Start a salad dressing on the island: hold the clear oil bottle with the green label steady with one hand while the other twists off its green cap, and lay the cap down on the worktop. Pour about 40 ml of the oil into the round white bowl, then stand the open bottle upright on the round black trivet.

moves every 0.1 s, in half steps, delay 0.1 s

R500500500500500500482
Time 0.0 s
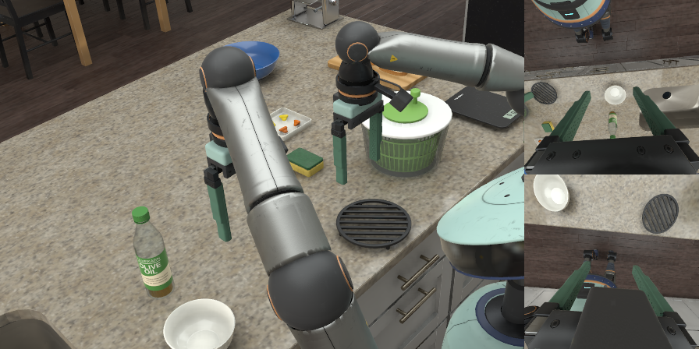C534 R528658481499600500572501569080e596620471 L482642431500600500429500430080e502617372

R498500501500506500500 L497504504504500498500
R496502502500514500500e496506511 L494512510506498495500
R494504501500530500500e492512520 L487524520514496488500e462512481
R490504503500550500500e487510515 L480538532522492482500e436524469
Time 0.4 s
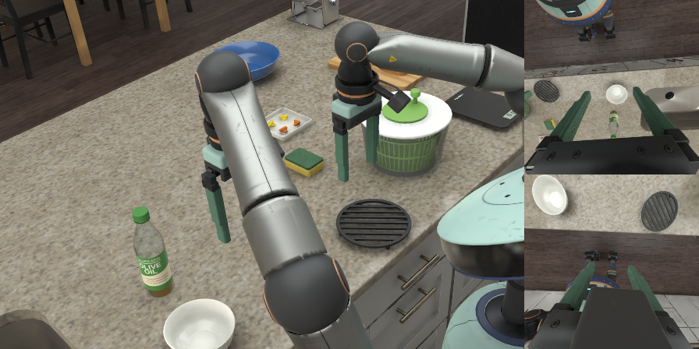C534 R528658482499600500580501560062e595621473 L481645434504600506430507429080e498618370

R483506502500568500500e484508508 L471548541530488474500e416538461
R479508502500582500500e479504499 L467556550538484468500e405554458
R478508504500590500500e479504497 L466558553538480463500e403570457
R480508505500594500500e479506499 L466558553537476462500e406582460
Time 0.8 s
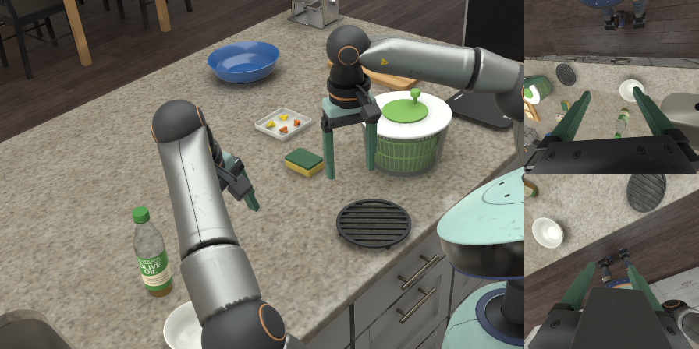C534 R524660482499600500600501505062e591623474 L474657444524592532444540427080e478629362

R480508505500594500500e479506499 L466554553536472460500e423580462
R479508504500594500500e479506497 L467550550530470458500
R479508504500596500500e480506496 L466548548528468457500
R479508506500594500500e480506496 L467548546526468458500
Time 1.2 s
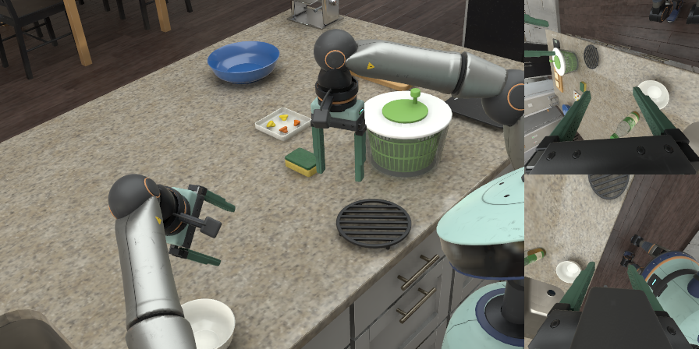C534 R519661483500600500578500437062e586624473 L467669455540571559478569431080e465645355

R479508506500594500500e480506496 L465546542523466457500
R480508505500596500500e480508496 L465544542521464456500
R480508505500594500500e480510496 L465542542519464457500
R480508505502594499500e479508493 L464544540516464456500
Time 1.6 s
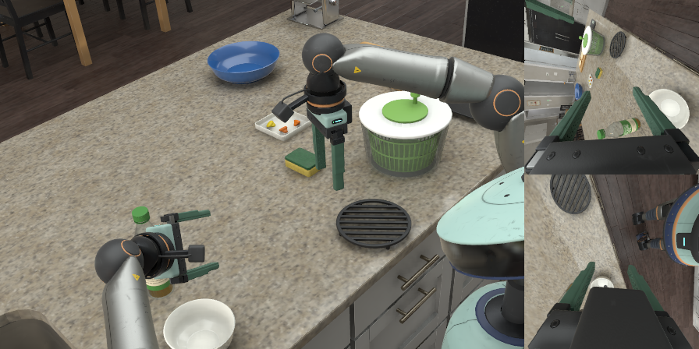C534 R515663485500600499517499402062e581626472 L459679465540546579520580443080e459657350

R479508504502594499500e480508496 L463542538514462457500
R479508504501594502500e480508496 L462542537513460458500
R480508505501594502500e479512497 L462542537511460459500
R480508505500596500500e476514496 L461544538511460459500
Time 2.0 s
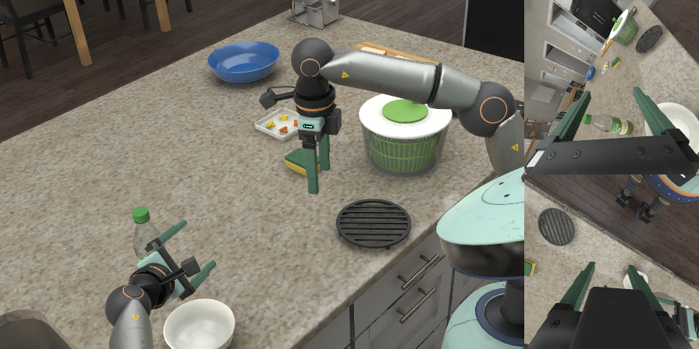C534 R510665486499600500448500415062e576628471 L451689473527527593560571462080e456667349

R478510504500594500500e475514499 L460544536509460460500
R478508504502594499500e474514497 L459546534506458459500
R479508504502592499500e474516497 L461544533506456459500
R480508505500594500500e476516496 L460546531507456461500
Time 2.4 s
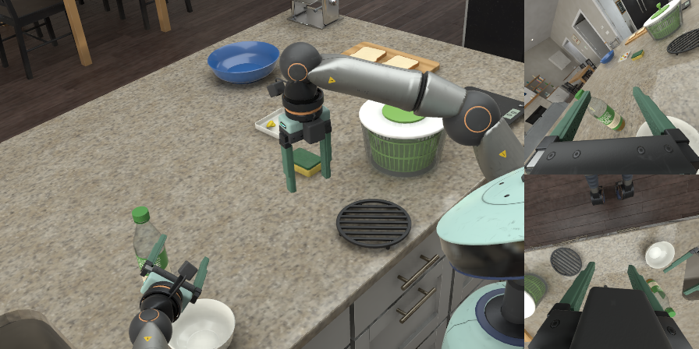C534 R505667487500600500405500469062e571631471 L442699481502517599587549490080e453677352

R479508504500594500500e474518497 L460548531505456462500
R478508504500596500500e473520495 L457550530503454461500
R480508505502592499500e470524495 L457548530502454463500
R480508505502592499500e470526495 L459550529501454466500
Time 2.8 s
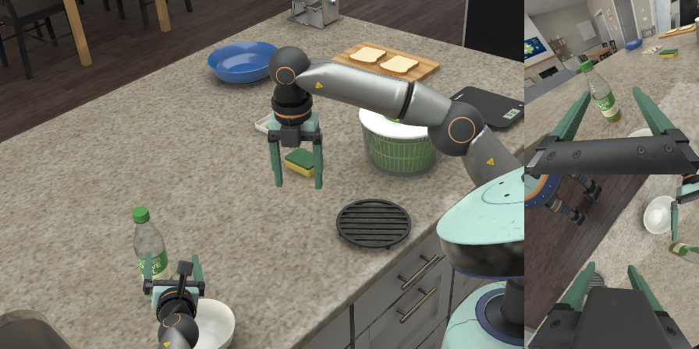C534 R501669488500600500408500540062e564636470 L433710488474518595595521522080e453690360

R479508504501584502500e472524494 L463546525500456469500
R484506504500572500500e472524489 L470538520500462473500
R490504503500554500500e478520491 L480528514502474481500
R492504502500536500500e486512494 L487518509501482488500
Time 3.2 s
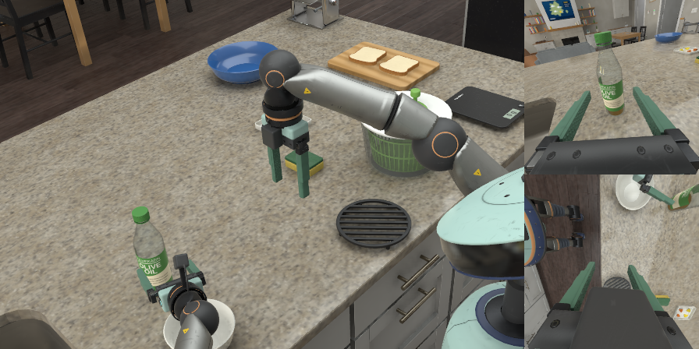C534 R497670489500600500443500582062e559641468 L427718492453525585588502548080e454696371

R496502500500518500500e491506496 L491508504499490494500
hold
R500500500 L500500500
hold
hold
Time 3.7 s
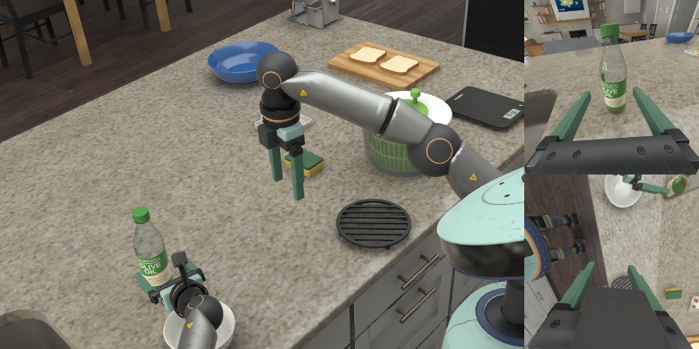C534 R497670489500600500449500586062e557642468 L426719493450527582586500552080e455697373

L498502505
L494504514
L487510529
L479516544
L472518552
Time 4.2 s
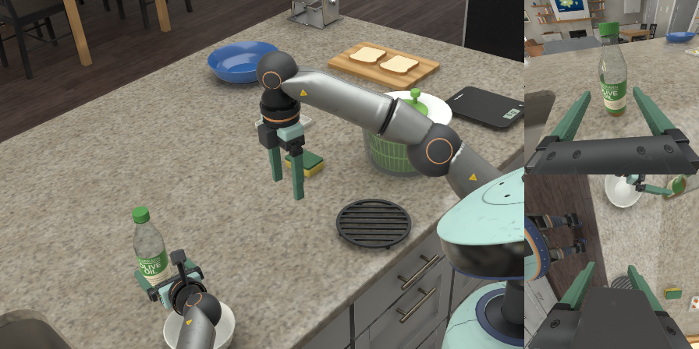C534 R497670489500600500449500586062e557642468 L424721498450527582586500552080e456698379

L469518558
L470516553
L476512541
L482508527
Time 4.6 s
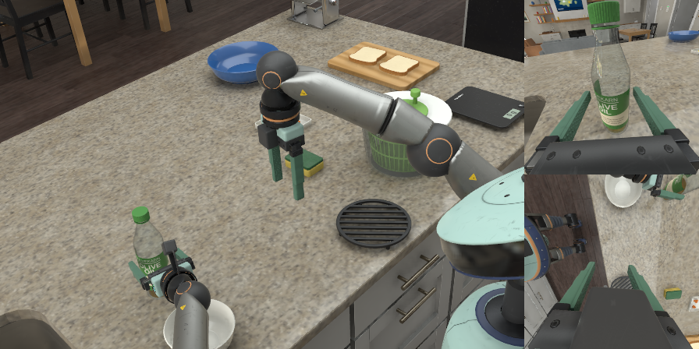C534 R497670489500600500449500586062e557642468 L417725509450527582586500552080e461698392

L490504516
L496502506
hold
L498500501
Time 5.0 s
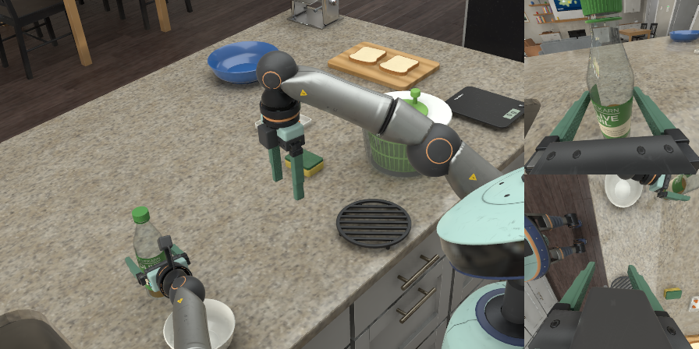C534 R497670489500600500449500586062e557642468 L415726512450527582586500552080e463698395

L498500501500500500460
L500500500500500500460
L502500499500500500460
L500500500500500500460
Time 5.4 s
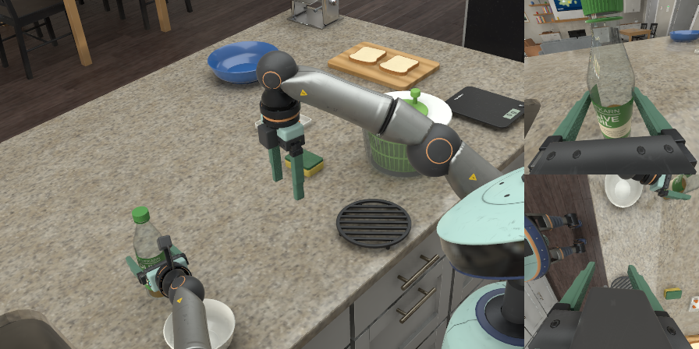C534 R497670489500600500449500586062e557642468 L415726513450527583586500552066e463698395

L497502499500500500460
L497502499500500500490
L497502499500500500490
L497502499500500500490
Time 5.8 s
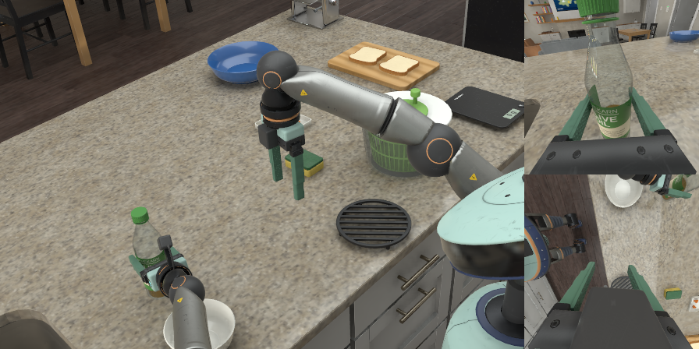C534 R497670489500600500449500586062e557642468 L415726513450527583586500551063e463698395

L497498499
L499490498
R500500500 L499478498
L501466502
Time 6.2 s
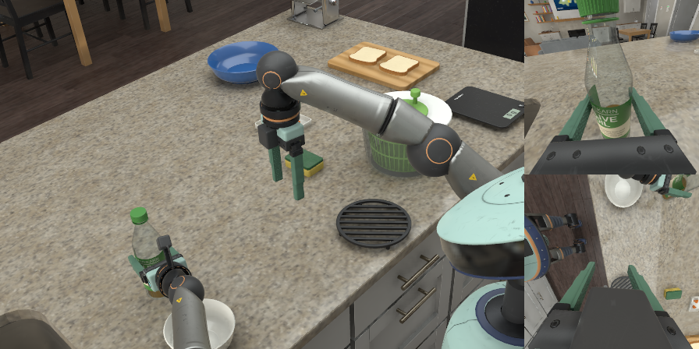C534 R497670489500600500449500586062e557642468 L415725512450527582586500552063e462697394

L503466501
L503478501
hold
hold
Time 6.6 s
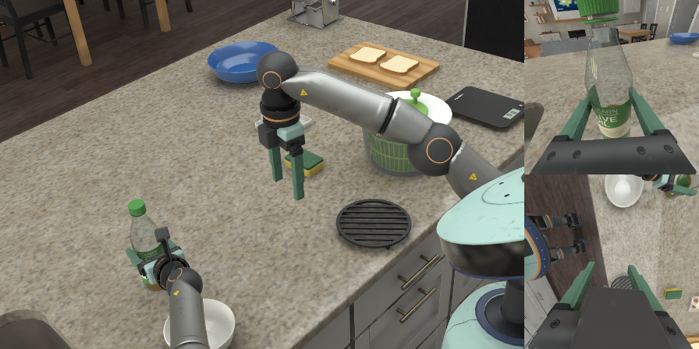C534 R497670489500600500449500586062e558642468 L415720512450527582586500552063e462694394

hold
L502498499
L504498498
L514494497
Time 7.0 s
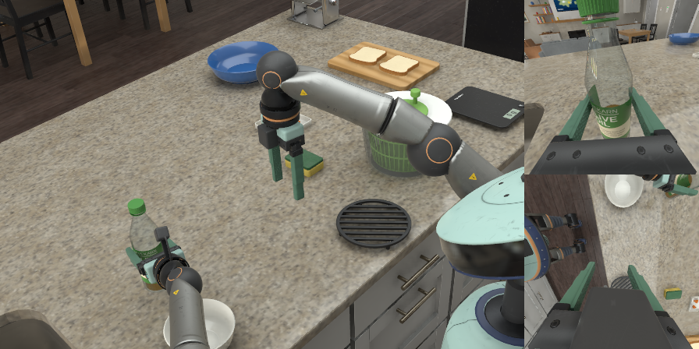C534 R497670489500600500449500586062e558642468 L415720513450527583586500551063e462694394

L530488494500502500500
L555480488500506500500
L572476484501506502500
L589476482500508500500
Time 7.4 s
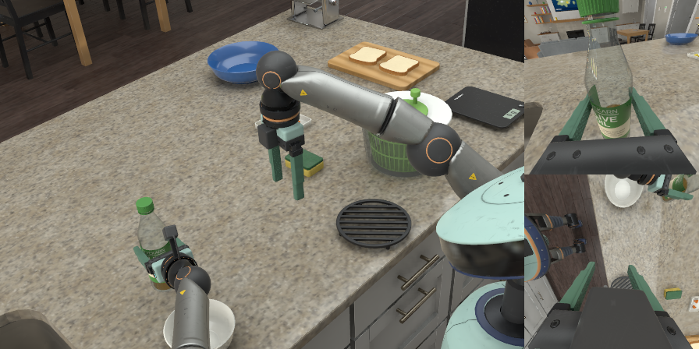C534 R497670489500600500449500586062e558642468 L424717511452527584587500549063e459693389

L598480480500508500500
L600484481502510499500
L604492480502510499500
L602496480500508500500
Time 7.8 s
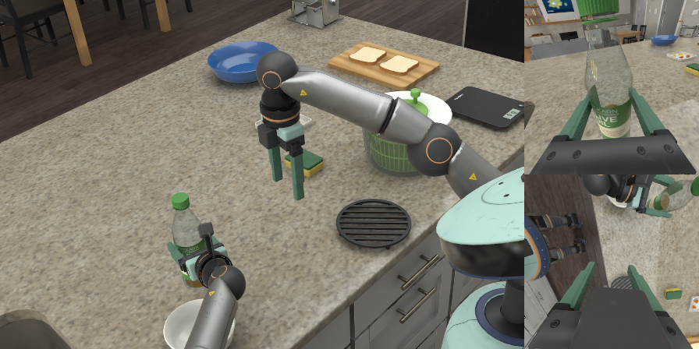C534 R497670489500600500449500586062e558642468 L445714506458527587590500544063e457694384

L604498480500510500500
L605502481500510500500
R500502500 L604506480500510500500
R500508500 L604512480500510500500
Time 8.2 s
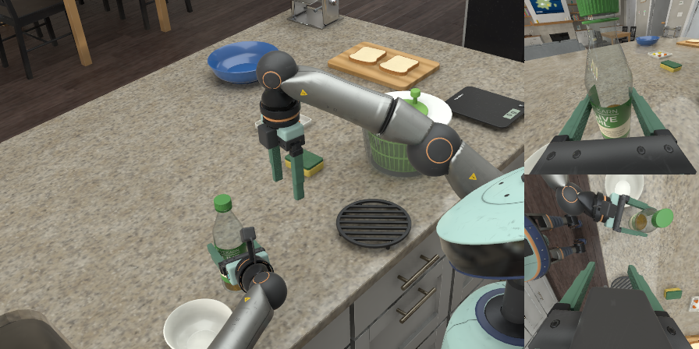C534 R497670489500600500449500586062e558642468 L467714501464527589593500538063e458696384

R502516499 L599518480500508500500
R502524499 L594522482500508500500
R502528499 L580520485500508500500
R500526500 L557514489
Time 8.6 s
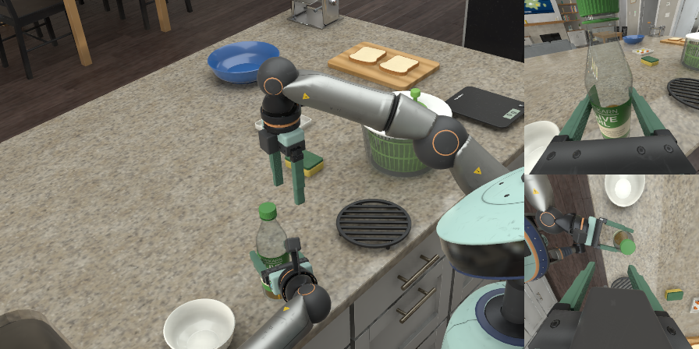C534 R497675489500600500449500586062e562639471 L488718497469527591595500532063e460701389

R500518500 L533510495500502500500
R500508500 L514504497
L504500498
hold
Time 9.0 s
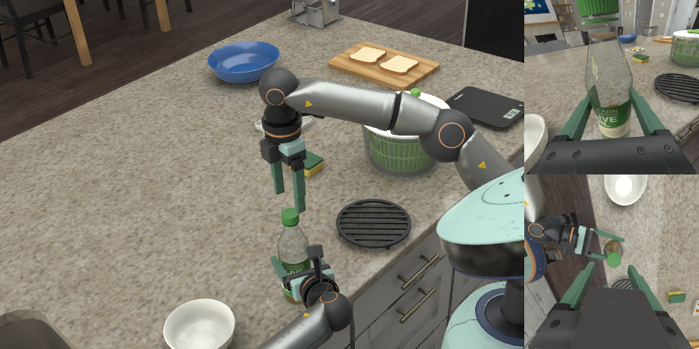C534 R497678489500600500449500586062e563638472 L495720496471527592595500530063e461702390

hold
R500508500500500500488
R499516503
R498526505
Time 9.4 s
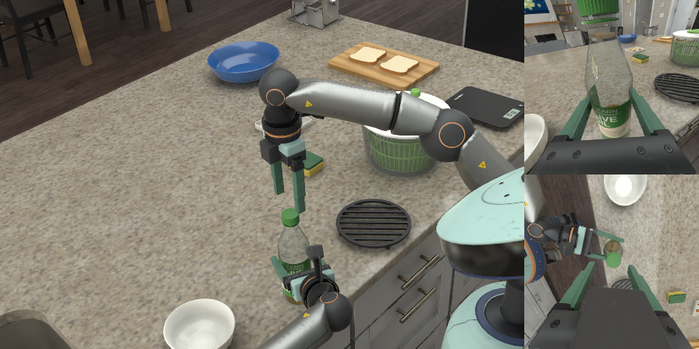C534 R497679489500600500449500586055e564638473 L494720496471527592595500530063e461702390

R498534505501500497500
R497536504
R498530501
R501522502 L502498499
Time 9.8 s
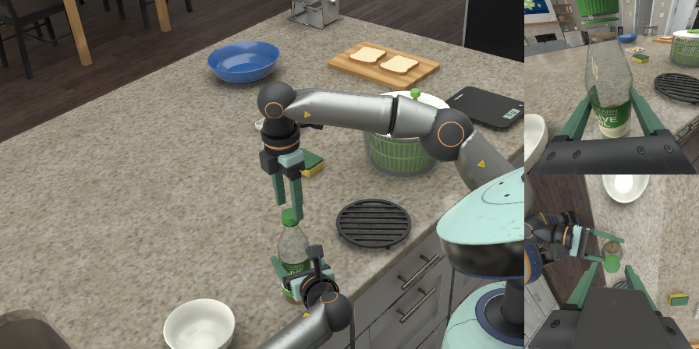C534 R496686490501600500449500586050e564640475 L494720496471527592595500530063e461702390

R502512499
R502506499
R500500500
hold
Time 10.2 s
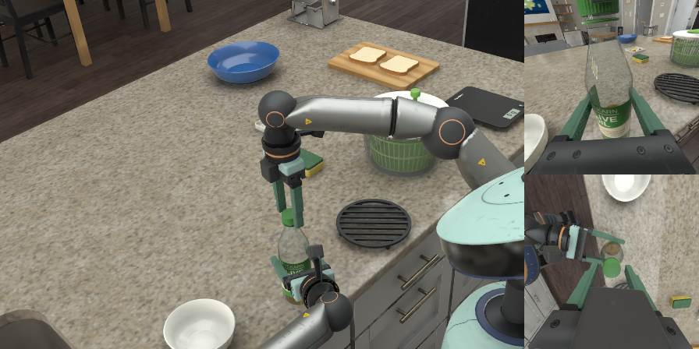C534 R496689490501600500449500586050e565639476 L495720496471527592595500530063e461702390

R500500500500500500460
R500500500500500500460
R500500500500500500460
R499500498500500500462
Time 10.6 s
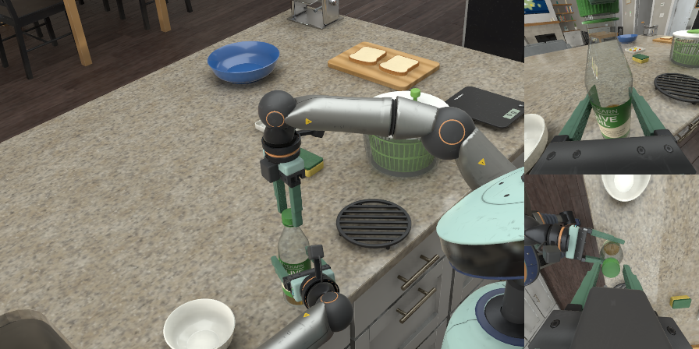C534 R496689490501600500449500586033e565640476 L495720496471527592595500530063e461702390

hold
hold
hold
hold
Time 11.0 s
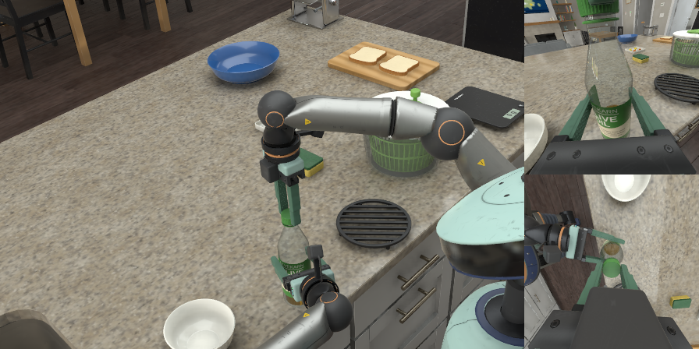C534 R496689490501600500449500586032e564640476 L494720496471527592595500530063e461702390

R500498500498496501500
R500498500498478501500
R502500499498454501500 L502498499501502502500
R502500499498424501500
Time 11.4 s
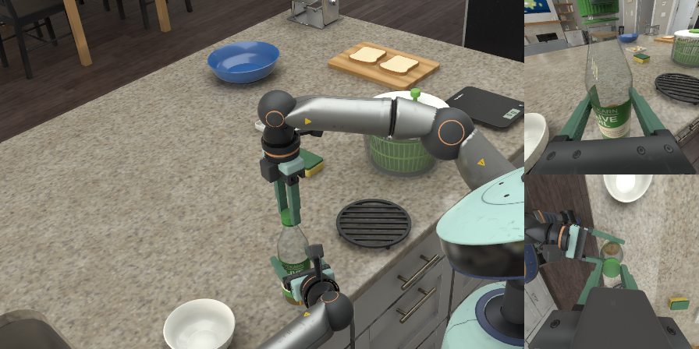C534 R496689490501600500441501581032e565640476 L494720496469527591595500532063e462702391

R499500498498400501500 L503498501502508499500
R499500498498392501500
R499498498498392501500
R502498499498394501500
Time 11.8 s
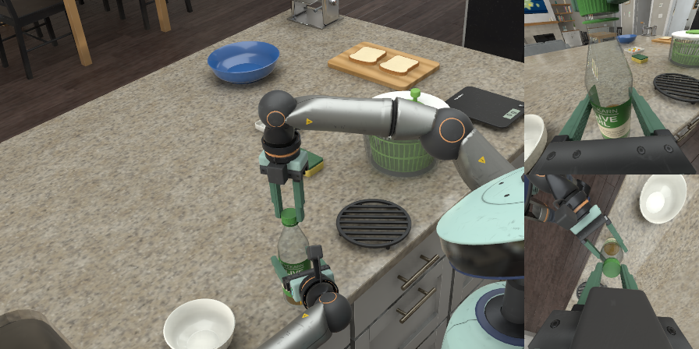C534 R496689490501600500402501521032e565642479 L495720496472527592596499529063e461702390

R502500499497394499500
R500500500497396499500
R499500498497396499500
R499498498497396499500e499506503 L500498500499498503500
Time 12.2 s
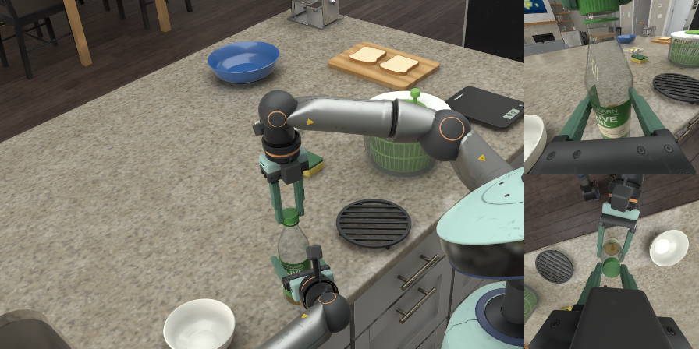C534 R496689490501600500416501445032e565644481 L495720496472527592596499529063e461702390

R502498499497392499500
R502500499497394499500 L502498499
R501500497497396499500
R499500498497394499500
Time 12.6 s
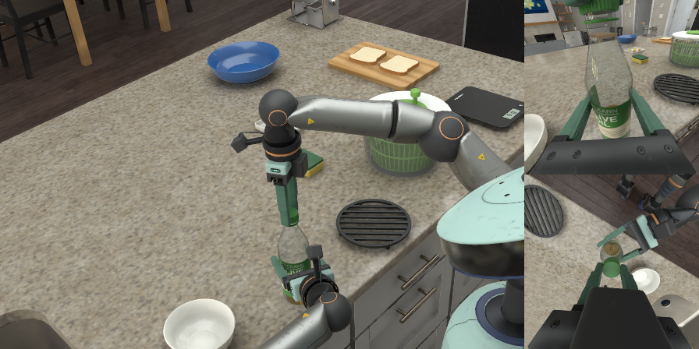C534 R496688490500600500481500402032e565646483 L495720496471527592595499530063e461702390

R499500498499394498500
R502500499499394498500
R502500499498394501500
R502500499497394499500e497504499
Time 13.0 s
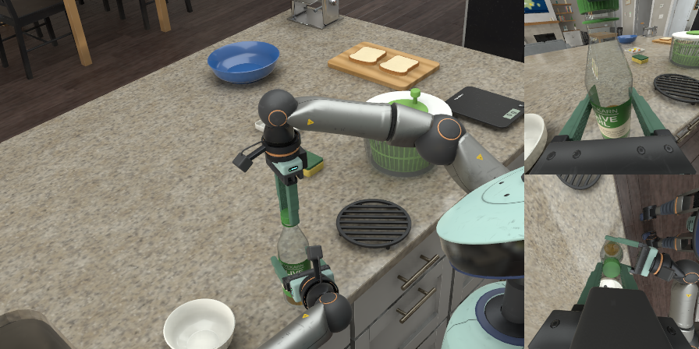C534 R496688490500600500558500419032e564648485 L494720496472526592595499530063e461702390

R500498500499396498500
R499498498500396500500
R499500498500396500500
R500500500500394500500
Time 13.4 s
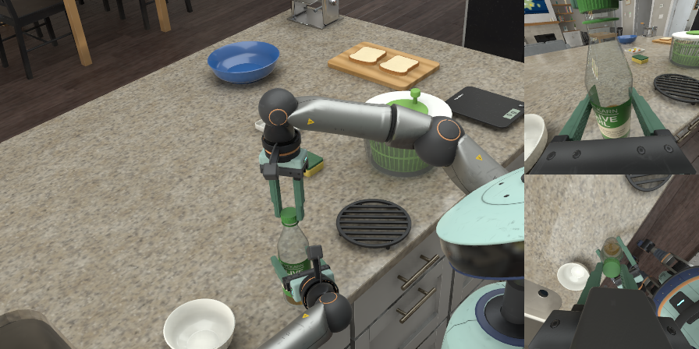C534 R496688490500600500599500484032e564649485 L494720496471526592595499530063e461702390

R500500500500394500500
R500500500500394500500
R500500500500396500500
R499498498500416500500
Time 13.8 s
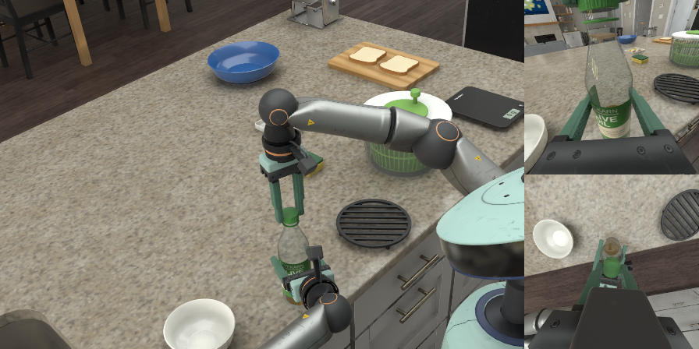C534 R496688490501600500580500560032e563651485 L495720496471526592595500530063e461702390

R499498498500440500500
R499494498500468500500
R500492500
hold
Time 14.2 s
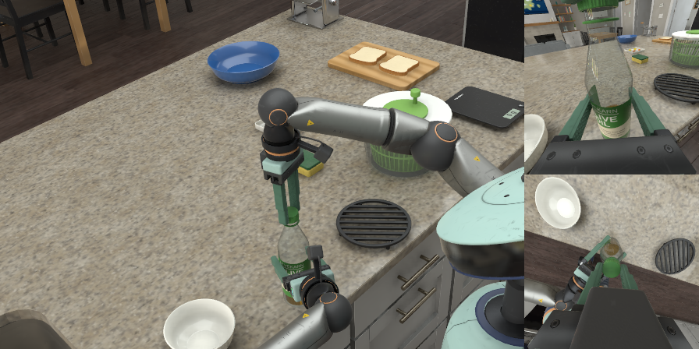C534 R496687490501600500552499585032e563651485 L495720496472527592596500530063e461702390

hold
R499498498
hold
hold
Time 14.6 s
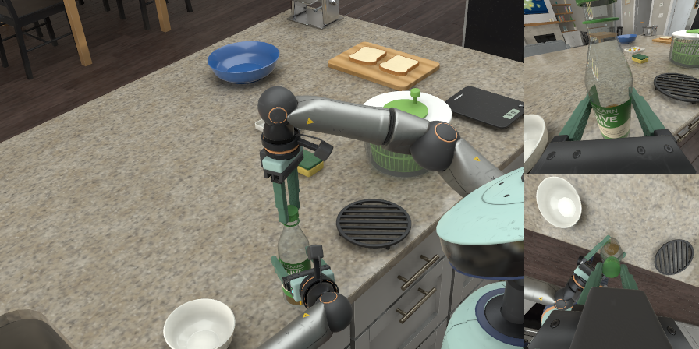C534 R496687490501600500552499585032e562651485 L495720496471527592595500530063e461702390

R500492500
R500482500
R500470500 L500498500500500500500
R500464500 L497496499503500496500
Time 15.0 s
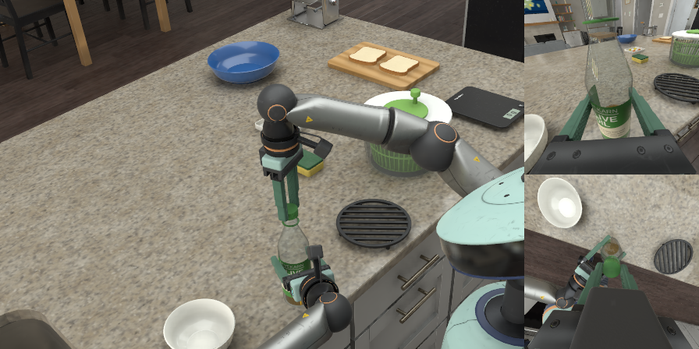C534 R496683490501600500552500585032e561650482 L495720496471527592596500530063e461702390

R502472499 L496492496505500488500
R502484499 L492490493505500479500
R504496504500502500500 L488486490507500474500
R508510512500506500500 L487482488510500471500
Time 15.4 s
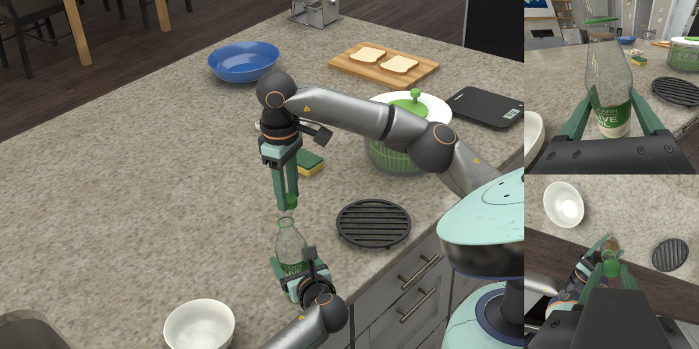C534 R497679490501600500553499585032e560648480 L493718495475527593595486529063e460703386

R517530525500514500500 L486486489513500467500
R523550533500518500500e539512552 L487488491513500467500
R525570537498520501500 L487494491511500468500
R526586534498520501500 L486500489510500466500
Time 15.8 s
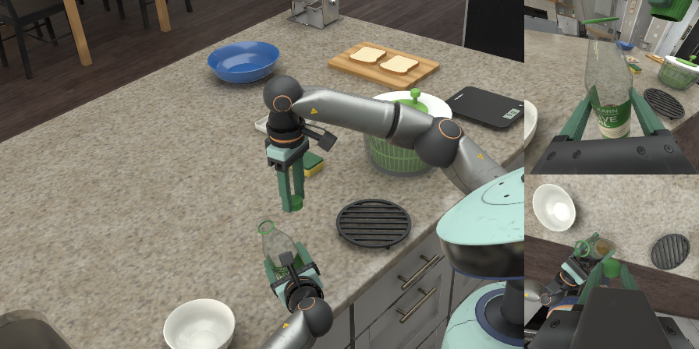C534 R500687496501600500561499579032e568652490 L490716493481524595589463527063e458707378

R522592531500518500500 L486508489510500466500
R520594526500514500500 L487512488511500468500
R520598526500514500500 L486514489513498467500
R520598526500514500500 L486512489512500465500
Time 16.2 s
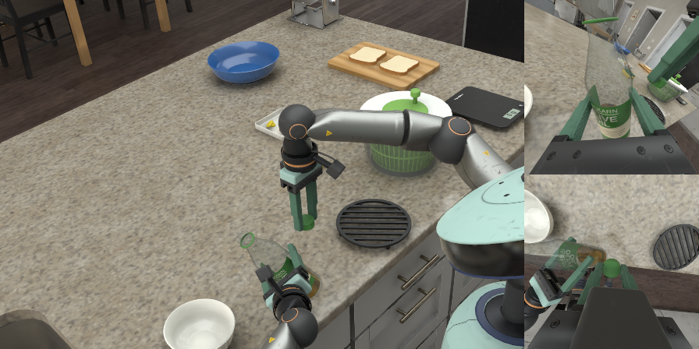C534 R505708502501600500571500570032e576661500 L487718490487521597576439524063e459713370

R518596527500514500500 L486512489511500468500
R520598526500516500500 L486512489511500468500
R518592522501514502500e521534519 L486512489511500468500
R513584518501510502500 L486510489510500466500
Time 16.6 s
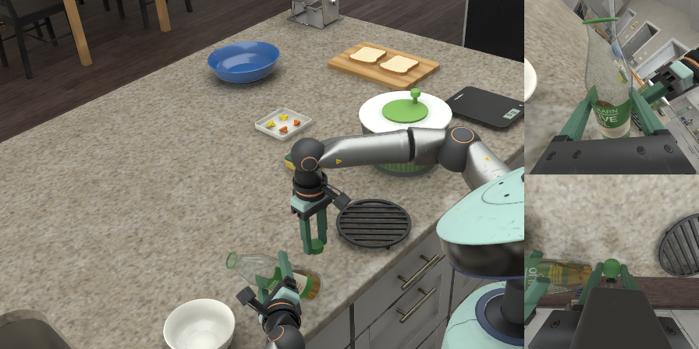C534 R509730508501600500579499562032e580670506 L484721488492516598558420518063e461720363

R509568513500506500500 L486508489510500466500
R505556506500504500500 L486506489513500467500
R504538503 L484504490513500467500
R501520502 L486500489511500468500
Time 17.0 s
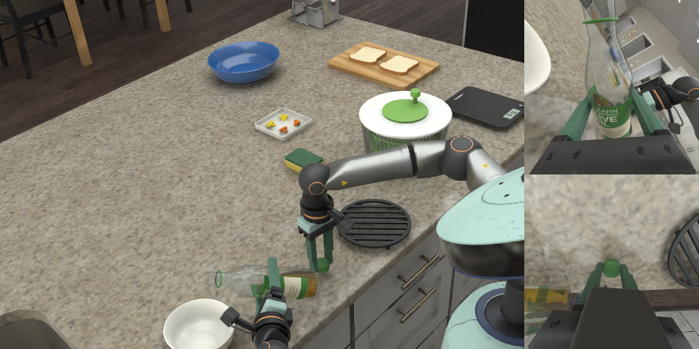C534 R511745511500600500582500558032e581676507 L481724486495509599535407511063e465726357

R500508500 L486500489509500469500
L487502491508498471500
L492500493505498479500
L498498496505500488500
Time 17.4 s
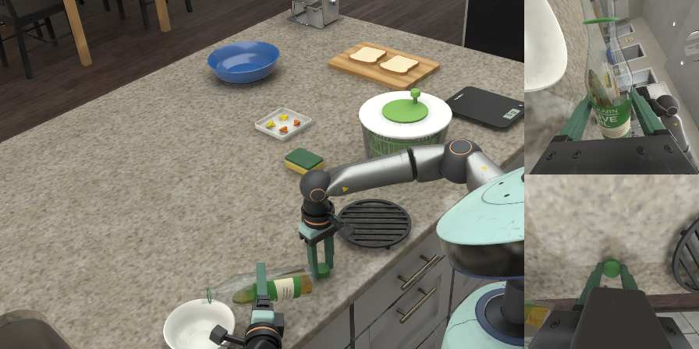C534 R511746511500600500582500558032e581677507 L477724484496504600513401505063e468730354

hold
L500498500
hold
hold
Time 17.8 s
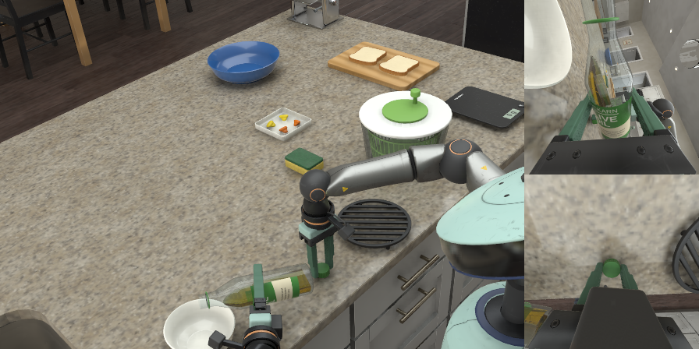C534 R511746511500600500581500558032e581677507 L477724484496503600510401503063e469731354

hold
hold
hold
hold
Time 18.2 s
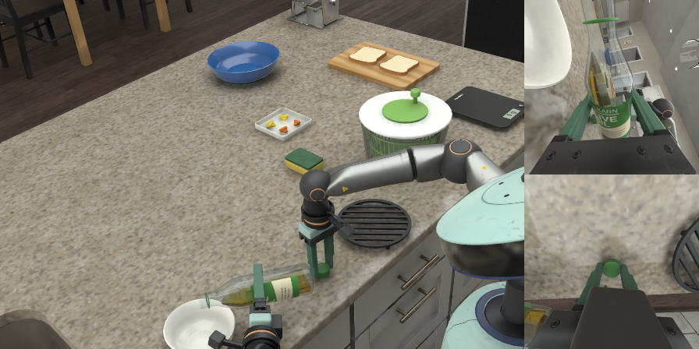C534 R511746511500600500581500558032e581677507 L477724484496503600510401503063e469731354

hold
hold
R500504500
R500508500
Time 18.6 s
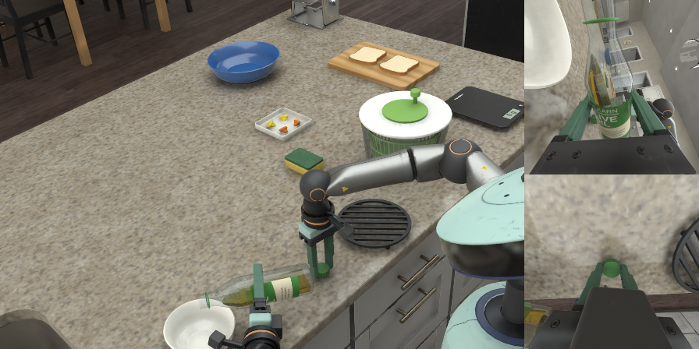C534 R511746511500600500581500558032e581677507 L477724484496503600511401503063e468731354

R500512500
R502512499
R502510499
R500500500
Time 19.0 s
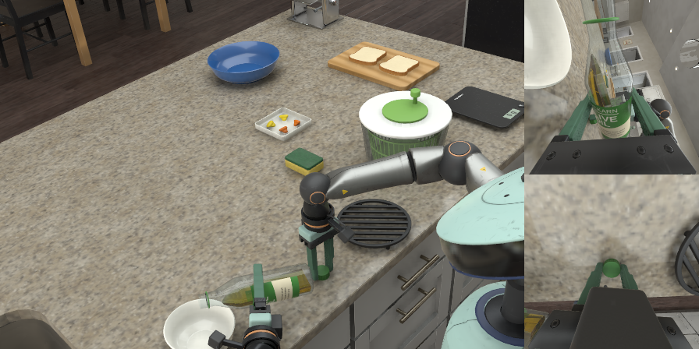C534 R511748511500600500581500558032e581678507 L477724484496503600511401503063e468731354

hold
hold
hold
hold
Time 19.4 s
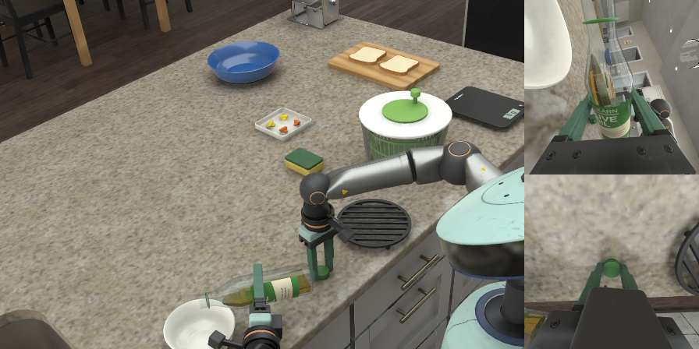C534 R511748511500600500581500558032e581678507 L477724484496503600511401503063e469731354

hold
R502500499500500500520
hold
hold
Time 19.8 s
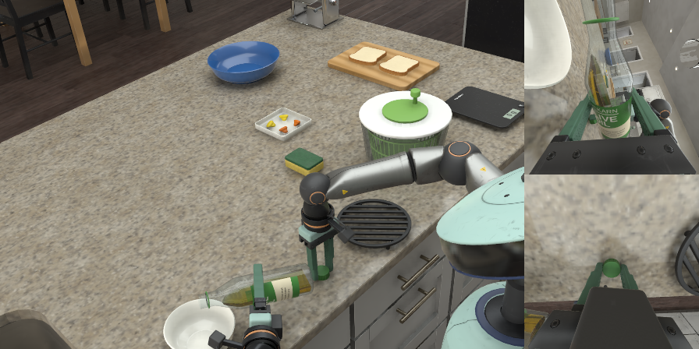C534 R511748511500600500581500558041e581678507 L477724484496503600511401503063e468731354

hold
hold
hold
R500488500 L500492500502500495500
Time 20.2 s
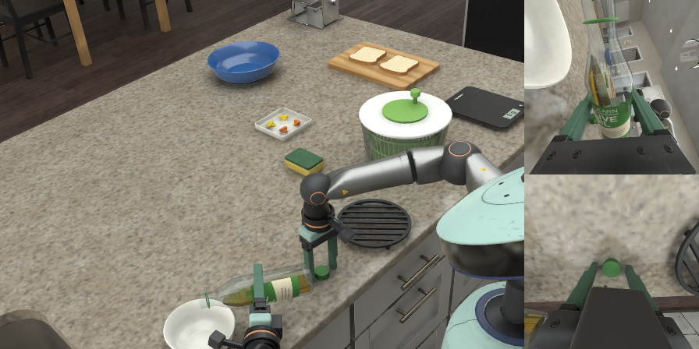C534 R511748511500600500581500558052e581678507 L477724484496503600511401503063e468731354

R504474498 L500486500504500489500
R517458494 L499480498505500484500
R532446488 L499478498505500484500
R555440480 L499480498504500487500
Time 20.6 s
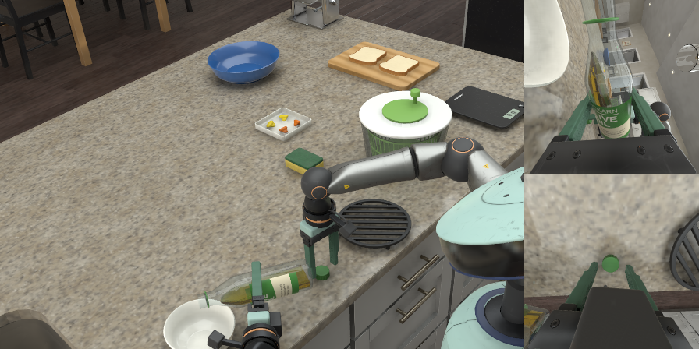C534 R513741510500600500581500558052e585673508 L477721484496500600501400500063e469731354

R574440474 L499486498504500489500
R582442472 L500492500
R585442469 L500496500501500497500
R585442469 L500498500
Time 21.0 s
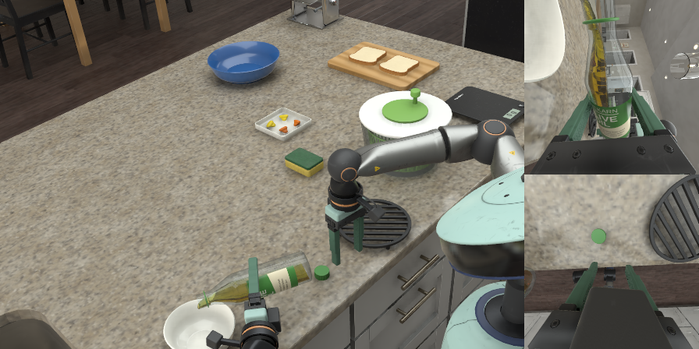C534 R529728504499600501581500558052e603667511 L477719483496498600495400498063e469732354

R586442471e577478497
R583442470e574478492
R585442469e573486490
R583444470e568492488
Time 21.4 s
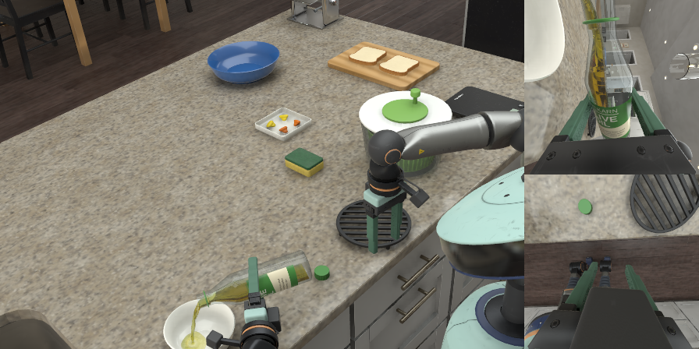C534 R548715497499600501581500558052e620663509 L477719483496498600495400498063e469732354

R576448473e563494487
R557462480
R536474487
R517488494
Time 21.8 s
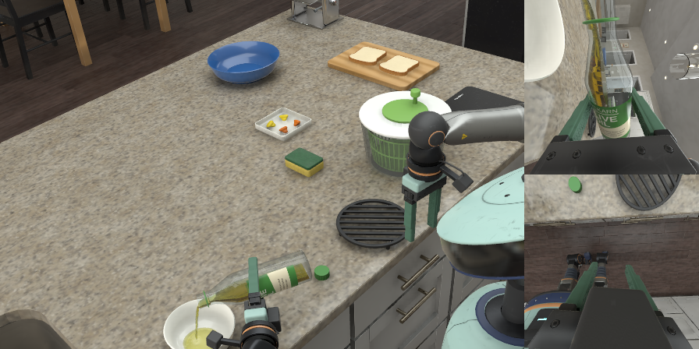C534 R562706492499600501581500558052e630663507 L477719483496498600495400498063e469732354

hold
hold
hold
L502506499498500505500
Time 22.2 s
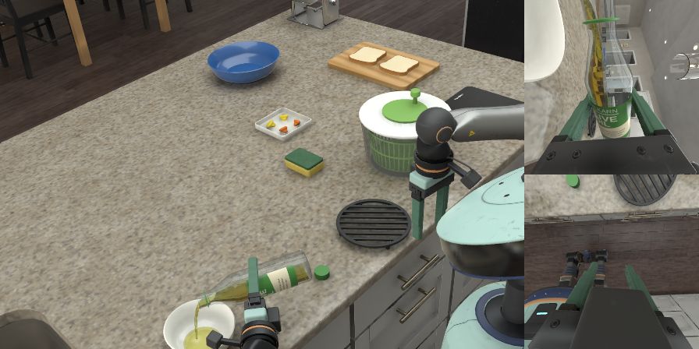C534 R563705492500600500581500558052e631663507 L477719483496499600495400498063e469732354

L503514501497500513500
L503518501495500516500
L503520501494500519500
L500518500495500518500
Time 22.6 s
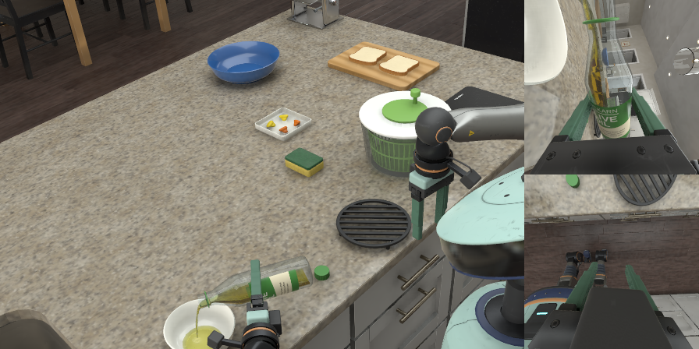C534 R563705492500600500581500558052e631663507 L477722484496501600505400501063e469731354

L500516500496500513500
L500508500497500508500
hold
hold
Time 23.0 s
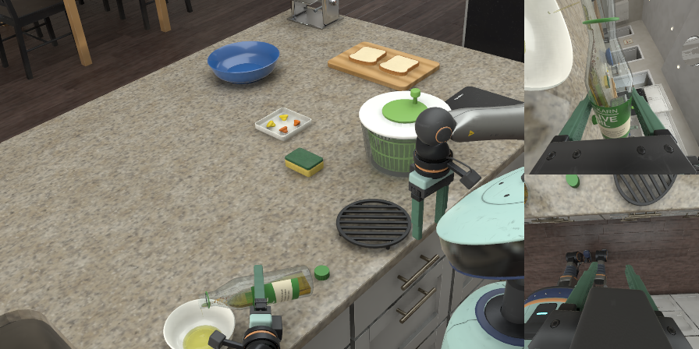C534 R563705492500600500581500558052e631663507 L477725484496503600514401504063e468730354

hold
hold
hold
hold
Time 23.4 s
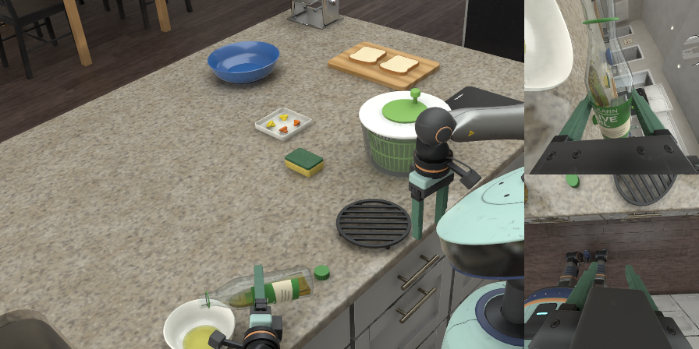C534 R563705492500600500581500558052e631663507 L477725484496503600514401504063e468730354

hold
hold
hold
hold
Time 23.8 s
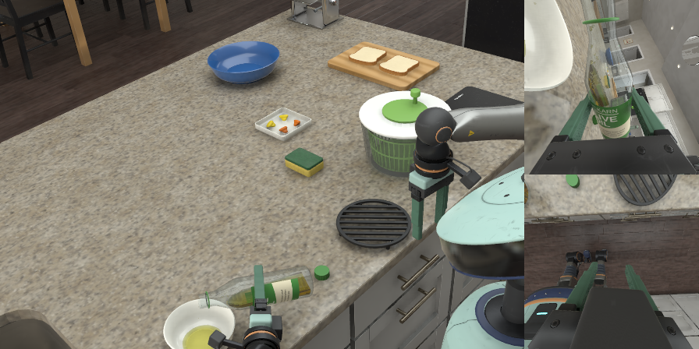C534 R563705492500600500581500558052e631663507 L477725484496503600514401504063e468730354

hold
hold
hold
hold
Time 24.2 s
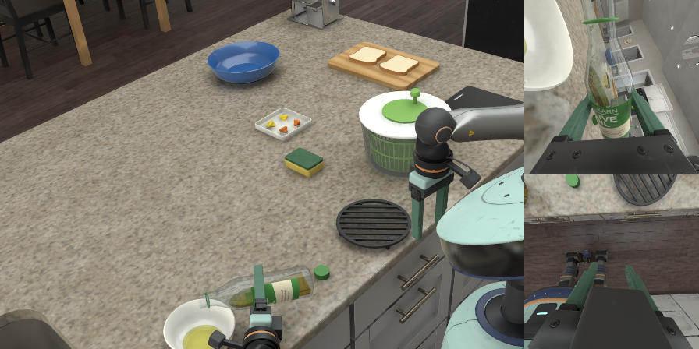C534 R563705492500600500581500558052e631663507 L477725484496503600514401504063e468730354

hold
hold
hold
hold
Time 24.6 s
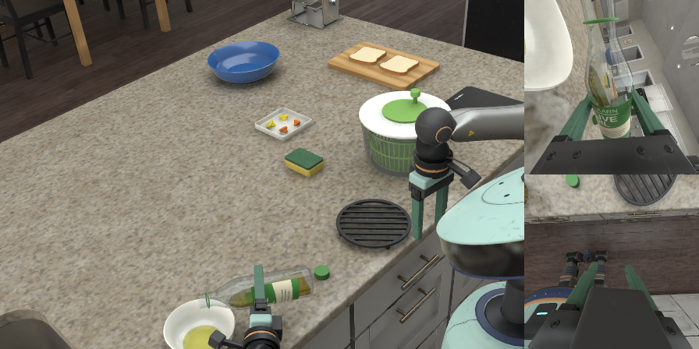C534 R563705492500600500581500558052e631663507 L477725484496503600514401504063e468730354

L502498499
L507496505500502504500
L517494516500504509500
L530492530500506518500
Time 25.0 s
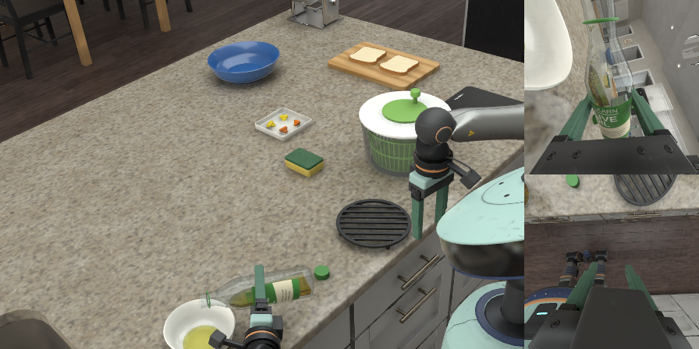C534 R563705492500600500581500558052e631663507 L478725485497503600517401504063e468730356

L541490542502508526500
L552486550502512530500
L554486554499512534500
L556484555500512536500
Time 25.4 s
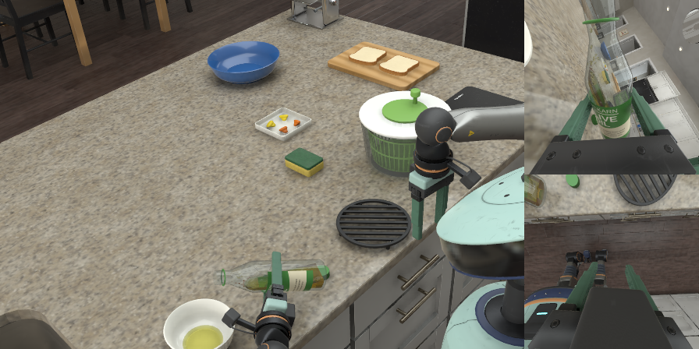C534 R563705492500600500581500558052e631663507 L488723494504503600536407501063e466727368

L556484555501512533500
L555486553501512533500
L556486555500514536500
L556486555499514534500
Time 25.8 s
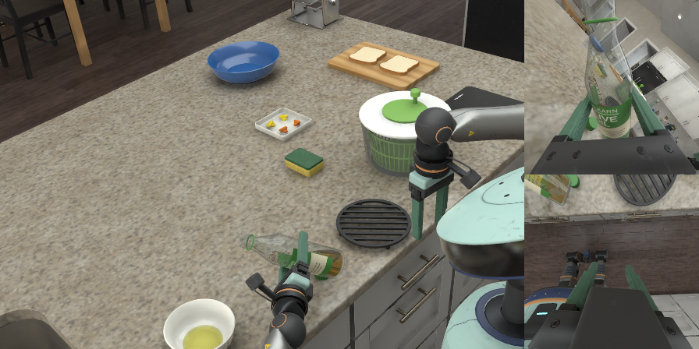C534 R563705492500600500581500558052e631663507 L500720506512504599560420496063e466720383

L556486555499512534500
L555488553500512536500
L556488555500512536500
L554486554501512533500
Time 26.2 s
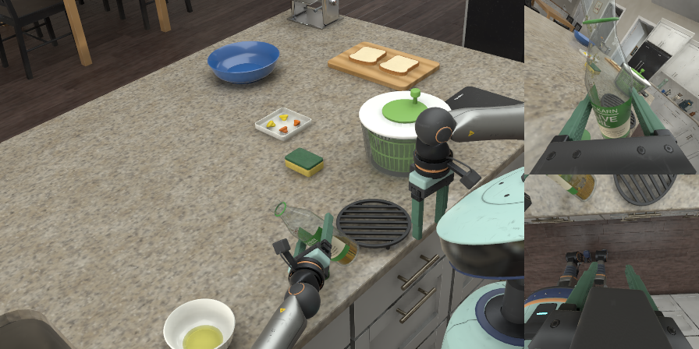C534 R563705492500600500581500558052e631663507 L513718519520509598579440489063e469709399

L555486553501514533500
L555488553499512534500
L554488554499512534500
L554488554499512534500
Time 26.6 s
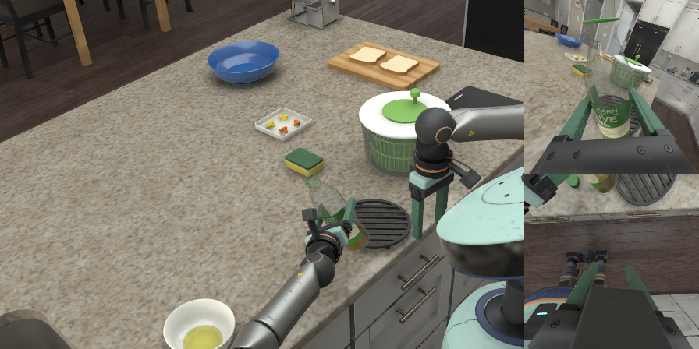C534 R563705492500600500581500558052e631663507 L525715531526515595591463481063e477695413

L554488554501512533500
L553488552501512533500
L549492549499512534500
L542498544499508530500
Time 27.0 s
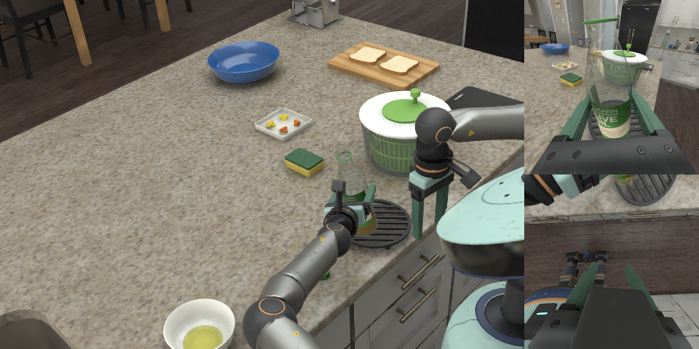C534 R563705492500600500581500558052e631663507 L537713543531522593595488471063e493682425

L532508533501506520500
L516522519501504511500
L504532509500502504500
L501526502
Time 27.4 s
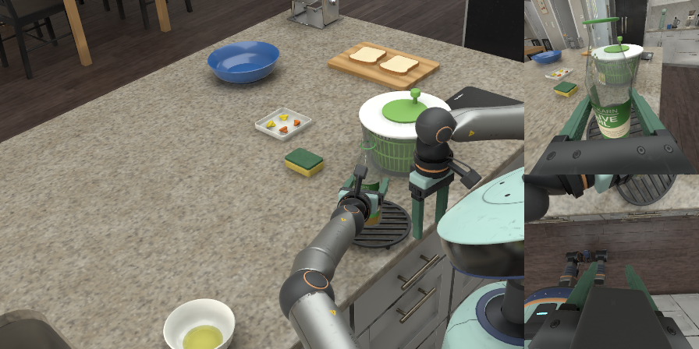C534 R563705492500600500581500558052e631663507 L543716549532526591594501467063e502683429

L502516499
L499508498
hold
hold
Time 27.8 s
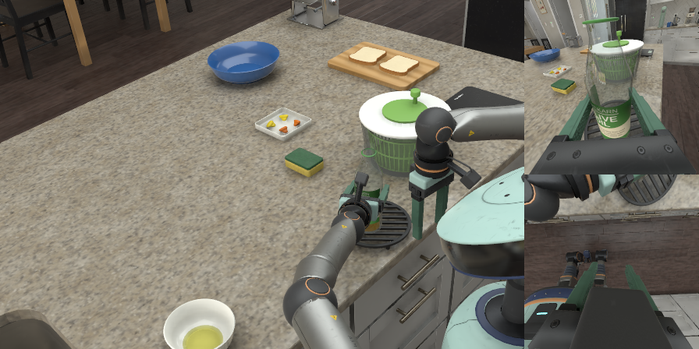C534 R563705492500600500581500558052e631663507 L543720549532526591594501466063e502686429

L500498500499500503500
hold
hold
hold
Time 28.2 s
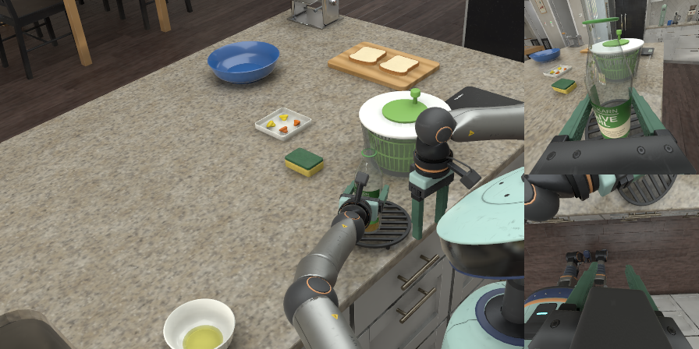C534 R563705492500600500581500558052e631663507 L543720549532527591594502466063e503685429

L500502500
L500506500
L502510499
L499510498
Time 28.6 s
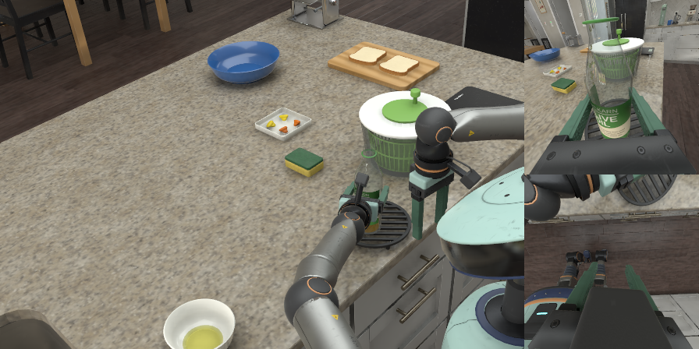C534 R563705492500600500581500558052e631663507 L543721549532527591594502466063e503686429

L500498500
hold
hold
hold
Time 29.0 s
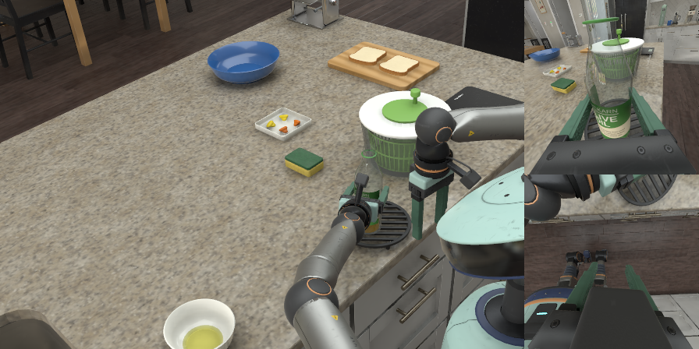C534 R563705492500600500581500558052e631663507 L543721550532527591594502466063e503686429

L499498498
hold
L500500500500500500517
hold
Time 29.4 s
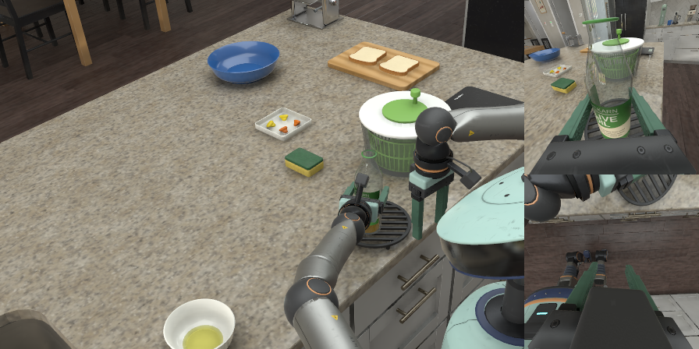C534 R563705492500600500581500558052e631663507 L543721549532527591594502466064e503686429

hold
hold
hold
hold
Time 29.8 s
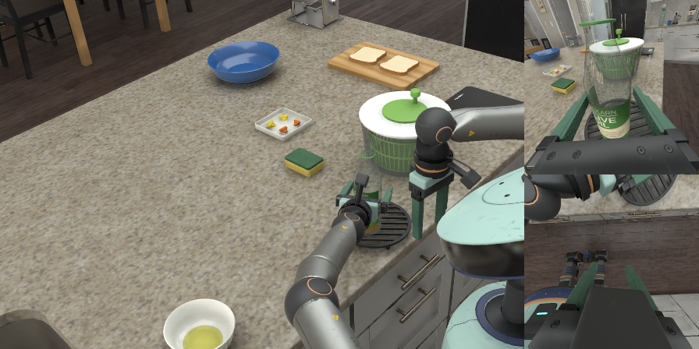C534 R563705492500600500581500558052e631663507 L543721549532527591594502466080e503686429

L498498492
L494494483501498497500
L486488462
L481484445
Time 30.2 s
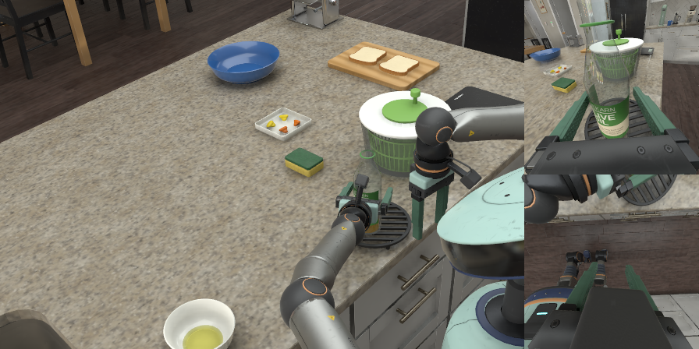C534 R563705492500600500581500558052e631663507 L542720547531526591595501467080e497684427

L477480431
L476478429
L481484445
L489490465
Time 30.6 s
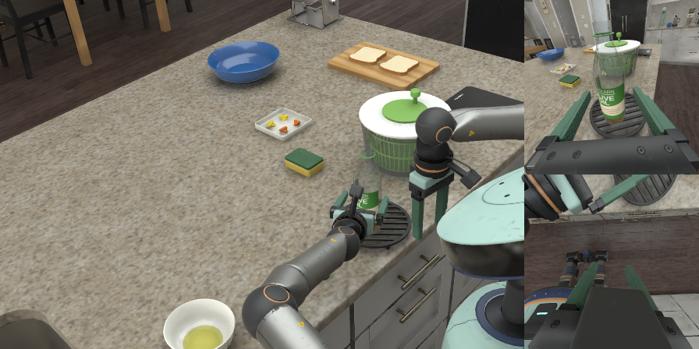C534 R563705492500600500581500558052e631663507 L537716532531526592595501468080e483678418

L496496487
L498498496
hold
hold
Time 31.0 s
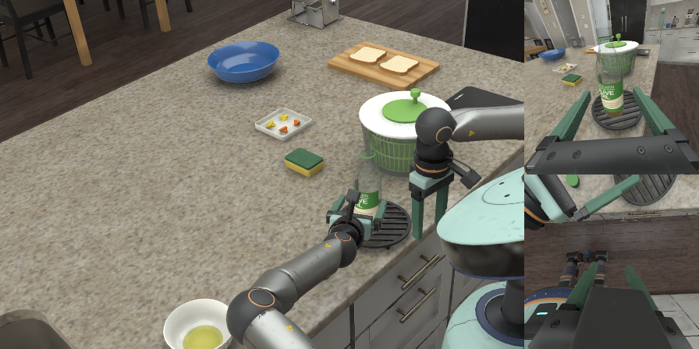C534 R563705492500600500581500558052e631663507 L536715529531526591595501467080e481677417

hold
hold
hold
hold
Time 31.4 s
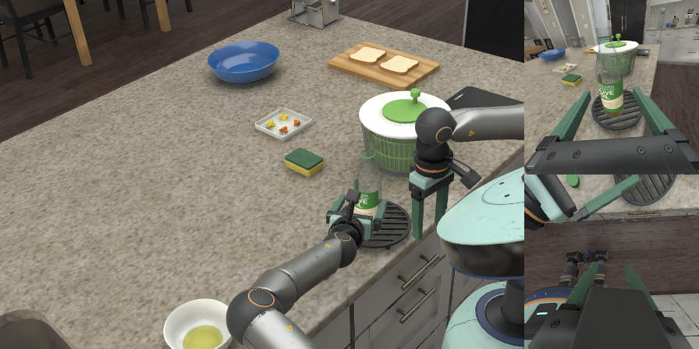C534 R563705492500600500581500558052e631663507 L536715529531526591595501467080e481677417

hold
hold
hold
hold
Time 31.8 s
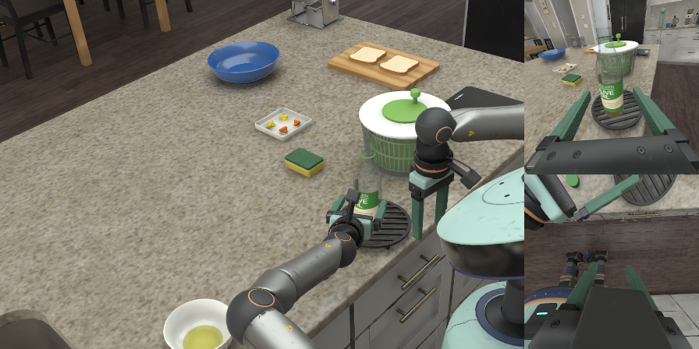C534 R563705492500600500581500558052e631663507 L536715529531526591595501467080e481677417

hold
hold
hold
hold
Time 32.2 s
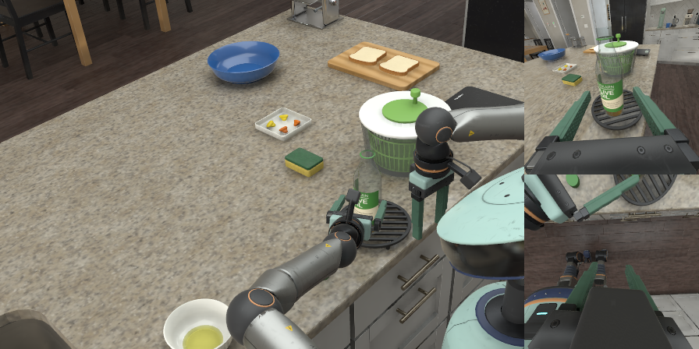C534 R563705492500600500581500558052e631663507 L536715529531526591595501467080e481677417

hold
hold
hold
hold
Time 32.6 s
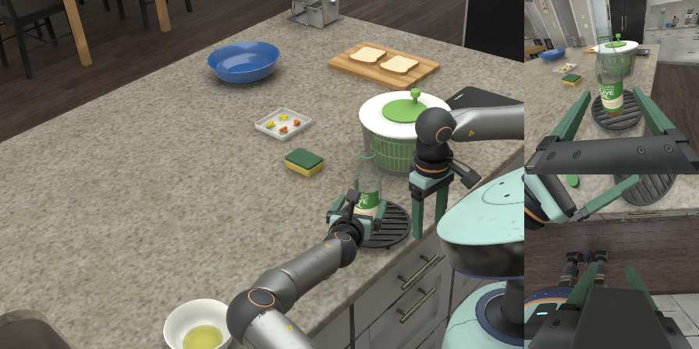C534 R563705492500600500581500558052e631663507 L536715529531526591594501467080e481677417

done
